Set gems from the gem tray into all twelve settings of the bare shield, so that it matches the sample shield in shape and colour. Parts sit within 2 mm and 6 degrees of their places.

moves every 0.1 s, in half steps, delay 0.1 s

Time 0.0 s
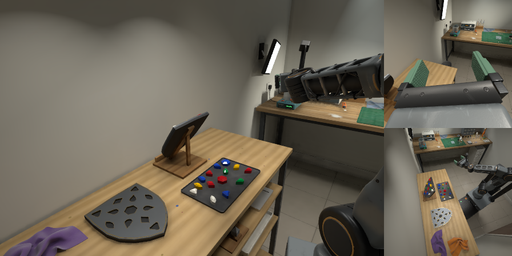C522 R587532443532507594594486469094e584513313

hold
B503500494
B511500480
R499500501 B521499461
B528499446
R501500501 B532498439
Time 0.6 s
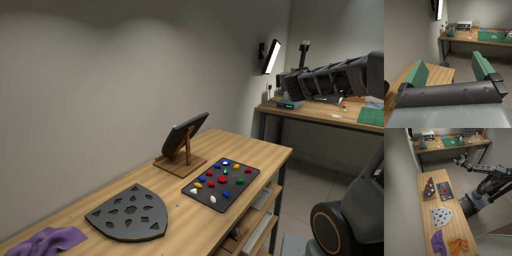C522 R592532447541507591591486460094e576513317

R503500500 B533498439
B529498446
B521499462
B511500482
R501500498
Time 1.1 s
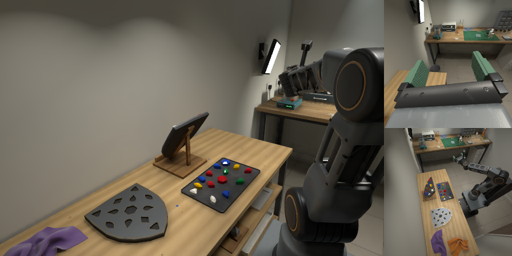C522 R601532452556507583583486445094e563513327

R498500499
hold
hold
hold
hold
R489502502505500510500
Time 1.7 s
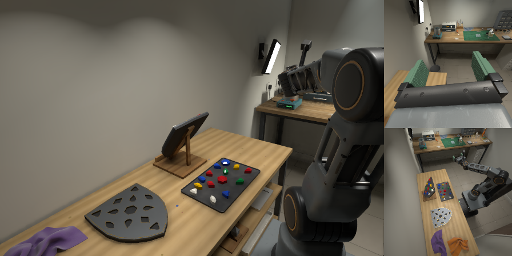C522 R600532452555507583583486446094e563513327

R480506506510500521500
R474506507514500530500
R474506507514502533500
R477506506515504536500
R477508506515504536500
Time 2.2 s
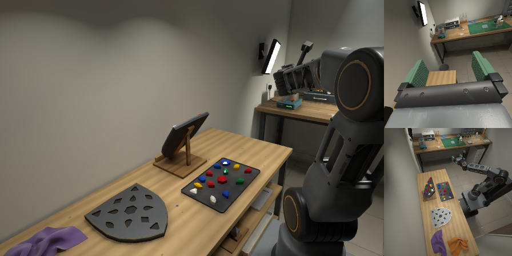C522 R594534453554511583582511444094e565513328

R475508505515504536500
R475508505515506536500
R477508506515506536500
R476508508515506536500
R474508507512506536500
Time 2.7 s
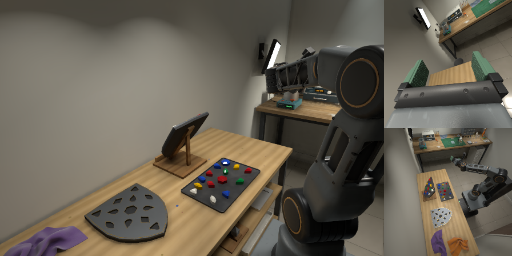C522 R588536455554517582570545445094e567512330

R474508507512506536500
R477508507512508536500
R475508505512508536500
R475510505511508535500
R474508507511508535500
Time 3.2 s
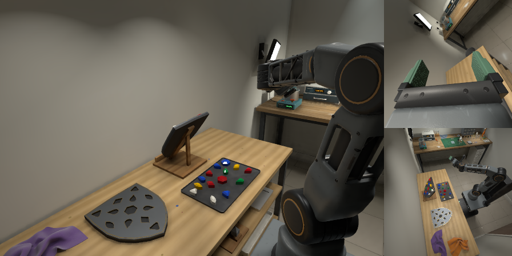C522 R581538457552526581546571447094e568512333

R474508507510510537500
R474510507510512537500
R472510506510512537500
R472510506508512536500
R472508506508512536500
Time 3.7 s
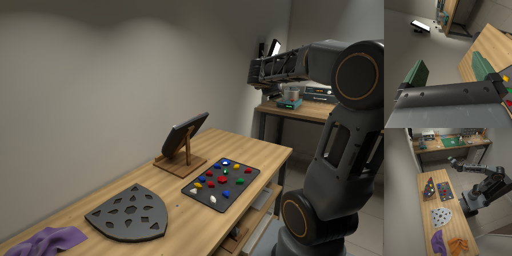C522 R574540458550536579514586452094e569511337

R472510506508514536500
R471510508508514536500
R471510508506514535500
R472508506506514535500
R471510508506516535500
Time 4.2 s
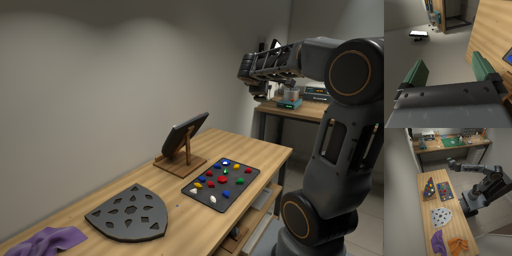C522 R567543460547546575479588458094e568510341

R471508508506518535500
R470510507504518534500
R471508505504518534500
R470508507504518534500
R470508507503518535500
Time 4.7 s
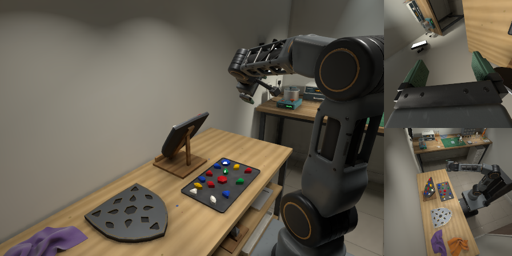C522 R559545462543557570446578469094e567510347

R470508507502518534500
R470508507502520534500
R469508508503520533500
R469508508501520532500
R470506507500522533500
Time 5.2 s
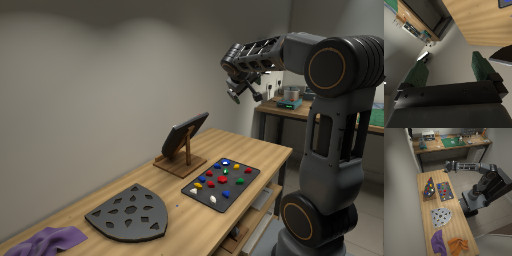C522 R551547464536567565420558484094e564510352

R470508507498522532500
R467508507498522532500
R467506507498522532500
R467506507498524532500
R470506507498524529500
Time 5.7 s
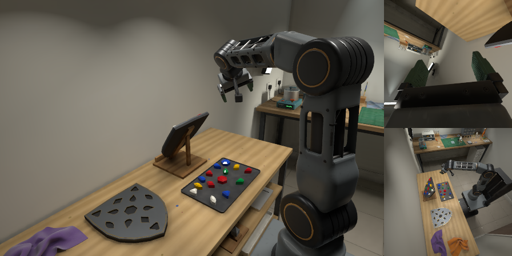C522 R542549465527577558405531502094e562511358

R469506508498524529500
R469504508497524531500
R469504508495524530500
R469504508493524529500
R469504508493524529500
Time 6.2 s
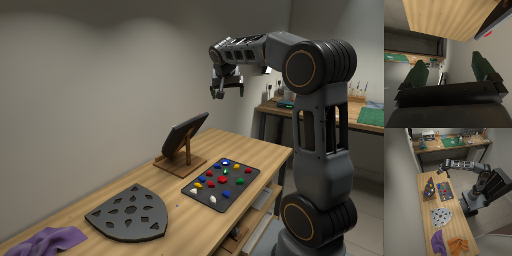C522 R534551467517585550403505524094e559512365

R469504508493526529500
R471504508494524527500
R481502504495514518500
hold
hold
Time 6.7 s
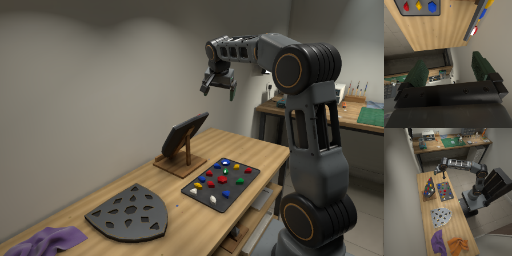C522 R527552469507590543410487542094e557513369

hold
R488502504497512512500
R474502507492522523500
R467504510490526527500
R469504511490526527500
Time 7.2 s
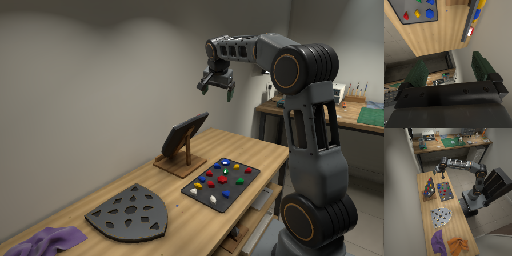C522 R524552470501592540417479551094e556514372

R470504509487526527500
R470502509487526527500
R467502510485526526500
R469502508485526526500
R470502509485526526500
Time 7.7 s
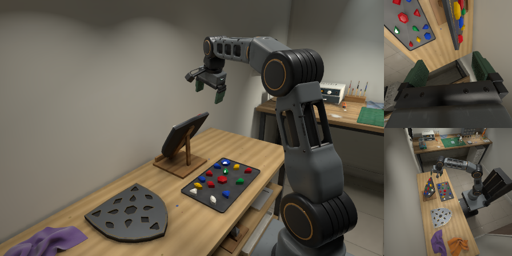C522 R516553472487594530439469573094e553517379

R472502510484524525500
R472502510482524524500
R471502512482526524500
R472502510482524524500
R472504510480524523500
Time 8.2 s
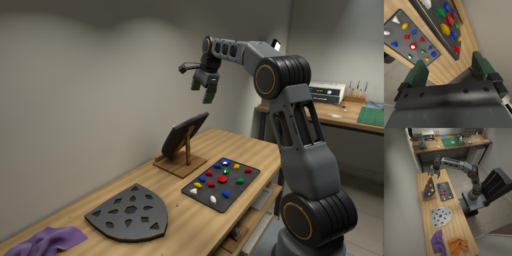C522 R508554475472594521466470589094e552521387

R472504510478524524500
R472502510478522524500
R472502510480520520500
R475504510485516516500
R484502506492508509500
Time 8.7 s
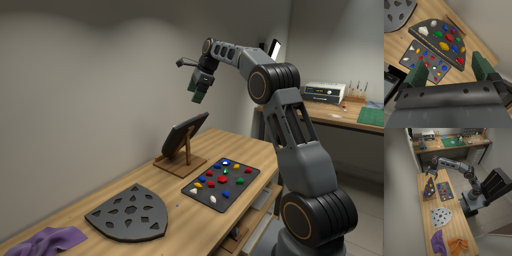C522 R501555478457589511490483598094e550526394

R494500501
hold
hold
R513508491498506506500
R528516478497514512500
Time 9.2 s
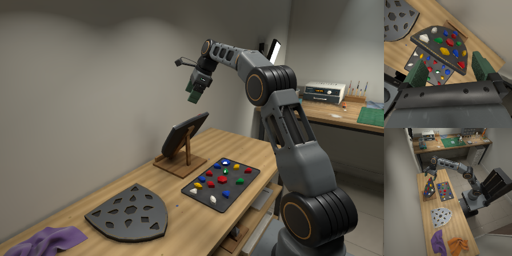C522 R499555478454588510493485599094e551525393

R544522464496520514500
R554534456495522511500
R557556451490524508500
R555574447488524507500
R547588449487524506500
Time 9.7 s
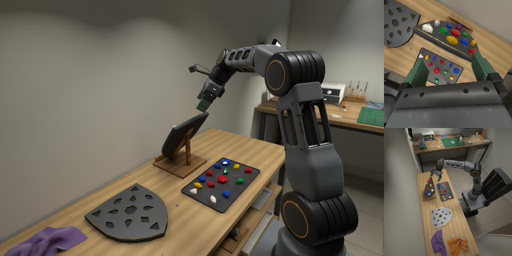C522 R512565468448584515513491599094e559515376

R539596454488524504500
R533602459486524503500
R527606462487524501500
R523608465488524500500
R523604465491524496500
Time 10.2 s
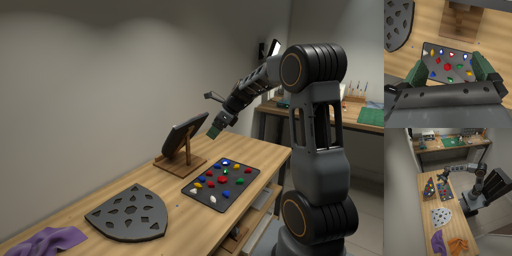C522 R521592456448584517535502594094e561513371

R522594469493524496500
R517578473497524493500
R512558481504522493500
R509540487507518493500
R505520492505510496500
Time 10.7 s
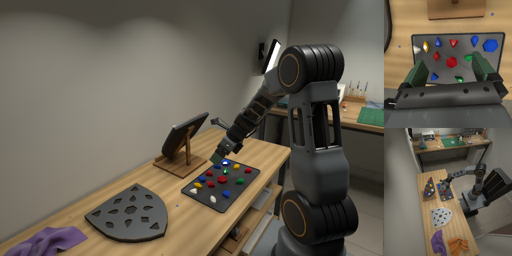C522 R526612449456586526554502584094e561514372

hold
hold
hold
hold
R499514502500500500460
R499526502500500500460
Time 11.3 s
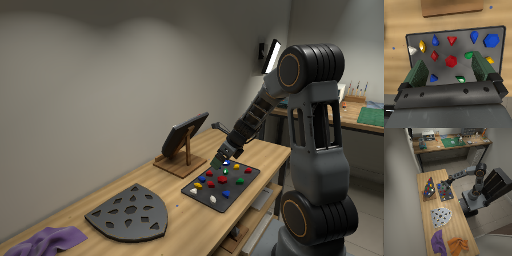C522 R526614448458586528556500583094e560514373

R499532502500500500460
R500532500501498498460
R500532500501498498467
R499532502500498500500
R500532500
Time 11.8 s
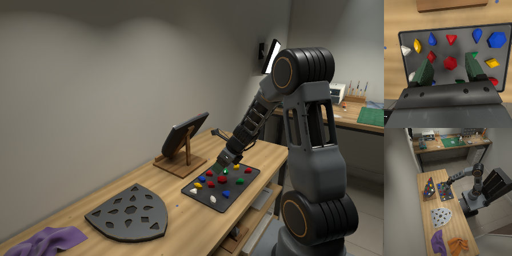C522 R526623448458586528555500583059e559516379

R500528500
R500518500
hold
hold
hold
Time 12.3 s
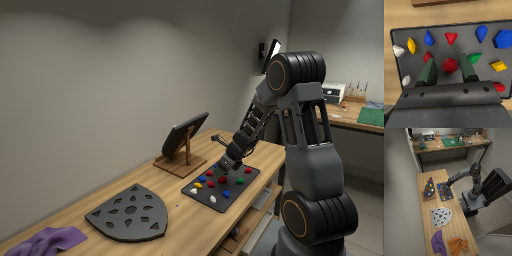C522 R526627449458586528555500583049e558518382

R498510499498498499500
R498522499498496499500
R498526499
R500522500
R500516500
R500512500
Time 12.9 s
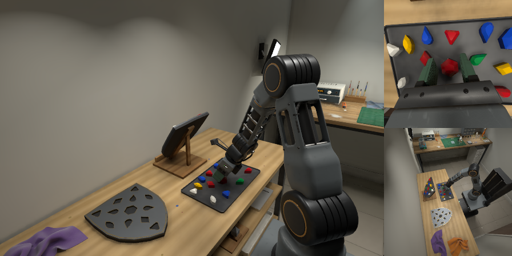C522 R525633448457587527554500584049e557520386

hold
R500502500
hold
R500500500500500500460
R500500500500500500460
R500500500500500500460
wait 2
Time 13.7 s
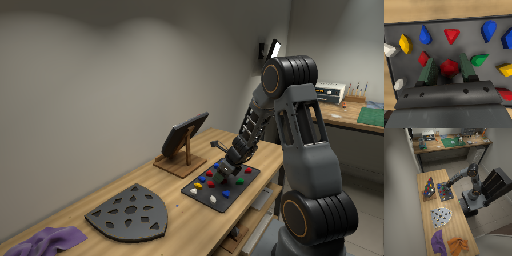C522 R525634448457587527554500584045e557520387

R500500500500500500460
hold
hold
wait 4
R500480500504500500500
R497460498509500501500
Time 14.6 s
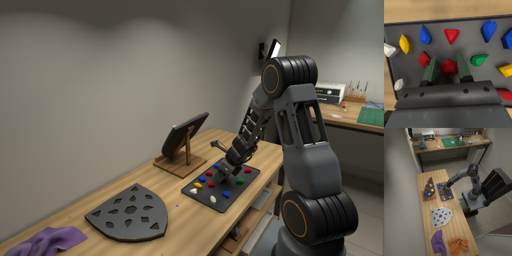C522 R525633448457586528554500584037e557520386

R481444488512502503500
R459442479514502504500
R435454468514500504500
R416470460511498502500
R408486458506498502500
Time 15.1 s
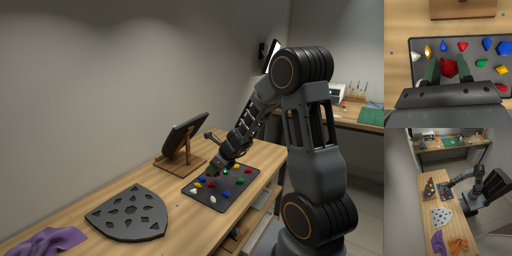C522 R513620442456581538554491584037e556514372

R405494456
R406498454502498501500
R406498454502496501500
R406500454500496500500
R407500457500496500500
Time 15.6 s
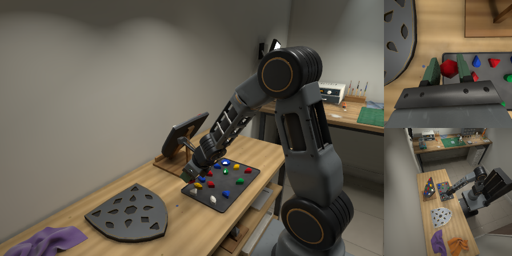C522 R488619430455581539553489584037e548515369

R407500457
R408498458499498502500
R408498458
R408498458496500502500
R407500457494502501500
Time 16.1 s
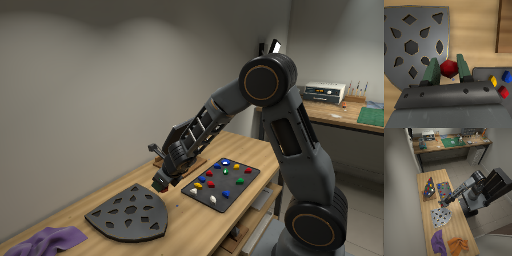C522 R463619419454580538552490585037e536518368

R407502457492504502500
R414508459490506501500
R426514467488510500500
R447520478486516496500
R468522487484518495500
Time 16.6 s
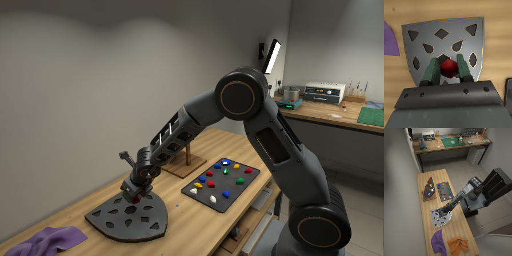C522 R442623410458584534559497581037e523525367

R487516494491514496500
hold
hold
hold
R498514503498498499500
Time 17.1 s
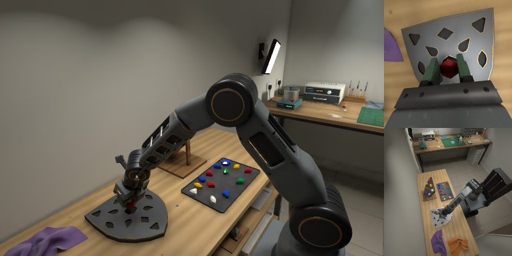C522 R441625409462586533564499577037e521527367

R497528505
R498530503498498499500
R500520500
R500512500
R500510500
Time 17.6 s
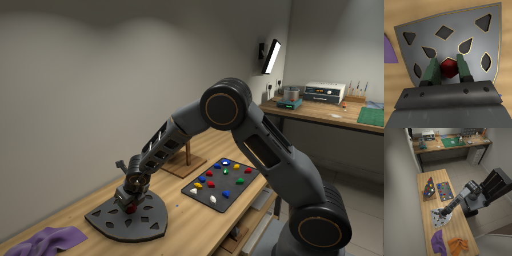C522 R440630409462587531563500578037e518530369

R500510500
R500510500
hold
hold
R500502500500500500514
R500502500500500500507
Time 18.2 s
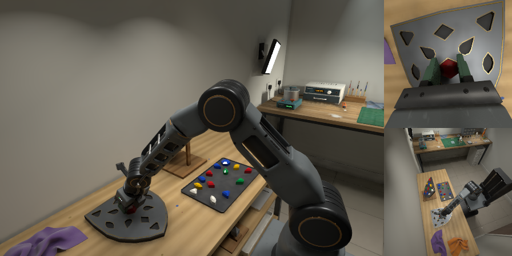C522 R440632409462587531563500578037e517530369

hold
hold
hold
hold
R500496500
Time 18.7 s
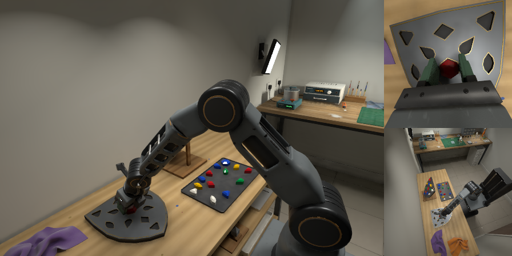C522 R440632409462587531563500578044e517531369

R502480501501500503500
R506462502501502506500
R527450506501510506500
R550450511500520504493
R570462514496528502500
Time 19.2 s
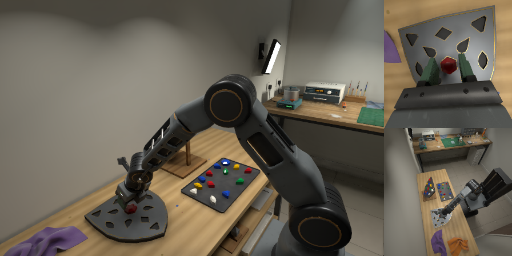C522 R444624410461586534567501575044e524524367

R579478518496532500500
R584490518497532498500
R588498518495532497500
R588500518495532497500
R588502518497534498500
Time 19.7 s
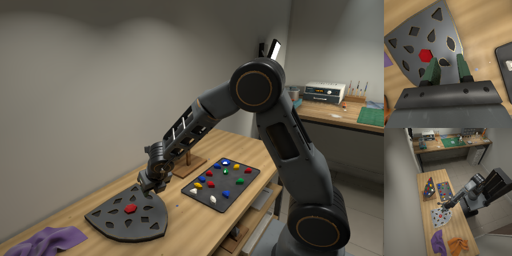C522 R465620415471587540585504553037e536518365

R586502517498534496500
R586502517498534496500
R588502518499534497500
R588502518500534500500
R586500517500534500500
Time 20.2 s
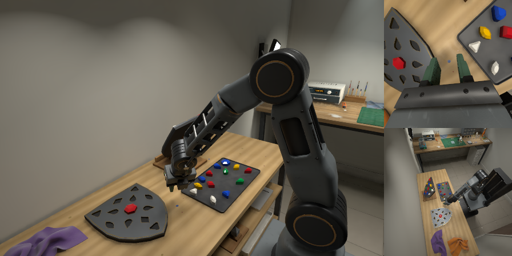C522 R489620419486588545597503524037e546514363

R587500516501534498500
R587500516501536498500
R587502516503536499500
R587506516503536499500
R587508516503536499500
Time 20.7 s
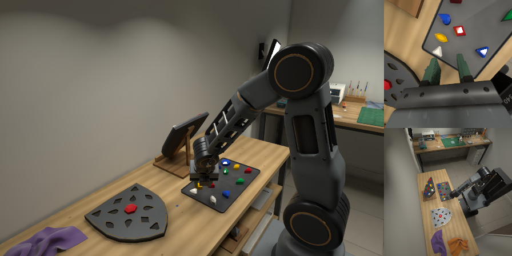C522 R512620424501587549600503493037e553512361

R583516515500536496500
R572524513499534494500
R548530510499528494500
R527530506499520494500
R511518502500510496500
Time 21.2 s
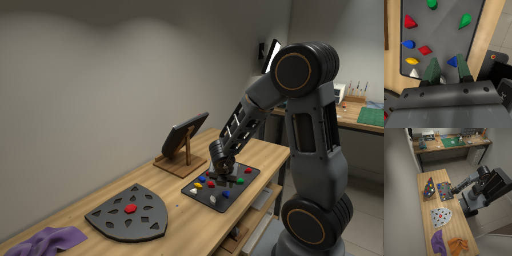C522 R529625427517587546593500465037e552513365

hold
R500500500
hold
hold
hold
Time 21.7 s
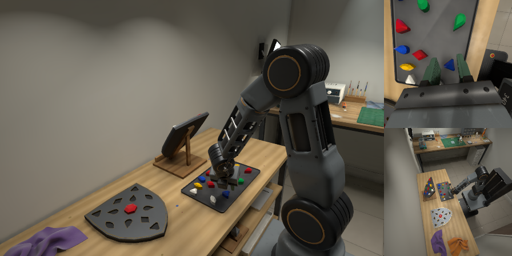C522 R530627427520587546592499462037e551513366

R499512502500502500500
R496524502
R496528502
R500522500
R501516498
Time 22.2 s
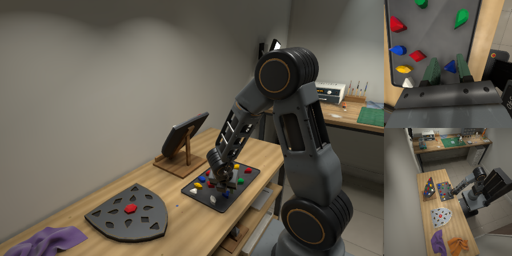C522 R530632427520587546592499461037e548515370

R500512500
R500508500
hold
hold
R500498500500500500463
hold
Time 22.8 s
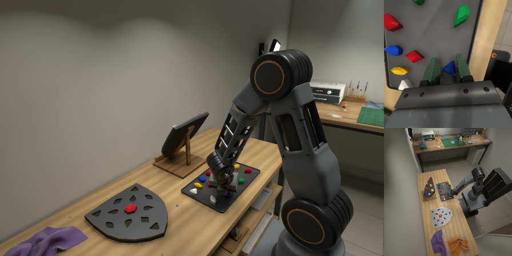C522 R530634427520587546592499461037e547516372

hold
hold
hold
hold
hold
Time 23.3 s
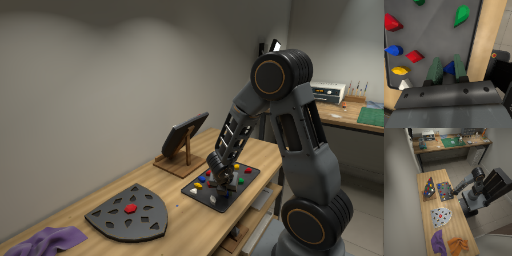C522 R530634427520587546592499461026e547516372

hold
R500482500502500504500
R497460498507498507500
R481446488511492509500
R460444477512484508500
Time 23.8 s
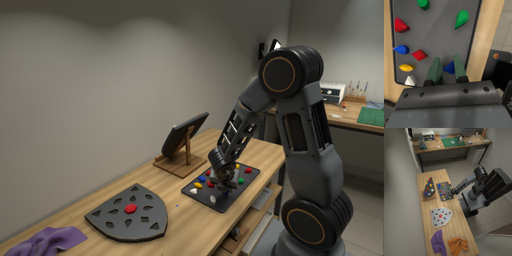C522 R528627426515585550593505464026e552513365

R436454463507474504500
R416470453503466502500
R405486448500462500500
R401496446498462499500
R403500445498464499500
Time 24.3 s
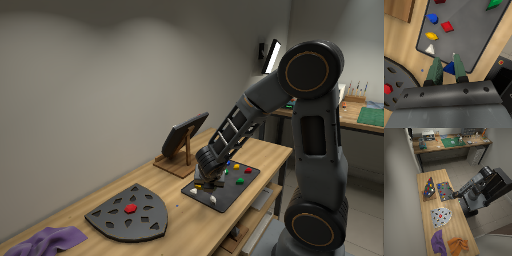C522 R507619414499583555599507492026e553512357

R403500445498466499500
R403500445498468499500
R403502445497470498500
R403504445497470498500
R403508447499472497500
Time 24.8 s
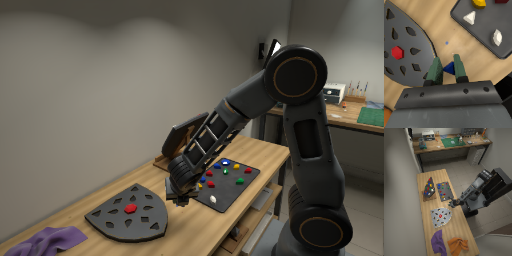C522 R481619400485584552598505520026e543514356

R414514452498476496500
R429522459497480493500
R451528473495486492500
R471528486497490491500
R487518494
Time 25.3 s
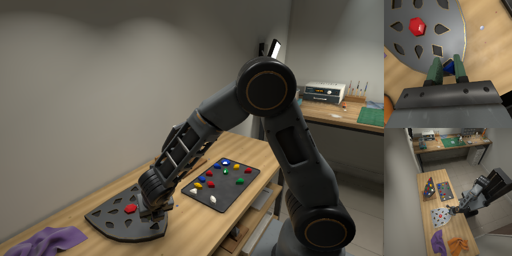C522 R465625391483587547594499535026e531519356

hold
hold
hold
R501510503
R501520503499500497500
R499522502
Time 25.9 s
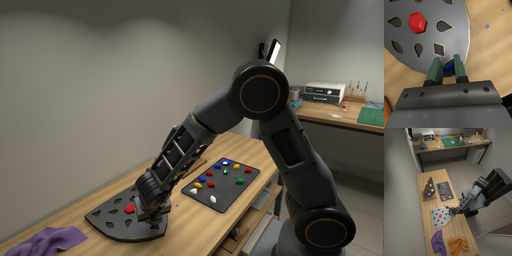C522 R465627390483587547593499536026e528520356

R499516502
R500512500
R500512500
R500512500
R500510500
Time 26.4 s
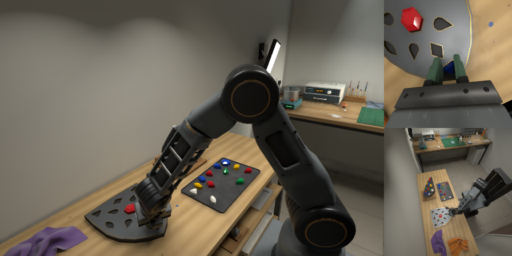C522 R465631391484587546593498536026e526522357

hold
hold
R500504500500500500515
R500504500500500500507
hold
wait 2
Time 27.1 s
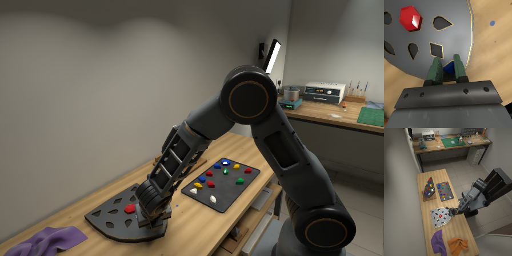C522 R465632391484587547593498536031e525522357

hold
R502498501
R502482501501500503500
R505462503502502508500
R523450512503504509500
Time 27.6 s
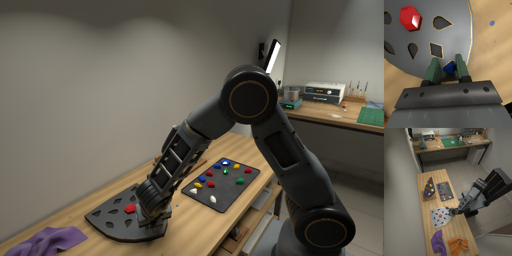C522 R465630391482587547593500536033e529520356

R544448524503504509497
R566460538503508507500
R580476546502512504500
R586490551502514501500
R587498549501516498500
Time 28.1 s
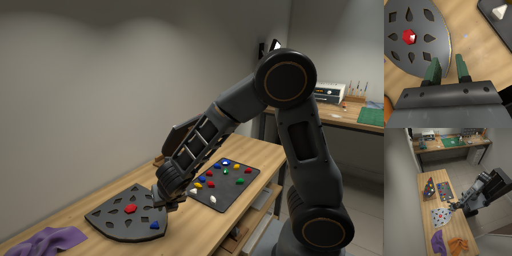C522 R480619399480584550595505530030e545513356

R589500550501520498500
R589502550501522498500
R589504550501524498500
R586508548499524497500
R578516545496524495500
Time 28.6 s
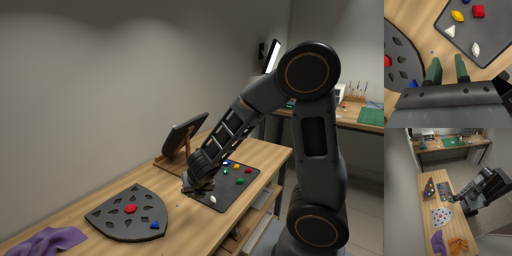C522 R503620412490584553599505511030e554511357

R568524539497520493500
R545532526495512492500
R523532512495506492500
R508520505
hold
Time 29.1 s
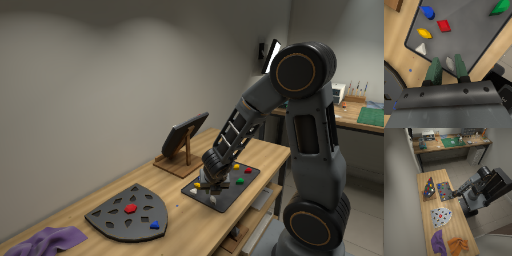C522 R516627419501587550600499499030e551513362

hold
hold
hold
hold
R498512503498498499500
R495524504
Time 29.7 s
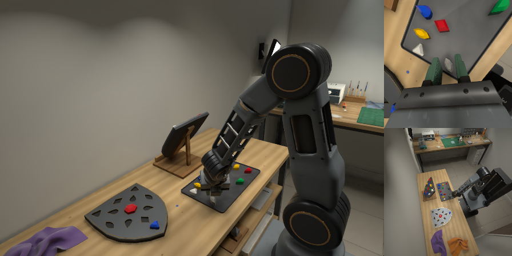C522 R516627419501587550600499499030e550513363

R495528504
R499522502
R500516500
R500512500
hold
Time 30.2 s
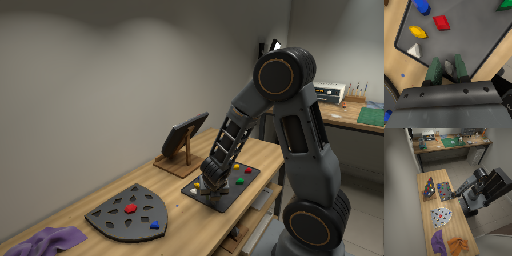C522 R516633420501587550600499500030e545515367

R500502500
hold
R500500500500500500470
hold
hold
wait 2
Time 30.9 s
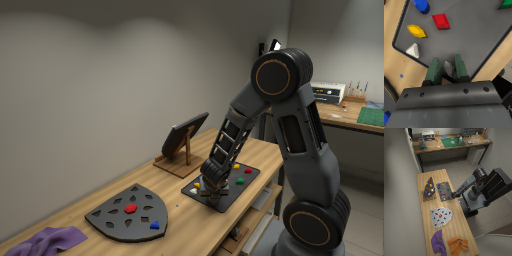C522 R516634420501587550600499500023e545515367

hold
hold
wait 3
R500482500504500505500
R497460501506498509500
R478446500507490507500
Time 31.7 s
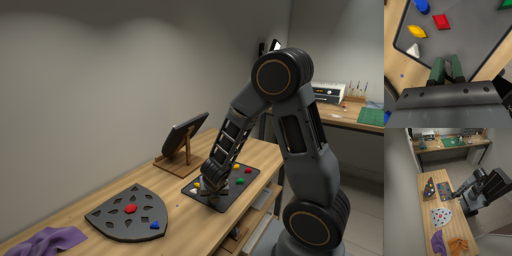C522 R515631420499586551600501500018e549514364

R455444504507480504500
R424454508504474500500
R405468511503472499500
R394484510501470498500
R391494511498470499500
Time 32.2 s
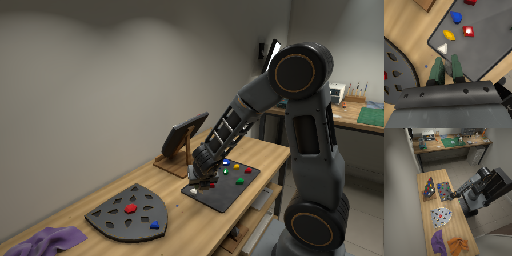C522 R498620422487584553598502520018e548513362

R391498511498472499500
R391500511498472499500
R391502511500472500500
R394504510500472500500
R404512509499474497500
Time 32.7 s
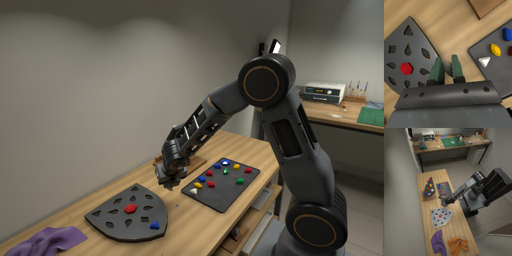C522 R469620424476585547590501544018e533520368

R419520507499474497500
R446528506498476496500
R471528505496482495500
R489518502496490495500
R497508501
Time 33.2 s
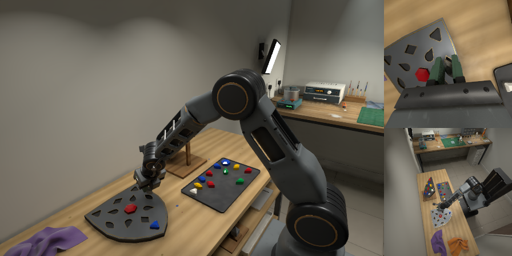C522 R454626426471587540579499561018e524526373

hold
hold
R502510501
R503520502
R501522503
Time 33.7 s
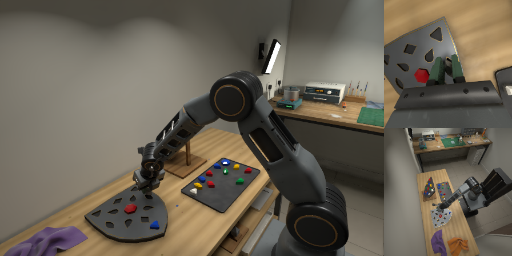C522 R454627426471587539579499562018e523527374

R499516502
R500512500
R501512498
R500510500
R502510501
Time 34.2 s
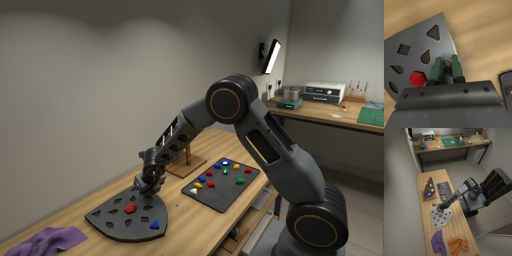C522 R454632426471587539579499562018e522529375

hold
hold
R500504500498500499514
R500504500498500499507
hold
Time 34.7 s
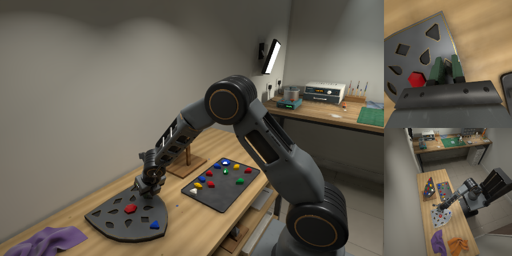C522 R454632426471587539579499562018e521529375

R500502500
R500498500
R500482500502500504500
R504462500503500507500
R525448497506502506500
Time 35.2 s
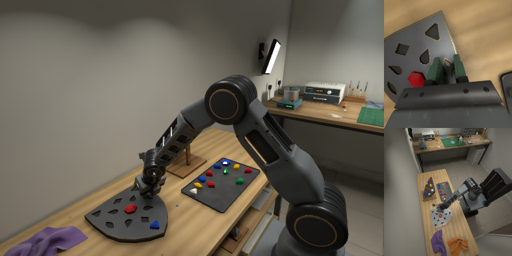C522 R454630426469587539579500562025e524527374

R551446495507504504507
R575458494503506502500
R594476494501508498500
R603492495499512497500
R605498496498514496500
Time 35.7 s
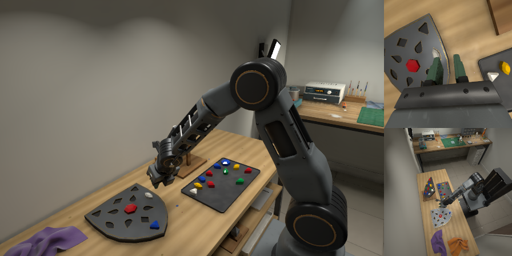C522 R472620425470585544582499558028e539517367

R604502508499516494500
R603502521499520494500
R602502534499524497500
R597502546498528499500
R592502557500528500500
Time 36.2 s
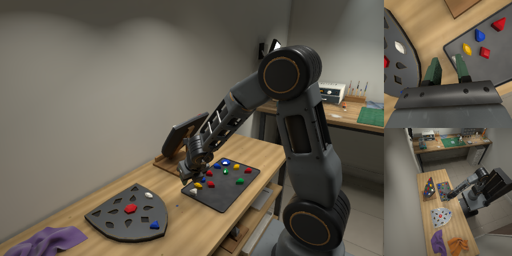C522 R499619429480586547590498543032e550513365

R587500565502528501500
R581498574504530500500
R575500579504530500500
R572504580504528500500
R571506579504524500500
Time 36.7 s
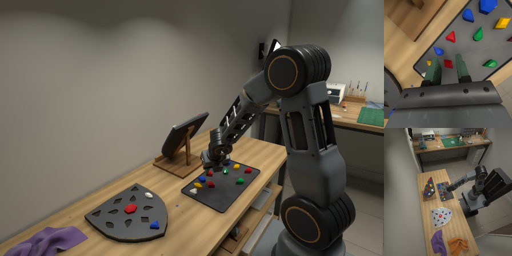C522 R520620447491585553598499518032e553515372

R563514572502522501500
R552524560500518500500
R536530540498512499500
R519530522
R505520510498502499500
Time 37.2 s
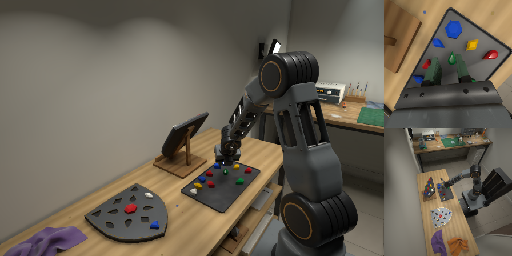C522 R534625462499585553600500503032e553519383

hold
hold
hold
hold
R501502506500502500500
R502506508
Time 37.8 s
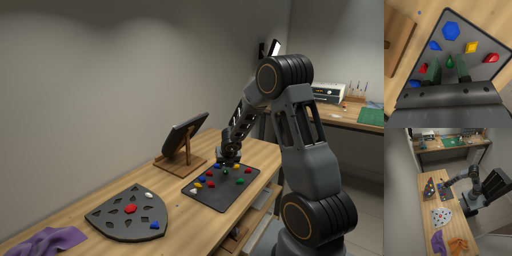C522 R534627462500585553600499502032e553520384

R501514506500502500500
R499520502
R500520500
R500520500
R500518500
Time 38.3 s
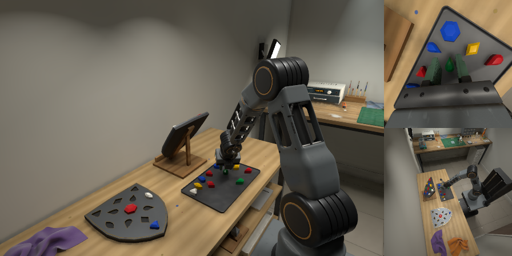C522 R534631464500585553600499501032e552522388

R500512500
R500506500
hold
hold
R500500500500500500468
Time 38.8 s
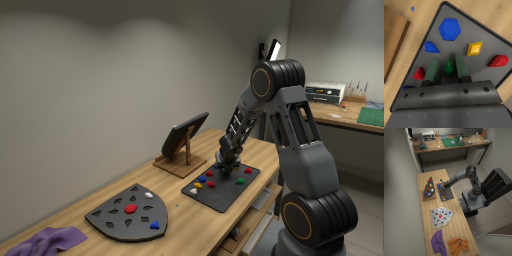C522 R534634464500585553600499501032e551523389

hold
hold
hold
hold
hold
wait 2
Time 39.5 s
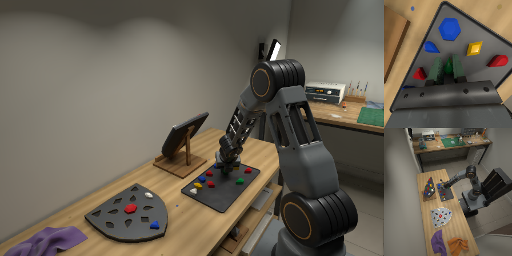C522 R534634464500585553600499501021e551523389

R500480500504500500500
R498460496508500503500
R485444483509498504500
R468444468509496501500
R444454450506492499500
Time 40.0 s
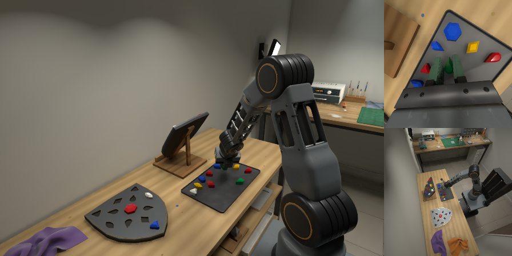C522 R531623460498581558600501502021e553518380

R430470436502486497500
R422486429499482497500
R421496428498482496500
R419502426496480495500
R415502429498478496500
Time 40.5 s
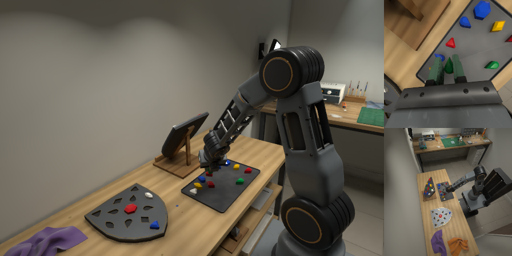C522 R511619442493581558598497517021e550514369

R412502434497478498500
R409502439498480499500
R404502446498482499500
R402500453500482500500
R397500465502484501500
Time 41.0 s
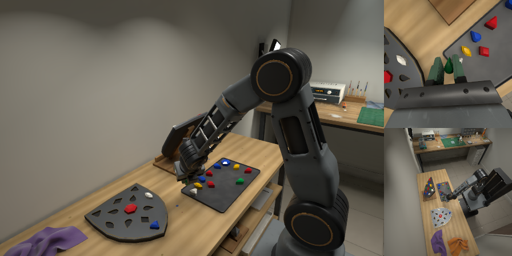C522 R487619427484582555594495534021e542516365

R394500472501488503500
R394500484501494506500
R393500493
R392502502500504504500
R394506503497510505500
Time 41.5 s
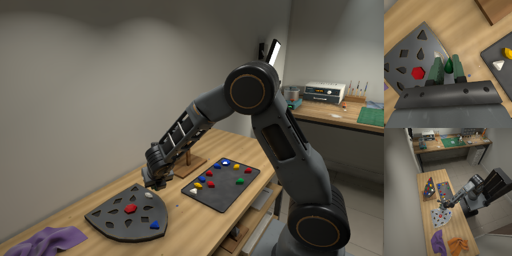C522 R458619423480581555593497538021e527523367

R407514504495512504500
R422520502494512501500
R448526503493512500500
R470528502492512497500
R489518502
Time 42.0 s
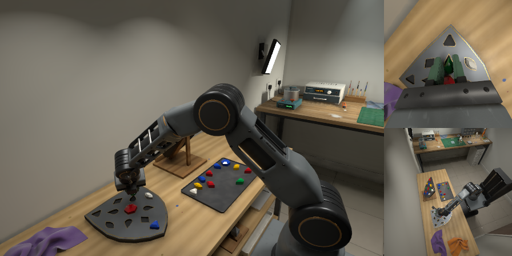C522 R441625424486584553596499527021e513534370

R497506501498502499500
hold
hold
R501510503498502499500
R501518506
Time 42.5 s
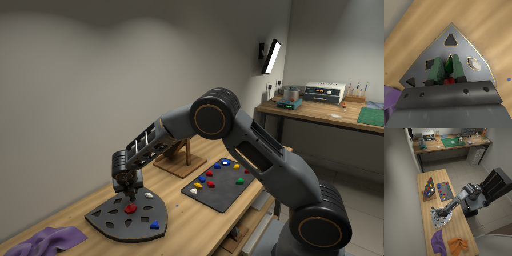C522 R441627424487584552597499525021e512536371

R500520504
R499516502
R500514500
R500512500
R500510500
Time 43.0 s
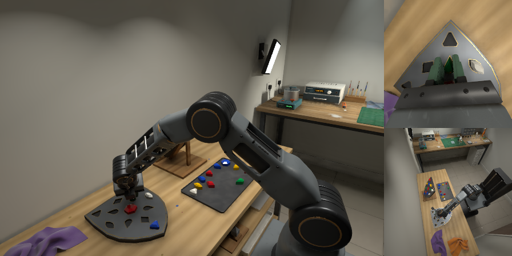C522 R441631424488585552597499525021e510538372

R500510500
hold
R500502500
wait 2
R500502500500500500514
R500502500500500500507
hold
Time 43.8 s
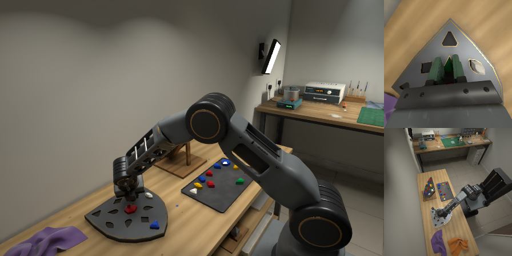C522 R441632424488584552597499525021e510538372

hold
R500490500499500502500
R502470501500500504500
R515454503503502507500
R539448506504506505500
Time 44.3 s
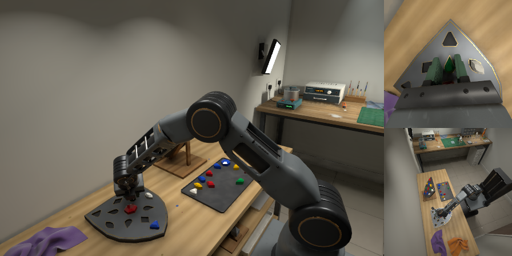C522 R441628424486584552597501525028e513535371

R563454509502510504509
R582468512501512503500
R595484516502512501500
R597494515501514498500
R597500515499516497500
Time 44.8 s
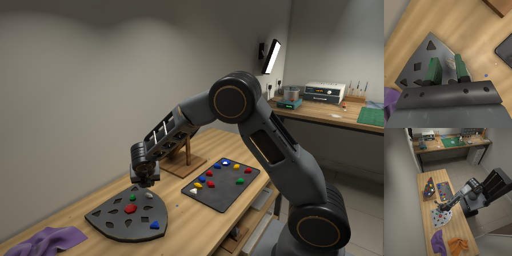C522 R460619427488583555599503516037e527523369

R599502516499516497500
R600504514499516497500
R598506513498518496500
R591514513498518496500
R582524512496518495500
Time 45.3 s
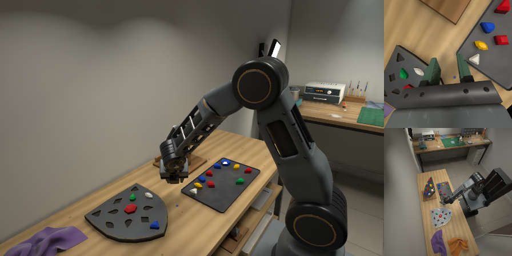C522 R486620431498583555600501501037e538518369

R563530509495514497500
R539532506497508498500
R518526502499504497500
R504512500
hold
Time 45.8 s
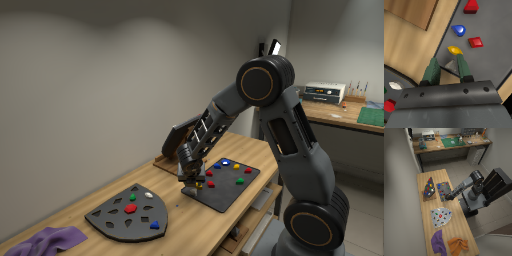C522 R498627433505585553600499492037e538519371

hold
R500512500498500499500
R500522500
R500526500
R500522500
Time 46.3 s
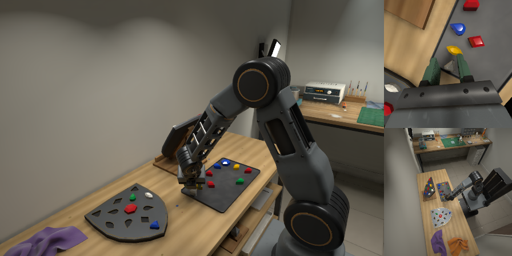C522 R498630433505585552600499492037e536520373

R500518500
R500512500
R500506500
hold
hold
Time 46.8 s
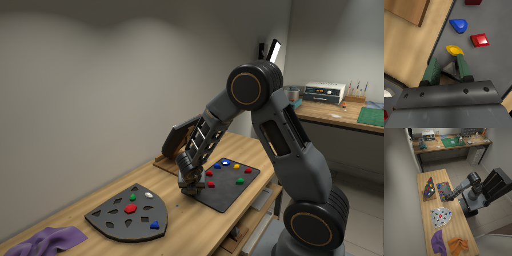C522 R498634432505585552600499492037e534521375

R500500500500500500463
hold
hold
hold
hold
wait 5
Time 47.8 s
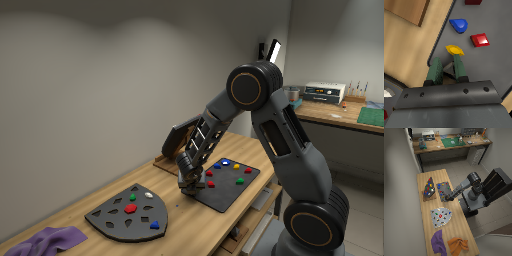C522 R498634432505585552600499492026e534522375

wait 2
R500480500502500504500
R496460500505498508500
R479444499504488505500
R456442498503478502500
R425454499502472501500
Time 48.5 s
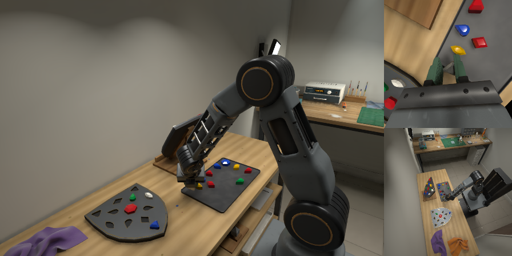C522 R494623432498584555600502501026e539518370

R401472498500470500500
R390488498498468499500
R388494500500468500500
R389496502500470500500
R389498507500472500500
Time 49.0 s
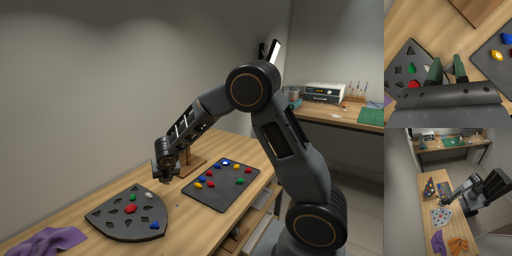C522 R466619432484584552596501528026e530523371

R390500515502472501500
R393502522502472504500
R407512526502474501500
R424522525501474498500
R453530517498476496500
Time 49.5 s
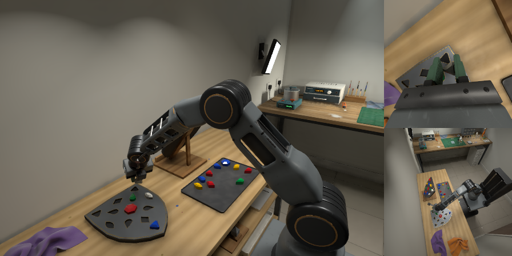C522 R440622437472584547586500550026e517534377

R477532509497480493500
R493522503498488496500
hold
R502500501
R502500501500500500500
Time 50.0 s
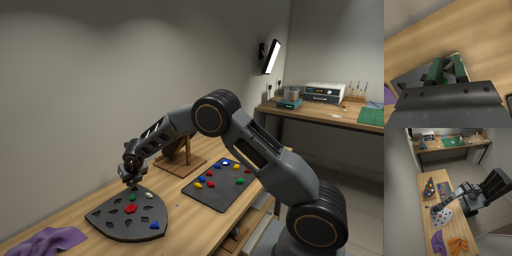C522 R437626438470585543581499559026e514538380

hold
R503508499499500497500
R503516499
R500520500
R500518500
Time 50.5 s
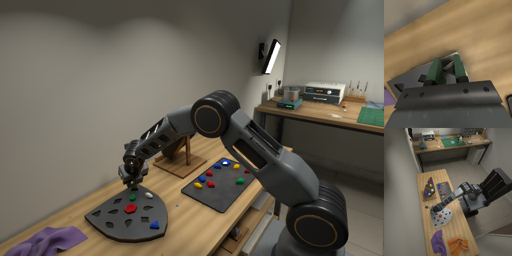C522 R438629438471586542581498559026e513539380

R500514500
R500510500
R500510500
R500510500
hold
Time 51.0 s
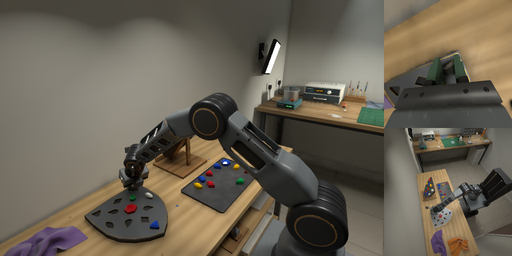C522 R437632438471586542581498559026e512541381

hold
R500502500501498498515
R500502500501498498507
R500502500500500500500
hold
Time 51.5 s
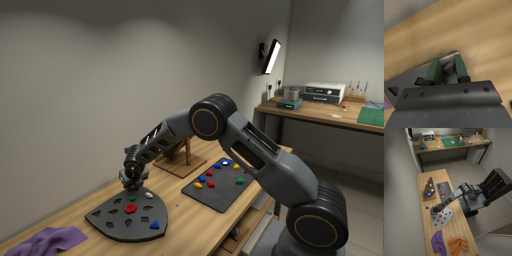C522 R438632438471586543581498559033e512541381

R500498500
R502482501501500503500
R506462499502500504500
R524448492509498504500
R545446481515494503500
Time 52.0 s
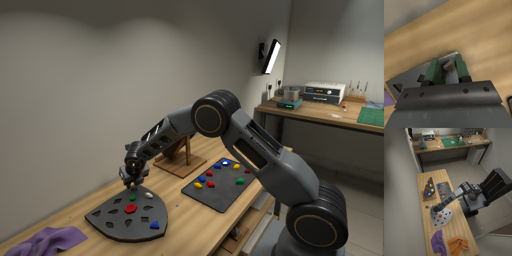C522 R440626438469584545580497559033e516536379

R573458471515490503500
R594474465512490500500
R602490463507490500500
R604498467503492499500
R608502479498496499500
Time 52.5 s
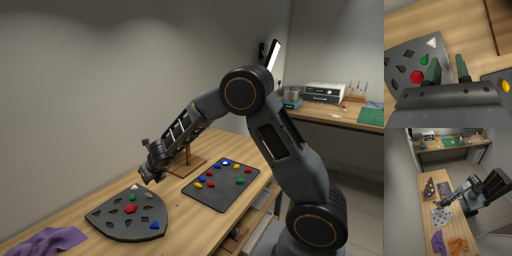C522 R463619429464579549575493566033e533521370

R609504496497502498500
R607504519496508500500
R604504538496512502500
R596504557496516502500
R589504569496518502500
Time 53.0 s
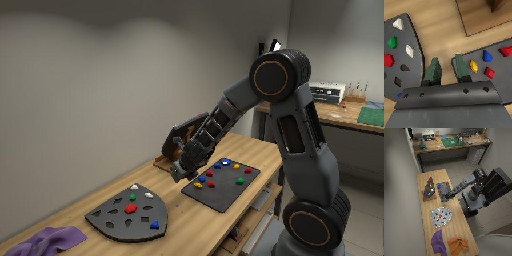C522 R490619435466580549579496561033e546515369

R581502578498520503500
R576500585500518504500
R571500589500516504500
R568502591498516503500
R566504590499516502500
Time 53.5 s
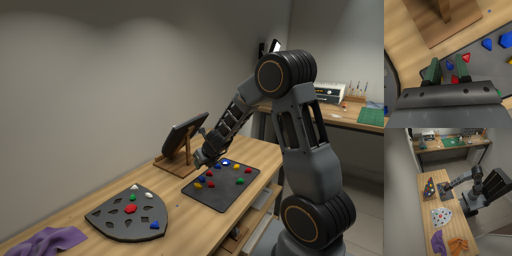C522 R510620457471580552588501548033e551517378

R564508589498514499500
R556516579495510497500
R544526564492506495500
R528530542489502491500
R515532521489498491500
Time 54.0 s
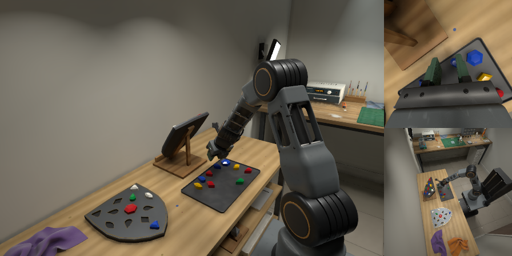C522 R523625475477584549591501541033e553524391

R506520506
hold
hold
R500500500
hold
R500502500
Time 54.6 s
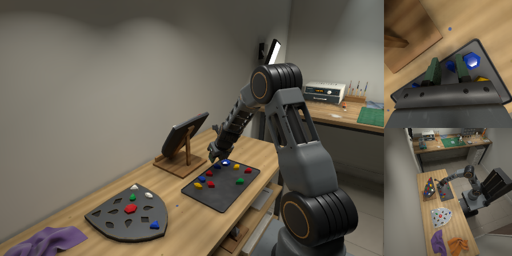C522 R524628476478586547591500542033e552525393

R500510500
R500520500
R500524500
R500522500
R500516500
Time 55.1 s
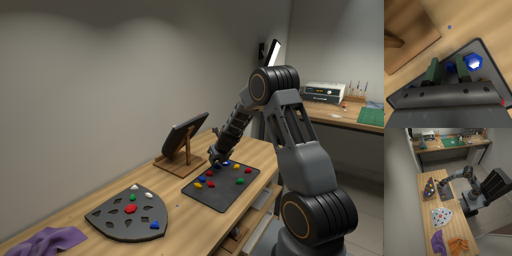C522 R524632476478586547591500542033e552527396

R500512500
hold
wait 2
R500500500500500500467
hold
hold
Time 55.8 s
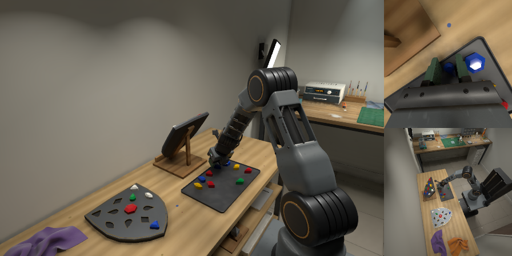C522 R524634476478586547591500542033e551528397

hold
hold
hold
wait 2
R498480499504500500500
R498460496506500502500
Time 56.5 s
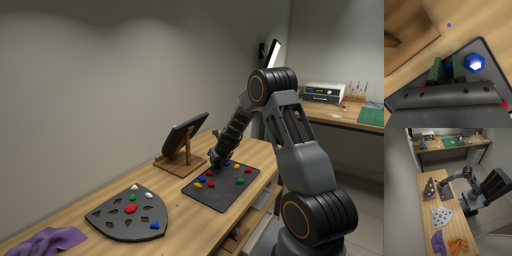C522 R524634476478585547591500542021e552527396

R489442484508496503500
R477436469508492503500
R460438444506486502500
R447446423503482502500
R437456412502480501500
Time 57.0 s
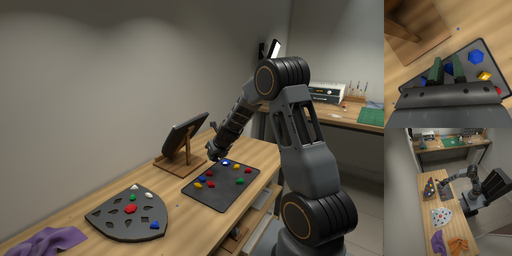C522 R518618467473582551587498549021e553518381

R434466410500476500500
R430476410499474502500
R427480410499472502500
R420486413500472500500
R415494417500470500500
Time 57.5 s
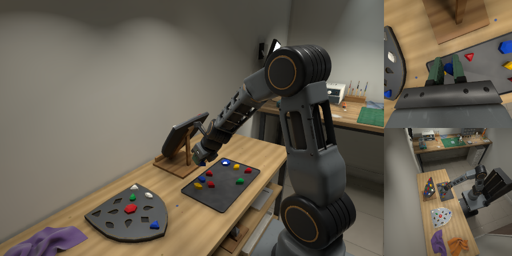C522 R500611443462581545574498567021e553513367

R410502421497470501500
R408508424496470500500
R404514431497470498500
R402522435497470498500
R400528438497472498500
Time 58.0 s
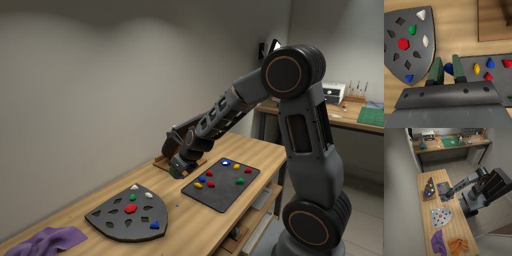C522 R476613424453582532554499584021e546515366

R403534440497474498500
R415538450498478496500
R432540461498484496500
R457538475496490495500
R475532487496494495500
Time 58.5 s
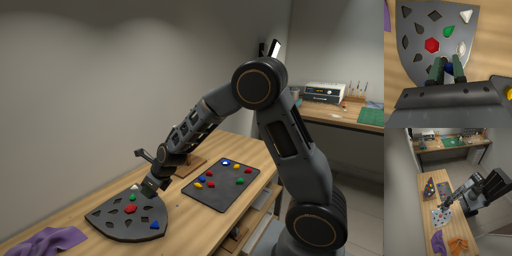C522 R455623411451585521537499593021e532521369

R489520495
hold
hold
hold
R503508499
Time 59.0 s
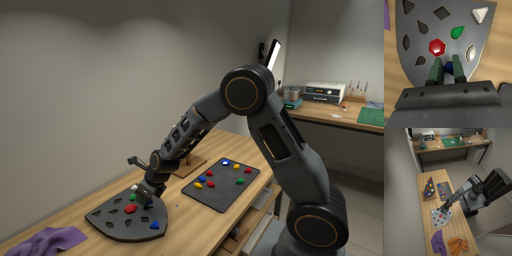C522 R453626410452586518536500593021e529522370

R504516498
R503520499
R500518500
R500514500
R500510500
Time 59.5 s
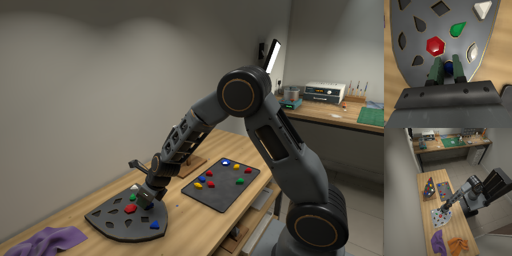C522 R454630409452586518536500593021e527524371

R500510500
R500510500
hold
hold
hold
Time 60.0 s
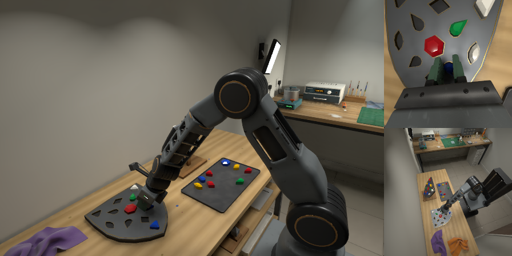C522 R454632409452586519536500593022e526525372

R500502500501500498515
R500502500501500498507
hold
hold
R500488500499500502500
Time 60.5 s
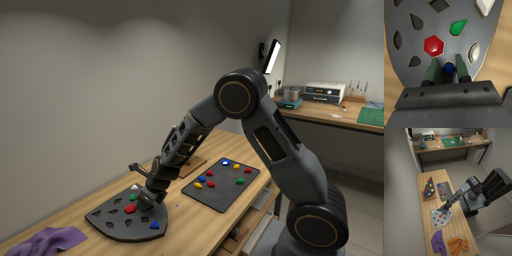C522 R454632409453586519536499593029e526525372

R502470501501500506500
R514454504503502507500
R535446513506502506500
R557452522503502502504
R575470531501504498500
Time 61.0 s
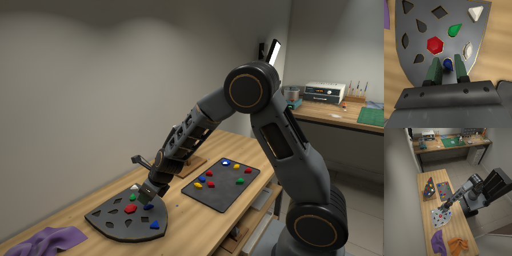C522 R458622411449583522537498593029e536518368

R585488538498504496500
R590498541498506496500
R590502546498508496500
R585504552498510496500
R579504562499512497500
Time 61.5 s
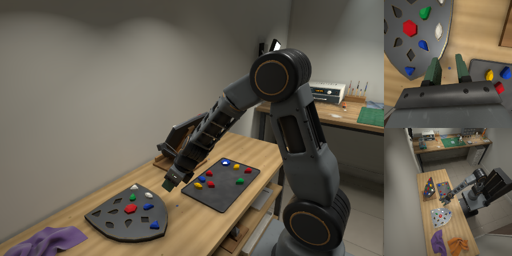C522 R481619422452585523541499591033e547515369

R573502568501512498500
R567502574502512501500
R561506579502512501500
R553514577502510501500
R547522568502506501500
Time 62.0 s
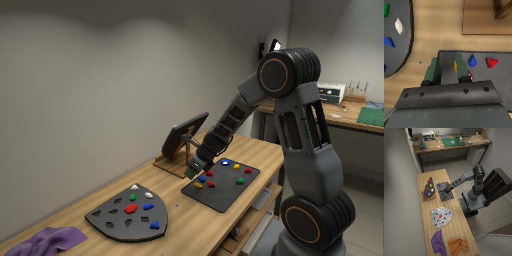C522 R499620441455585528551499586033e551517376

R534530550500500500500
R519534529497494501500
R507528512497494501500
R502514504500496500500
hold
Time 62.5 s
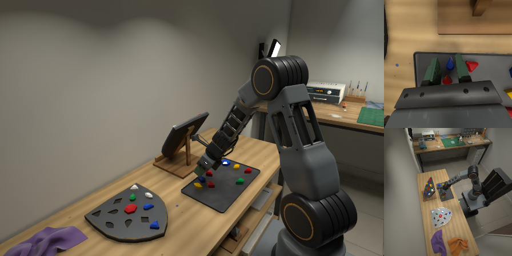C522 R505628450453585526549501587033e550521385

hold
R499510497
R500520496501500498500
R501524498
R500522500
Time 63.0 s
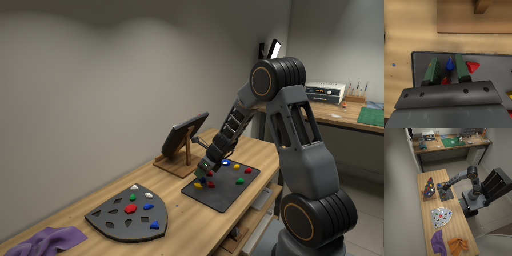C522 R505630449454585526548500587033e549522387

R500516500
R500512500
hold
R500502500
R500500500
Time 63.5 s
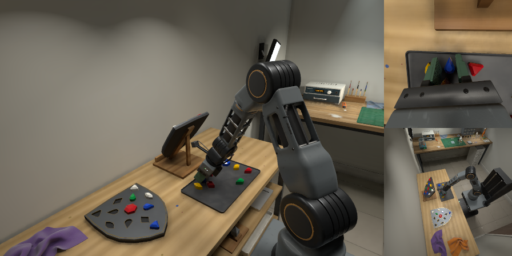C522 R505634449454585526548500587033e549523388

R500500500500500500467
hold
hold
hold
hold
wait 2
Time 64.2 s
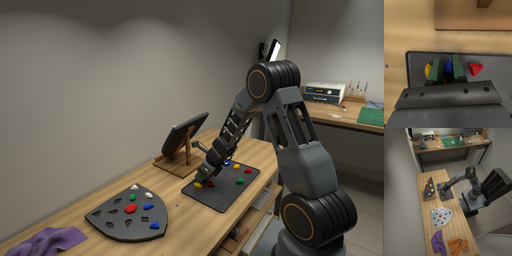C522 R505634449454585526548500587022e549523389

hold
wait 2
R500480500503500502500
R499458497507500504500
R494440484507496504500
R482438469504490505500
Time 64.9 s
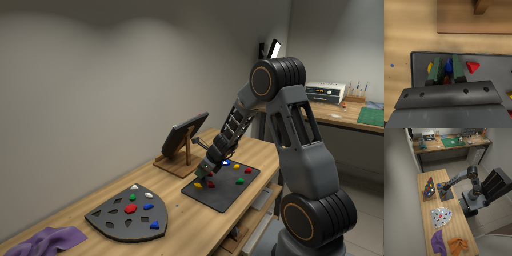C522 R505626448452583529548498588022e551519383

R462454447500484504500
R446476429496478502500
R428492427496472500500
R415498436496470500500
R407500445497470501500
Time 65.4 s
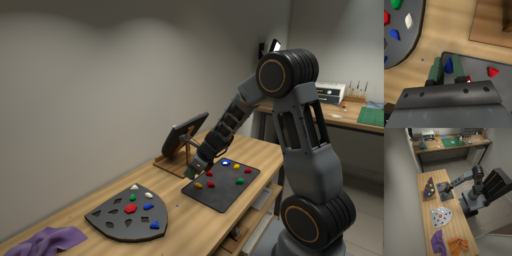C522 R489619432446583516529500596022e549516374

R404500450497470501500
R403498454499472502500
R401498458499474502500
R401498458499474502500
R400500460501474503500
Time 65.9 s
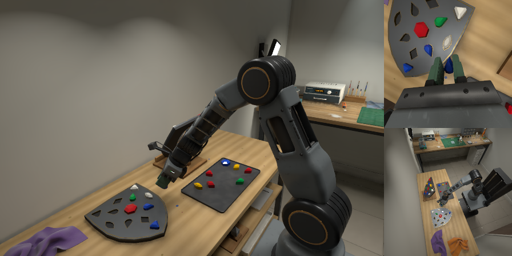C522 R464619420444583502504501600022e538520375

R401498462502476504500
R401498462503478502500
R402502461502478501500
R403506462502478501500
R412514467502482501500
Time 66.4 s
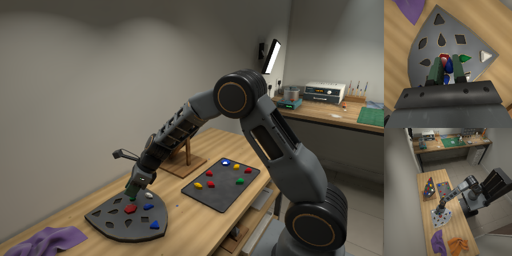C522 R438620409444582491483499599022e524528376

R425522473501486498500
R450528482500490493500
R472528492499494490500
R489518495
R497508501
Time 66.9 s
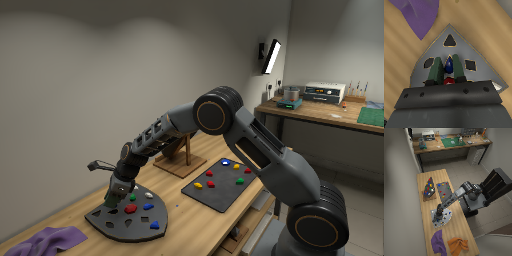C522 R426626405449585487475500597022e514536377

hold
hold
R501510498501498498500
R502520497
R501522498
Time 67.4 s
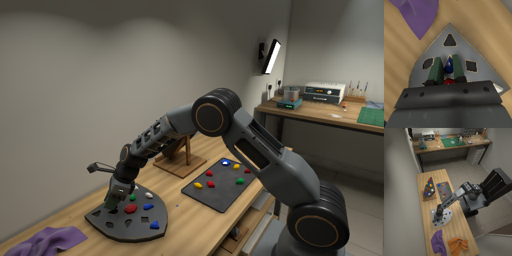C522 R426628405450585487474500597022e514537377

R500516500
R500512500
R500510500
R500510500
R500510500
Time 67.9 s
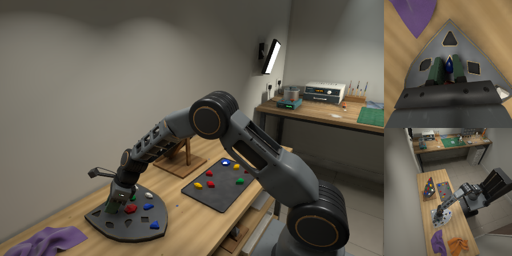C522 R426632405450585487474500597022e512539378

hold
hold
R500504500500498500514
R500504500500498500507
hold
hold
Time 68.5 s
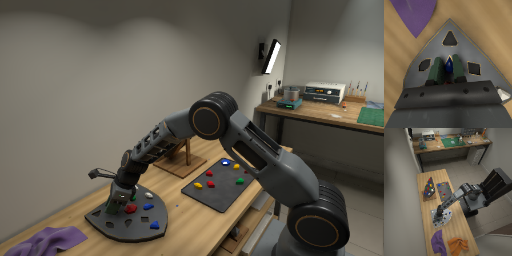C522 R426632405449585486473500596025e512539378

R500496500
R501480498502500501500
R506462502502500504500
R524448511504502505500
R545446519504502505504
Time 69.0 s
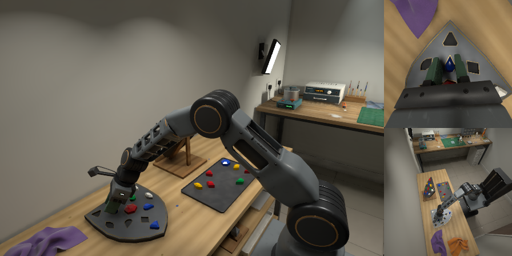C522 R427627405448584487474498596029e516535377

R568458527503500502500
R585476534503500499500
R594490539502502497500
R596498540500504496500
R597502538499508494500
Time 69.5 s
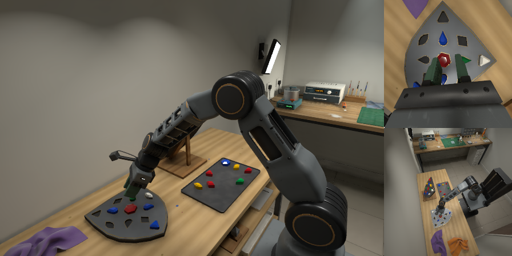C522 R448619413447584491475495597033e530525377

R598502539498510496500
R597502541499512497500
R597502541499512497500
R596502540499514497500
R596502540499516497500
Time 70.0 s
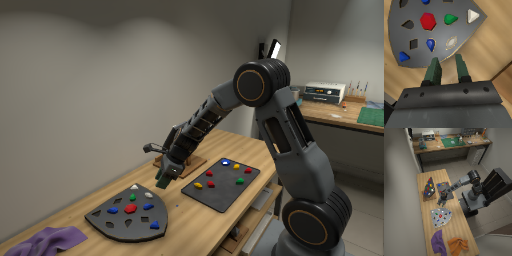C522 R473619424448585495485497599033e542519377

R597504541499518497500
R597504541499518497500
R596506543499520497500
R594510542499520497500
R585520538497518498500
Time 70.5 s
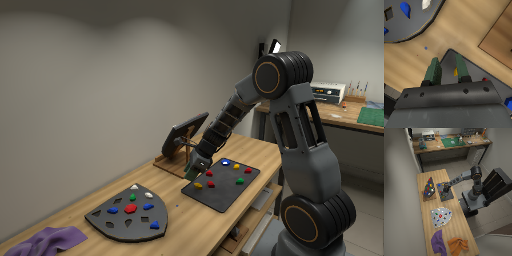C522 R499620434449586503501497600033e552517378

R570528531497514498500
R546534520497506498500
R524532511497500498500
R508520505
R502508501
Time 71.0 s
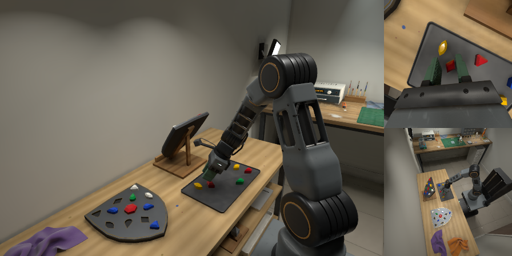C522 R512627440450587504508501600033e554520384

hold
hold
R500512500
R501522498
R501526498
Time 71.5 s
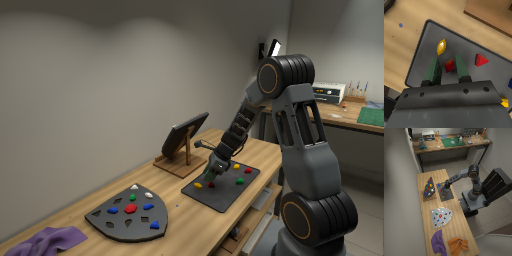C522 R512629440451587504508500600033e554520386

R500522500
R500516500
R500512500
R500506500
hold
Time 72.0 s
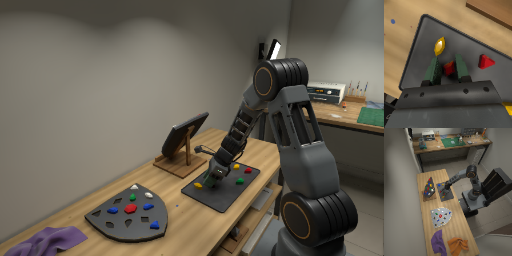C522 R512634439451587504508501600033e553522389

R500500500
R500500500500500500468
hold
hold
hold
hold
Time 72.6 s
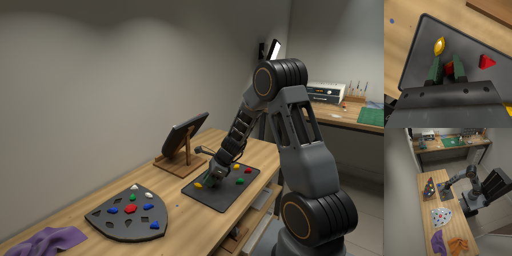C522 R512634439451587504508501600022e553522389

hold
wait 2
R500480500504500500500
R498460496509500501500
R484446485511498502500
R465444470509494504500
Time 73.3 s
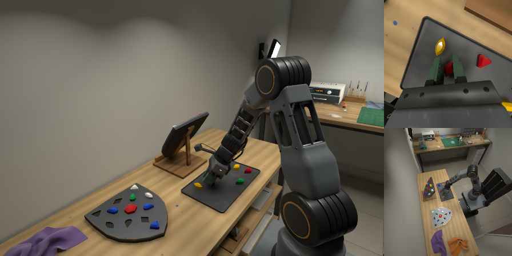C522 R512628439450586507508496600022e554518382

R439454454508488503500
R425470440503484502500
R415484436500486500500
R413494435497490498500
R412498434496494500500
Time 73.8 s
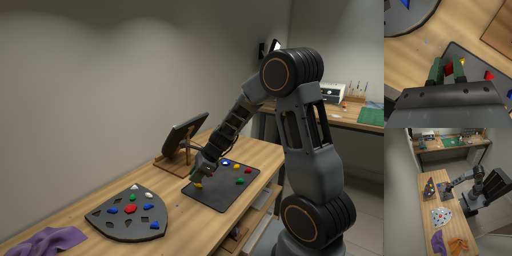C522 R494620425449586506498492600022e550515372

R413500432496496500500
R412498434
R412498434497498501500
R413502435496502502500
R415506436494506501500
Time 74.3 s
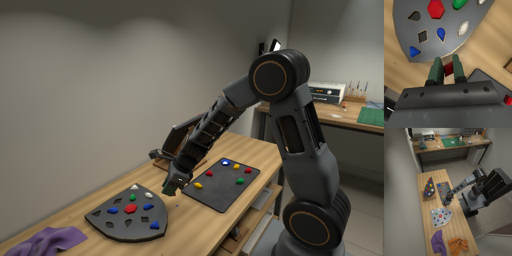C522 R471620408450586502495494600022e541516368

R422514443494510501500
R437522454494514501500
R456526472493514500500
R476526485494512498500
R490518494
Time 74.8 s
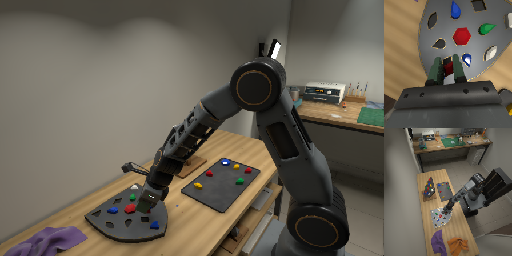C522 R454625396450586503506499600022e532520366

R498508499
hold
hold
R500510500499500497500
R501518498
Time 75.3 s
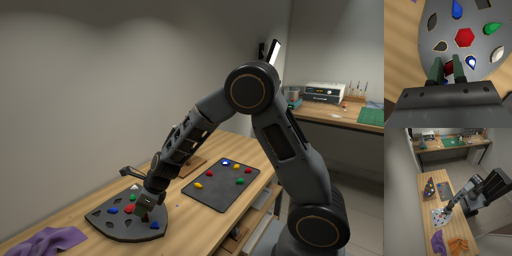C522 R454626396450587504507500600022e530521367

R500520500501500498500
R502516501
R502512501
R500512500
R500510500
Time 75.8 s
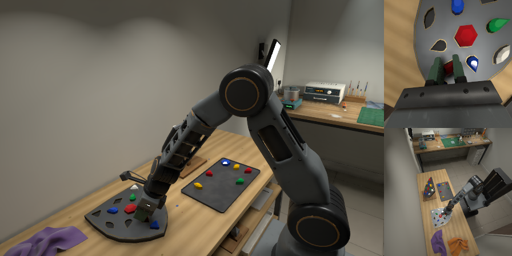C522 R454631396451587504507499600022e528523368

R500510500
hold
hold
R500502500500500500514
R500502500500500500507
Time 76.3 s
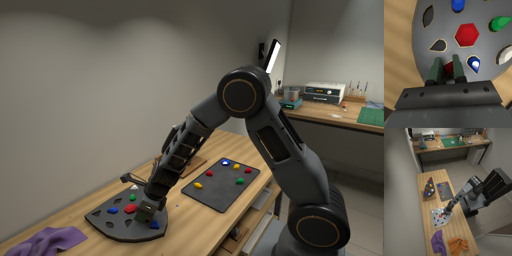C522 R454632395451587504507500600022e527523368

hold
hold
R499496502
R502480501501500503500
R505462503503502507500
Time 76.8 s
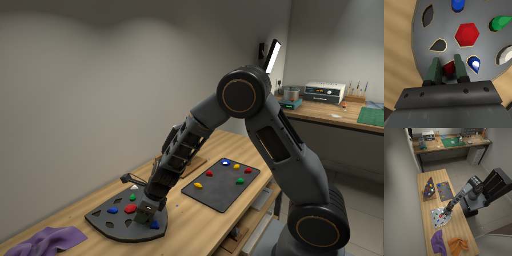C522 R454632396451587504507500600029e528522368

R520450517505506508500
R537448535505512508500
R557460556503520507500
R573476571501524503500
R580490580499528502500
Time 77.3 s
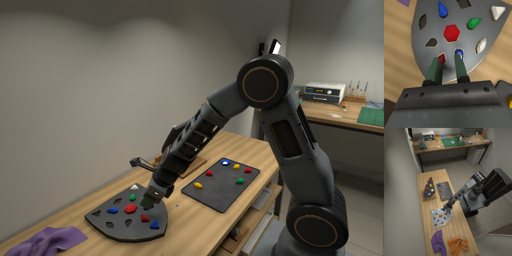C522 R463620404446584512518497598029e541516366

R581498581500528500500
R582502579500530500500
R582504579500530500500
R582506579498530499500
R581512578499530497500
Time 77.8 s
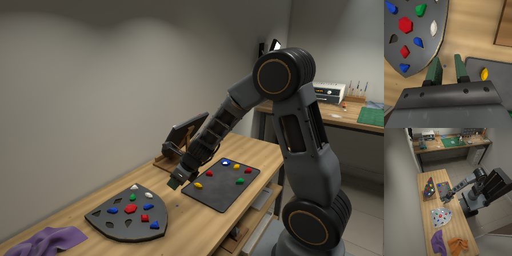C522 R485619425451583525543498590029e548515370

R570520569498528496500
R557528556497522498500
R536534537495514497500
R520534520496508495500
R507520507
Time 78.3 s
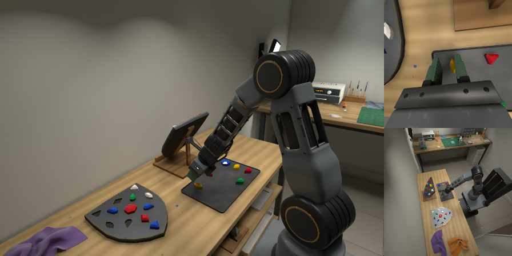C522 R500626440458585531560500580029e548518378

R502506501
hold
hold
R500512500
R501522498
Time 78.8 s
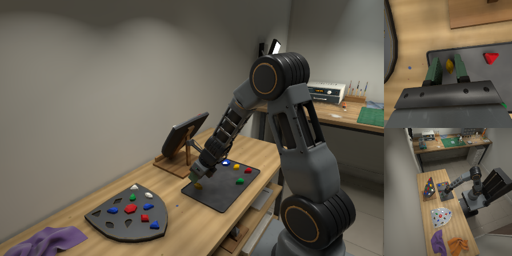C522 R500628440459586531560500580029e548518379

R501526498
R501522498
R500518500
R500514500
hold
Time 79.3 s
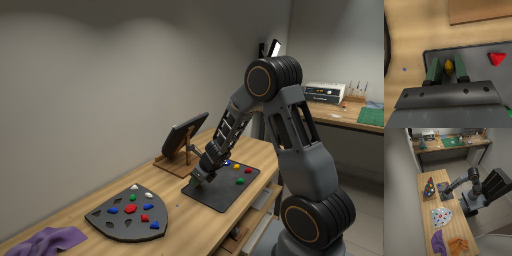C522 R500633440459586531560500580029e546520382

hold
hold
R500500500500500500471
hold
hold
hold
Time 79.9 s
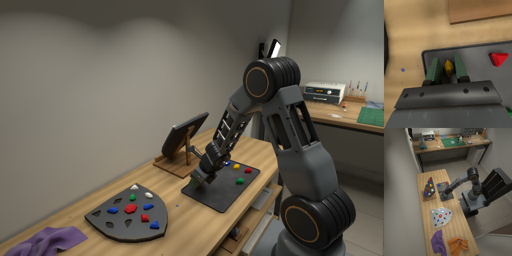C522 R500634440459586531560500580021e545521382

hold
hold
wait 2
R500480500505500503500
R497460498508500505500
R483444486510498506500
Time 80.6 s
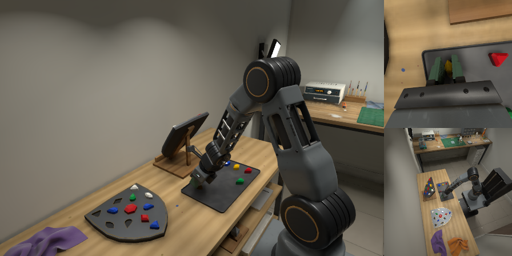C522 R500631440458585533560499580019e547519379

R461442475511496505500
R436454459509494504500
R418470447506492502500
R407484441503492499500
R404492438500492500500
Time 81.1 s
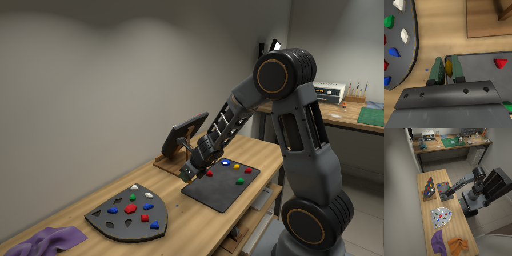C522 R485620430454580537557494582019e546515369

R404498438500492500500
R405500441500492500500
R405498441
R406498439497496501500
R406498439
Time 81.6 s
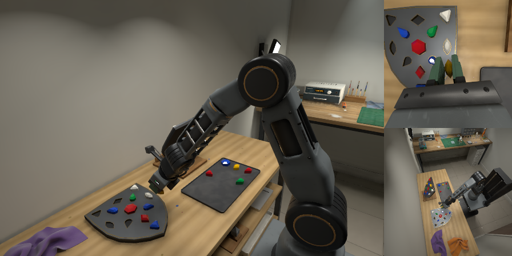C522 R460619414452580536552493585019e534519366

R405498441497498501500
R405502441496502502500
R408506443494506501500
R418514450491510499500
R434522458491514496500
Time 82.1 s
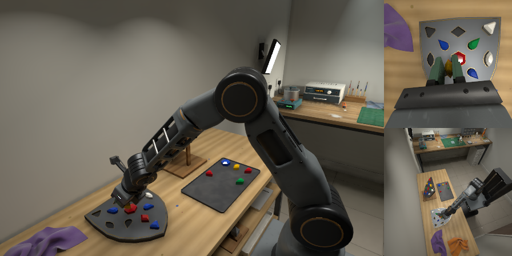C522 R435620399453581534554496584019e520526362

R458528473490516494500
R477528488490514494500
R491518496495508497500
R498506499498504499500
hold
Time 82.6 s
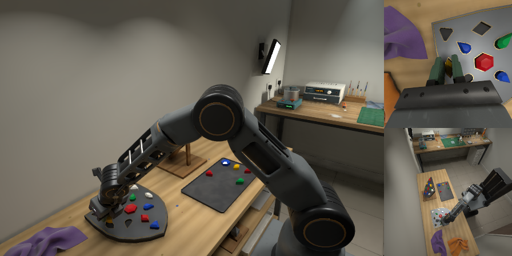C522 R427626394460586533563499578019e513532361

hold
R502510501
R503520499502498501500
R500522500
R500516500
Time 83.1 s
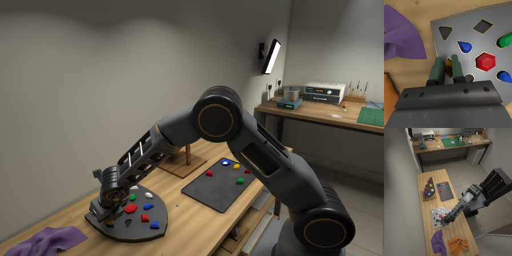C522 R427629393460585533563499578019e512533361

R500512500
R500510500
R500510500
R500510500
hold
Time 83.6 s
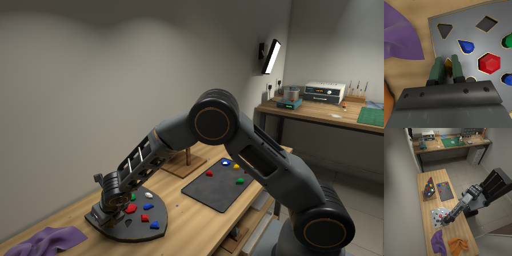C522 R427632393460585533563499578019e511534362

hold
R500504500501500498514
R500504500500500500507
hold
hold
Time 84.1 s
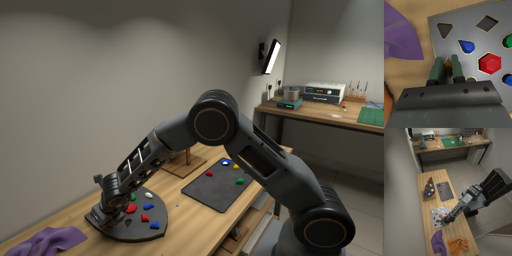C522 R427632393460585533563499578019e511534362

hold
R499502502
R499500502
R501482503501500503500
R505462503501502506500
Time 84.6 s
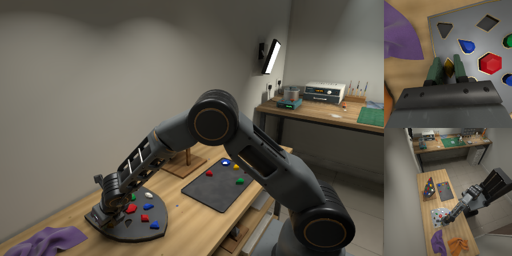C522 R427631393459585533563499578026e511534362

R524448511501506506500
R546448520502510504507
R570458531502512501500
R589474538501516498500
R600490545499518494500
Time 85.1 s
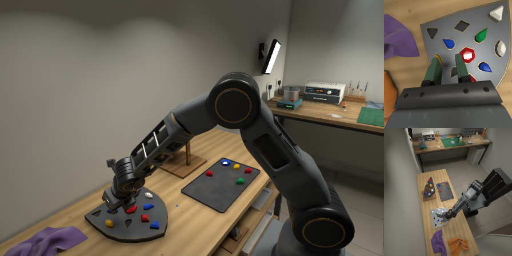C522 R441620399460583538569500572033e524523361

R601498546497520493500
R602502549497522493500
R601502550499524494500
R599502554499524494500
R597502555499526494500
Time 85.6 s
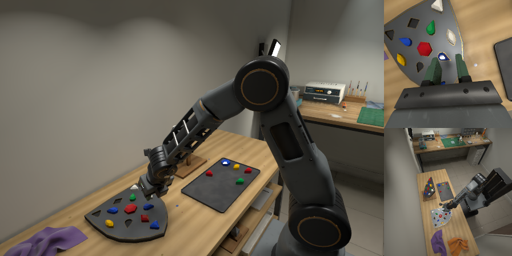C522 R468619412472586543582498557033e537517363

R597502560500528496500
R596502562499528497500
R595502563499530497500
R592502564501530498500
R590500567503532499500
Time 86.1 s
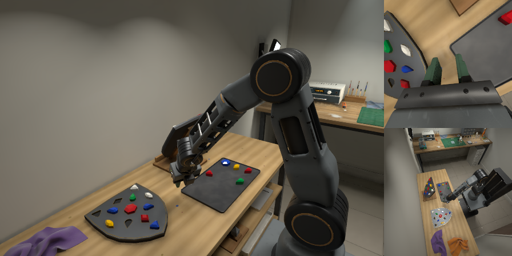C522 R493620428485586548594497534033e545515366

R591500570502532501500
R589500572502532501500
R589500572503532499500
R588500571503534499500
R588500571504534500500
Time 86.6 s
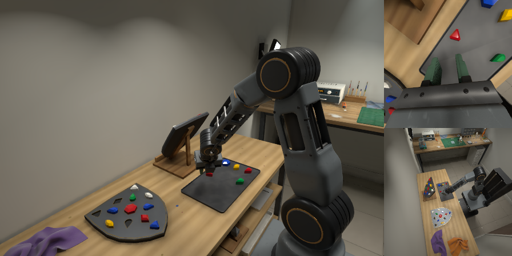C522 R516620446499586552600498506033e550515372

R588498571504532500500
R588498571506530502500
R588504571506530502500
R585508571504528500500
R576516563503524499500
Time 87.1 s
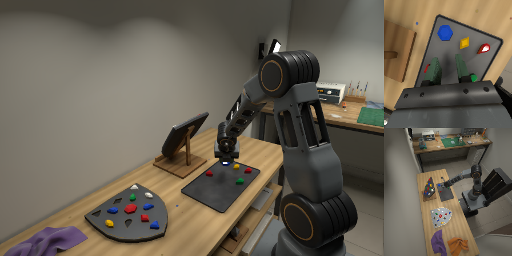C522 R539621465512584553598500479033e554518381

R562524552501520498500
R541530533500514500500
R520532517498508499500
R507520507498504499500
hold
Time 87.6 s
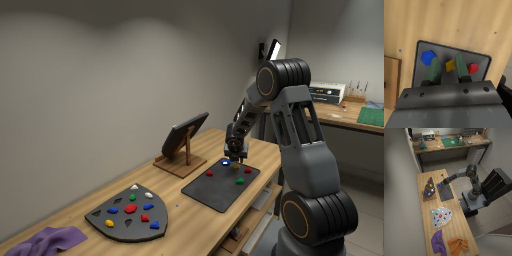C522 R549628472518584551595499468033e555523390

hold
hold
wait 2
R500510500
R500522500503500499500
R500524500
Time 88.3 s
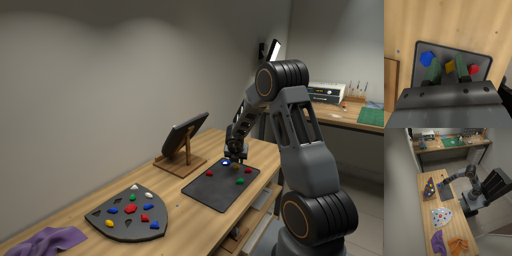C522 R549630472519584552595499468033e554524392

R498522499
R500518500
R500512500
R500506500
hold
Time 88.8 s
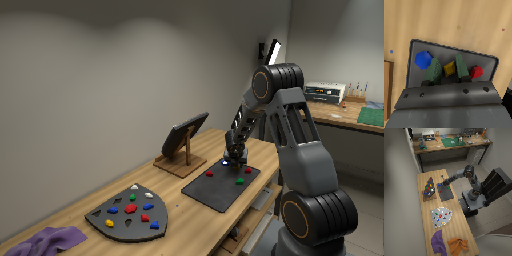C522 R549634472519583552595499468033e553526394

hold
R500500500500500500467
hold
hold
hold
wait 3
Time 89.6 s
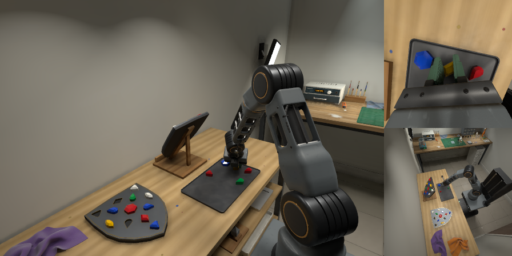C522 R549634472519583552595499468022e553526394

hold
R501480498503500502500
R498460496506498502500
R484446485507498500500
R463444472507498500500
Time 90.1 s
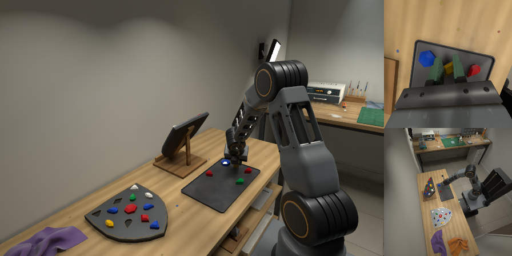C522 R548627471518581555595501469022e554522389

R439456454504492498500
R420472439500488496500
R412488434497486493500
R410496433495482492500
R410500433494480494500
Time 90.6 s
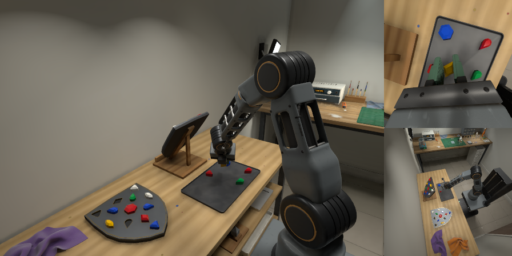C522 R527620456515580558598497479022e549517376

R407502433496480495500
R406502435496480495500
R406502435496478495500
R404502438498478496500
R401502443499480497500
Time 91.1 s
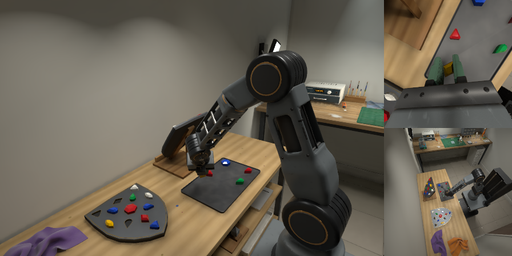C522 R503619439508581558600492498022e542517370

R399500450499482497500
R396500455501484498500
R393500460502488501500
R391500466502492501500
R391500473501496503500
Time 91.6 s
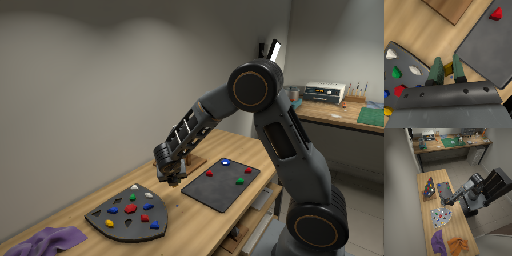C522 R475619427502580560599490510022e530521368

R391500480502502504500
R392500487500510504500
R390500494498514506500
R389502495497512508500
R392506497498510511500
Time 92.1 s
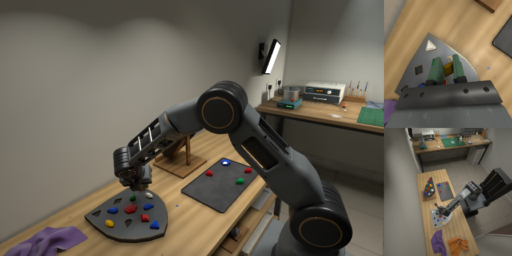C522 R446620424504580559600494502022e512534369

R404514498498508511500
R422522500497508508500
R449528498495508504500
R474528500494510501500
R492518502496506500500
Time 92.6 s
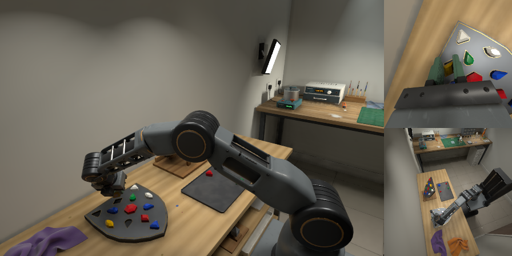C522 R429626423505583556600499493022e501550370

hold
hold
R500500500
hold
R500502500
R500508500
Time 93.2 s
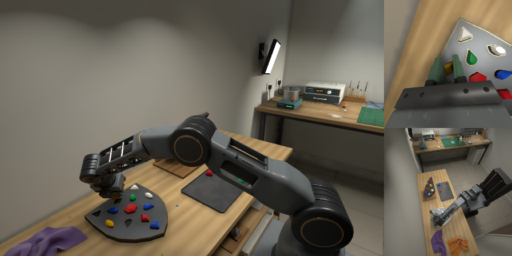C522 R428627423505583555600499492022e500551371

R500516500
R500518500
R500514500
R500512500
R500512500
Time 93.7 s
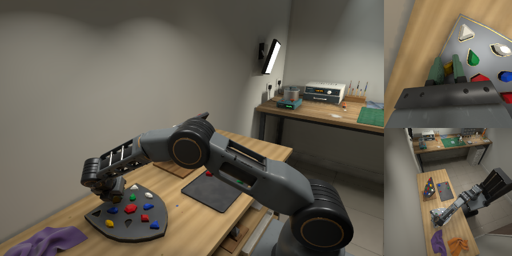C522 R428631423505583555600499492022e499553371

R500510500
R500510500
R500506500
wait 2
R500504500500500500515
R500504500500500500507
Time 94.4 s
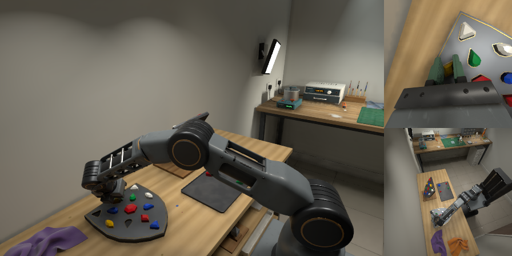C522 R428632423505583556600499492022e499554371

hold
hold
hold
hold
R502492501
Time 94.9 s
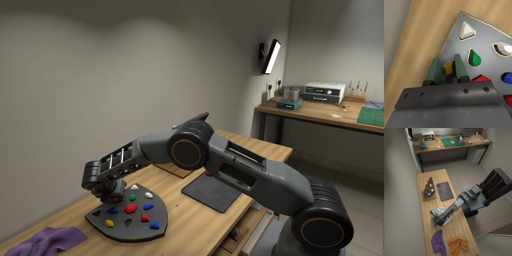C522 R428632423505583556600499492029e499554371

R502472501501500503500
R514454504501500506500
R536446507504500505500
R563452512505502503504
R589466517
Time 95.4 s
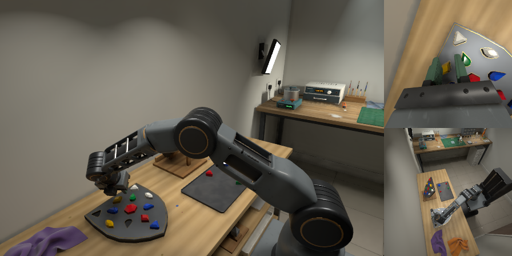C522 R435622425503582557600502492029e506542370

R604482519499504497500
R610494521498506496500
R610500521498508496500
R610502521498510496500
R610500521498512496500
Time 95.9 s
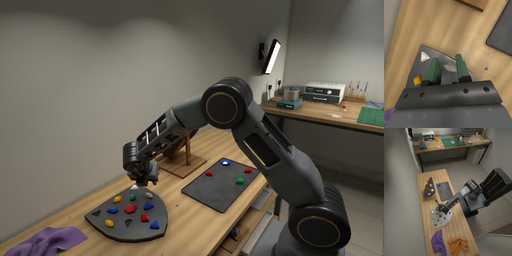C522 R464620430507582556599501487033e522527371

R609500520498512496500
R610500521497514498500
R609502523498516499500
R609502523498518499500
R609502520498518499500
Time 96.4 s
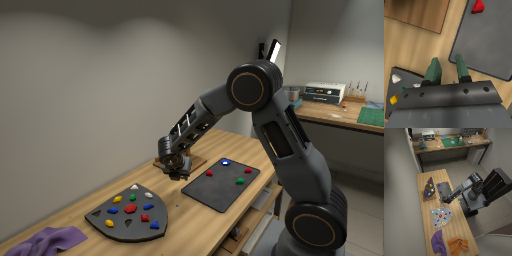C522 R493620435515584553597499474033e536520371

R611500519498520499500
R610500521497522501500
R610500521499524502500
R610500521499526502500
R610502521499528502500
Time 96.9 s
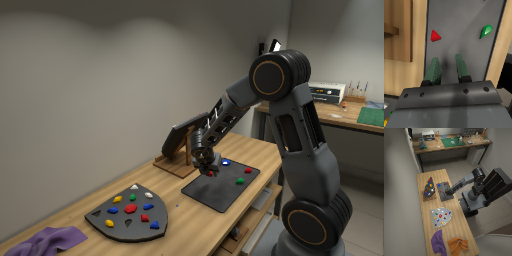C522 R522620440524585547589500455033e548515371

R610506521499530502500
R602512518500528500500
R587522516498524499500
R563528512496518500500
R537532509496510500500
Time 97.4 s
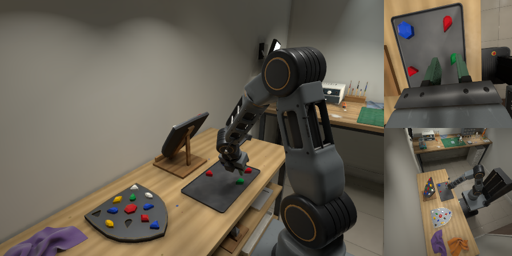C522 R547624444533586539577500436033e554516375

R516524505497504501500
R503512502
hold
hold
R500500500
hold
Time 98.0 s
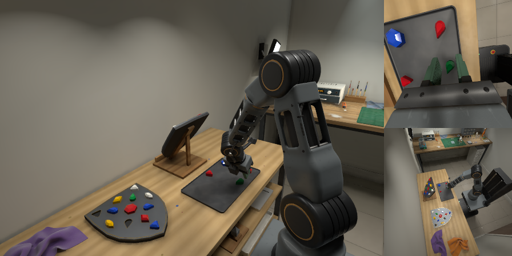C522 R549628445533587537576499435033e553517378

R501506498
R501516498
R501522498
R501522498
R500518500
R500514500
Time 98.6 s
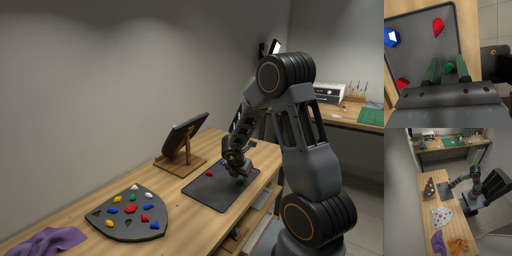C522 R549632445533587537576499435033e552519381

R500510500
hold
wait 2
R500500500500500500467
hold
hold
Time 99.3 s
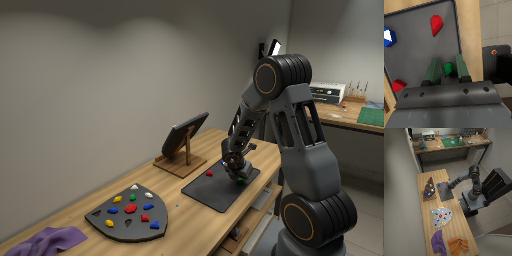C522 R549634445533587537576499435033e551519382

hold
hold
hold
hold
hold
R500480500504500500500
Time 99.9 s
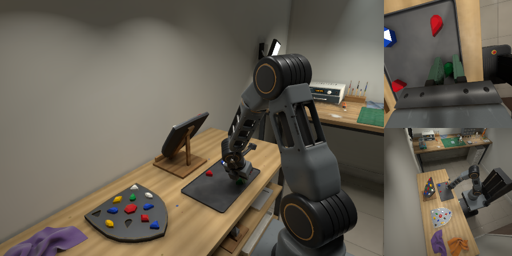C522 R549634445533587537576499435022e551519382

R497460498508498503500
R479446489509490504500
R456446479508482505500
R431458470505472503500
R415472462502466501500
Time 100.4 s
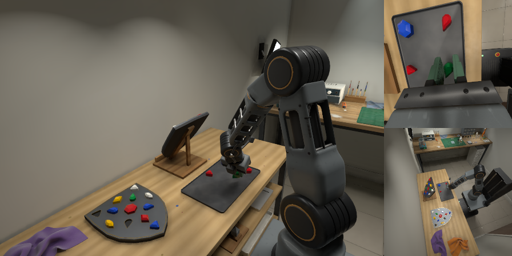C522 R541622441525585547583506445022e554514369

R407486459498462499500
R403496459497462498500
R403500459497462498500
R401502458497462498500
R402500456497464498500
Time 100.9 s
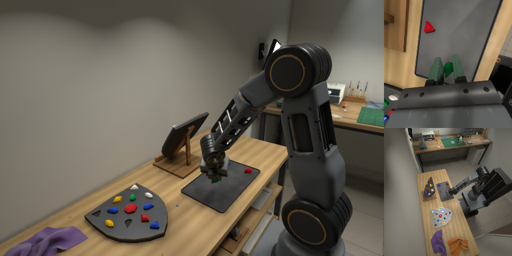C522 R515620430510585552597503476022e550513364

R402500456497464498500
R402502456497464501500
R402502456497466501500
R402500456500468500500
R402500456500468500500
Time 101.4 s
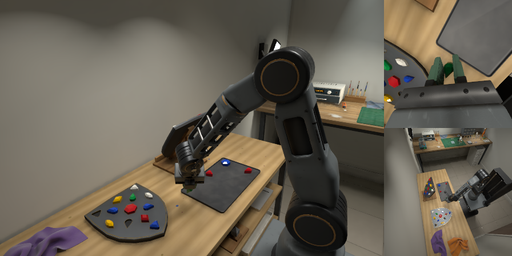C522 R490620418495586551600502507022e543515362

R402500456499470502500
R402500456499470502500
R402502456499472502500
R403502454499472502500
R403502454501474503500
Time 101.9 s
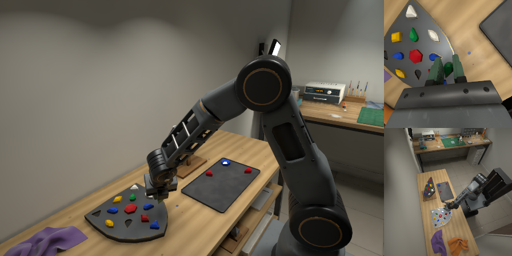C522 R464620406482586548595502532022e532519361

R405506456502474501500
R413514461500476500500
R426522467499478497500
R450528478498482496500
R472530489497486493500
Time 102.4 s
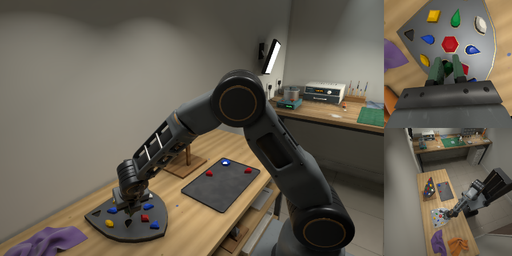C522 R444624397474586543586500551022e520525360

R489520495
hold
hold
hold
R500508500501498498500
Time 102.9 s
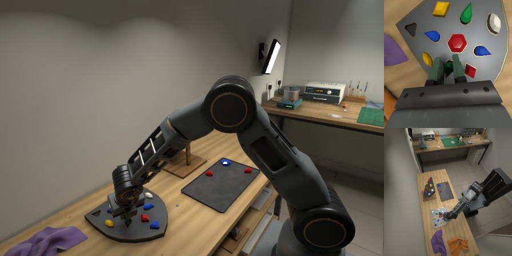C522 R442627396474587542584499553022e518527360

R501516498
R501518498
R500516500
R500514500
R499512502
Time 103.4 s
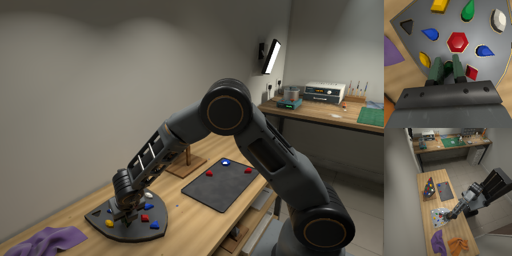C522 R443631396474587542584499554022e516529360

R500510500
R500508500
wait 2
R502502501500500500514
R502502501500500500507
hold
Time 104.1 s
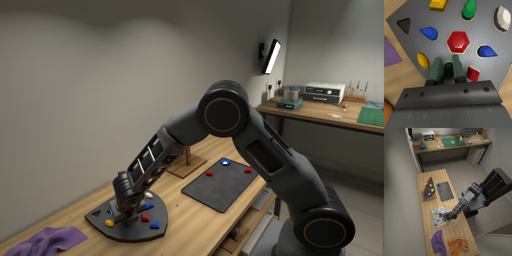C522 R443632396474587542584499554022e516529361

hold
hold
hold
R499498502
R500482500501500503500
R503462502503500507500
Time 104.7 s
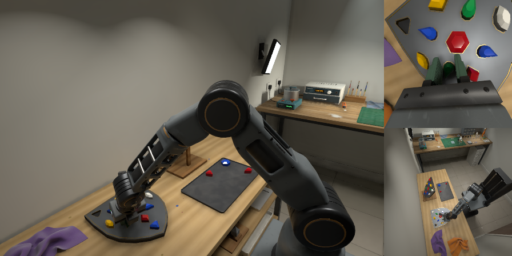C522 R443631396474587542584499554029e516529361

R523448512505498508500
R544448528505496508513
R567460543505496503500
R584476554504496500500
R591490558506492499500
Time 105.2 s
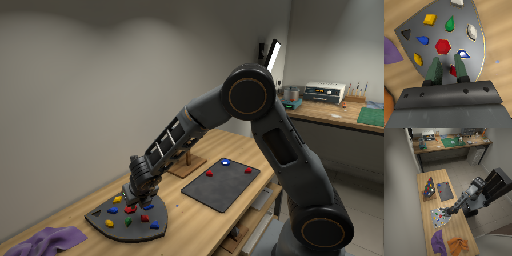C522 R456620404468584545582501557032e531519361

R593496559506488499500
R591500561504488500500
R589500564
R586502570503498499500
R583502575503502499500
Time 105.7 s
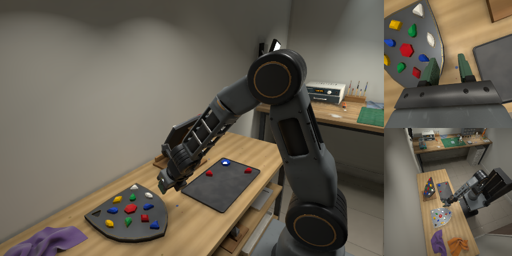C522 R480619421465582544577499563042e544515365

R580500580503504499500
R575498584502506501500
R570500588
R568500591503504502500
R565502592
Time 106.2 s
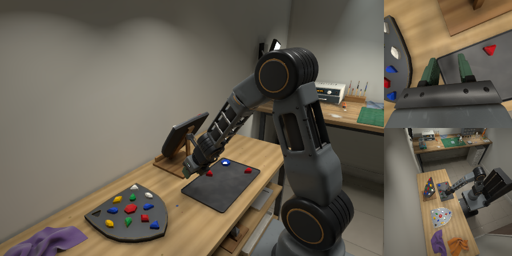C522 R500620443465581546579500561042e549516373

R561506589
R552516578499496497500
R543526563498492496500
R526530541495486497500
R513530520495484497500
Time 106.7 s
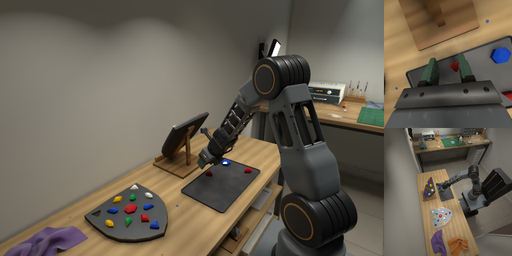C522 R512625461463583543576500565042e551521386

R505518508497488498500
hold
R500500500
hold
hold
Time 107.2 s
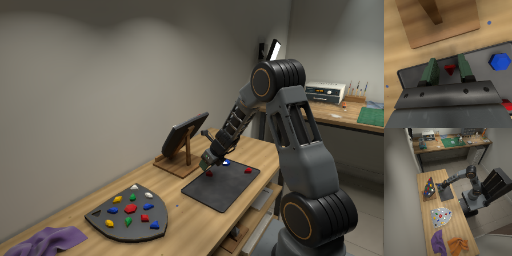C522 R513628462462584540572500569042e551522389

hold
hold
hold
R497498501
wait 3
R503512499
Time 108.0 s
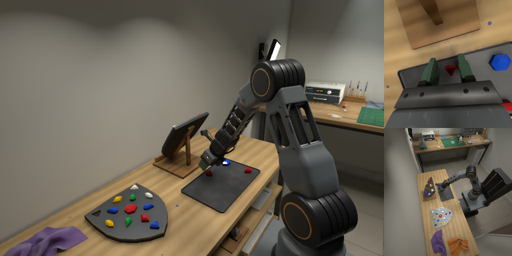C522 R512628462462584540572500569042e551522388

R504522498501500498500
R504524498
R501520498
R500518500
R499514502
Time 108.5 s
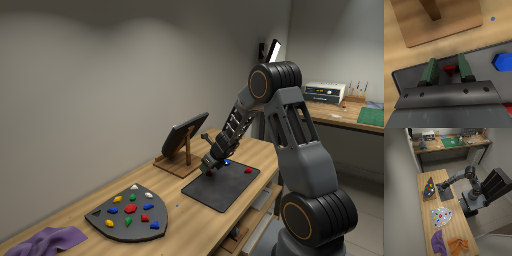C522 R513633462462584540572499569042e550525391

hold
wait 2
R500500500500500500460
R500500500500500500460
R500500500500500500460
hold
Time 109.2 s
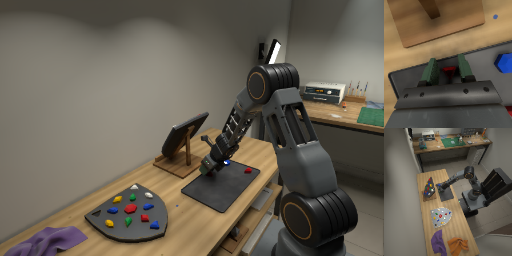C522 R513634462462584540572499569040e550525392

R500500500500500500460
hold
hold
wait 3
R501480498503500502500
R499460494508500503500
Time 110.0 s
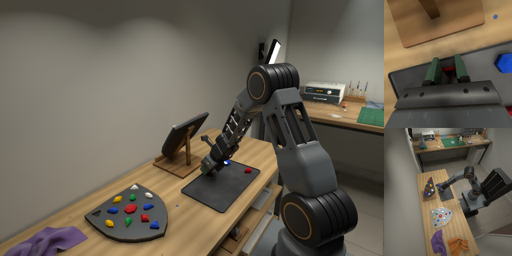C522 R513634462462584540572499569030e550524391

R490444479511502502500
R478444460509500501500
R463454436506498499500
R451472417502494497500
R441488407499492494500
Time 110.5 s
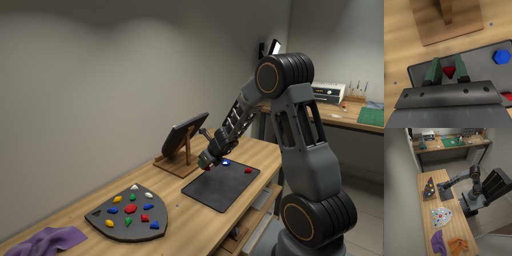C522 R507620452462580546572495569030e551516376

R435498408499492494500
R424502418499490494500
R415502429500490496500
R407502438501490498500
R401500446501490498500
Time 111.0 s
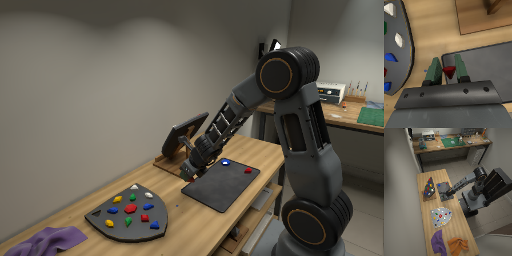C522 R487619430462582543566491575030e546515368

R399500454501492498500
R394498461501496498500
R393498467502500501500
R392498471502504501500
R393498474501510503500
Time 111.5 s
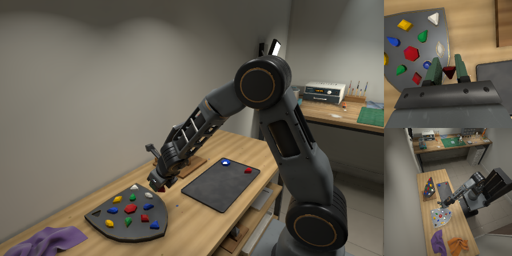C522 R460620419461581544563489577030e531520367

R392498476501512503500
R392498476498514503500
R394498477497514505500
R394500477495512508500
R395504478495510508500
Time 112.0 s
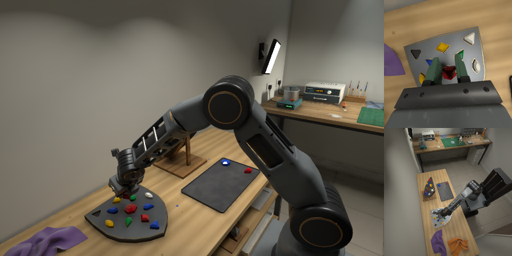C522 R431620413465581547572491569030e514532366

R406514480495510508500
R424522485494512506500
R450526492492512502500
R473528497491512499500
R488518500
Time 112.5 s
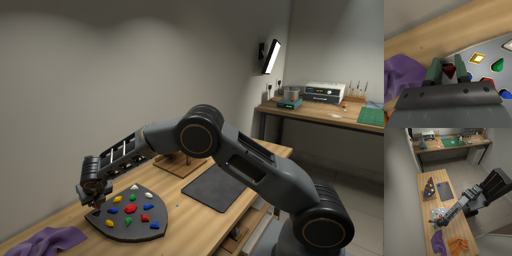C522 R412625409467583545579498561030e502546366

R497506501
R502500501500500500500
hold
hold
R502508501
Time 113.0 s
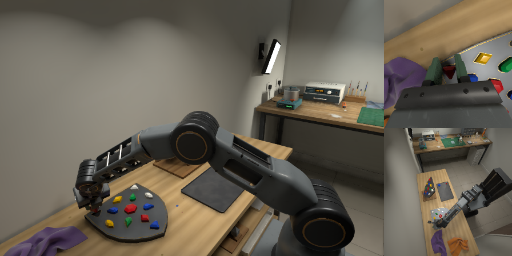C522 R411626409468583545581499559030e501547366

R504516500499500497500
R503518499
R500514500
R500512500
R500512500
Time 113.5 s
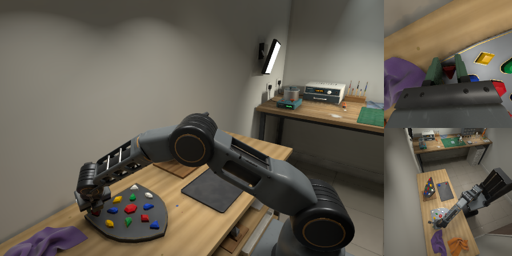C522 R411630409469584545581498559030e500549366

R500512500
R500510500
hold
hold
R500502500500500500515
R500502500500500500507
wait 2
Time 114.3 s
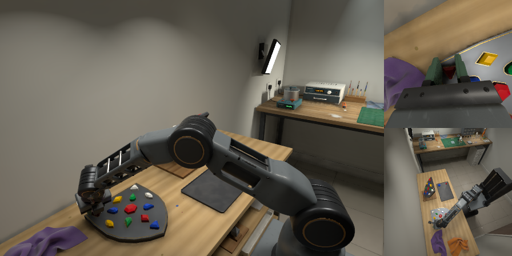C522 R411632409469584545581498559030e500550366

hold
hold
R500496500
R502480501501500503500
R504460500502500504500
R518442497502498504500
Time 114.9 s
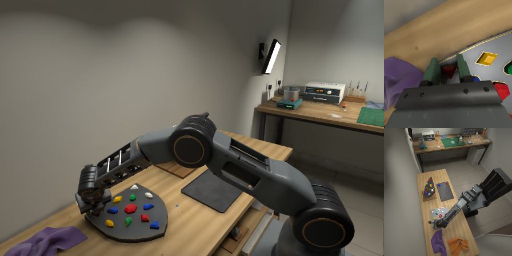C522 R412630409468583545581499559037e501547366

R534434496501496503540
R552434493499496502540
R560442491498496499540
R569450489499494497538
R571456489499494497500
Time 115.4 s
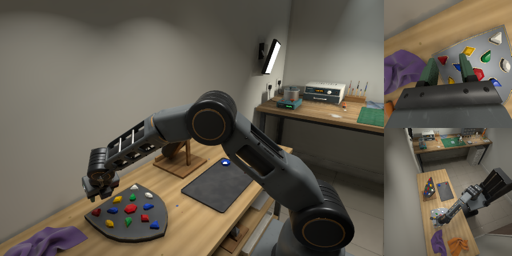C522 R423613407465583544579500562055e515530363

R573458490498494499500
R575460491500494500500
R573462490500494500500
R569464489500494500500
R555472492502494501500
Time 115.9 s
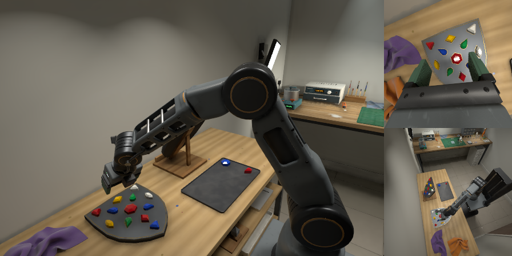C522 R442602404462583542575500567080e534518359

R539480494502496501500
R519490496
R506498499500498500500
hold
hold
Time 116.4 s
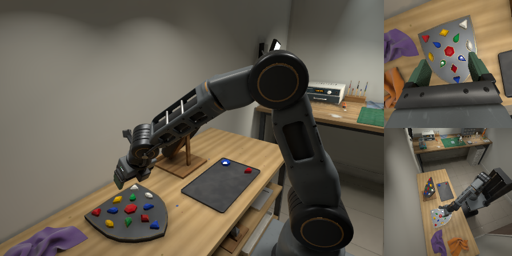C522 R449599403460582541572500569080e539515358

hold
hold
hold
hold
hold
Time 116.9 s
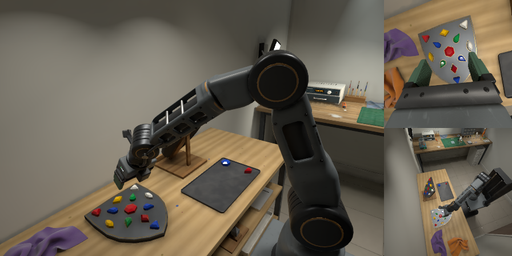C522 R449599403460582541572500569080e539515358

hold
hold
hold
hold
hold
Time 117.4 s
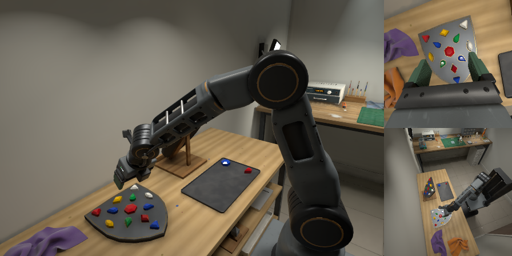C522 R449599403460582541572500569080e539515358

done
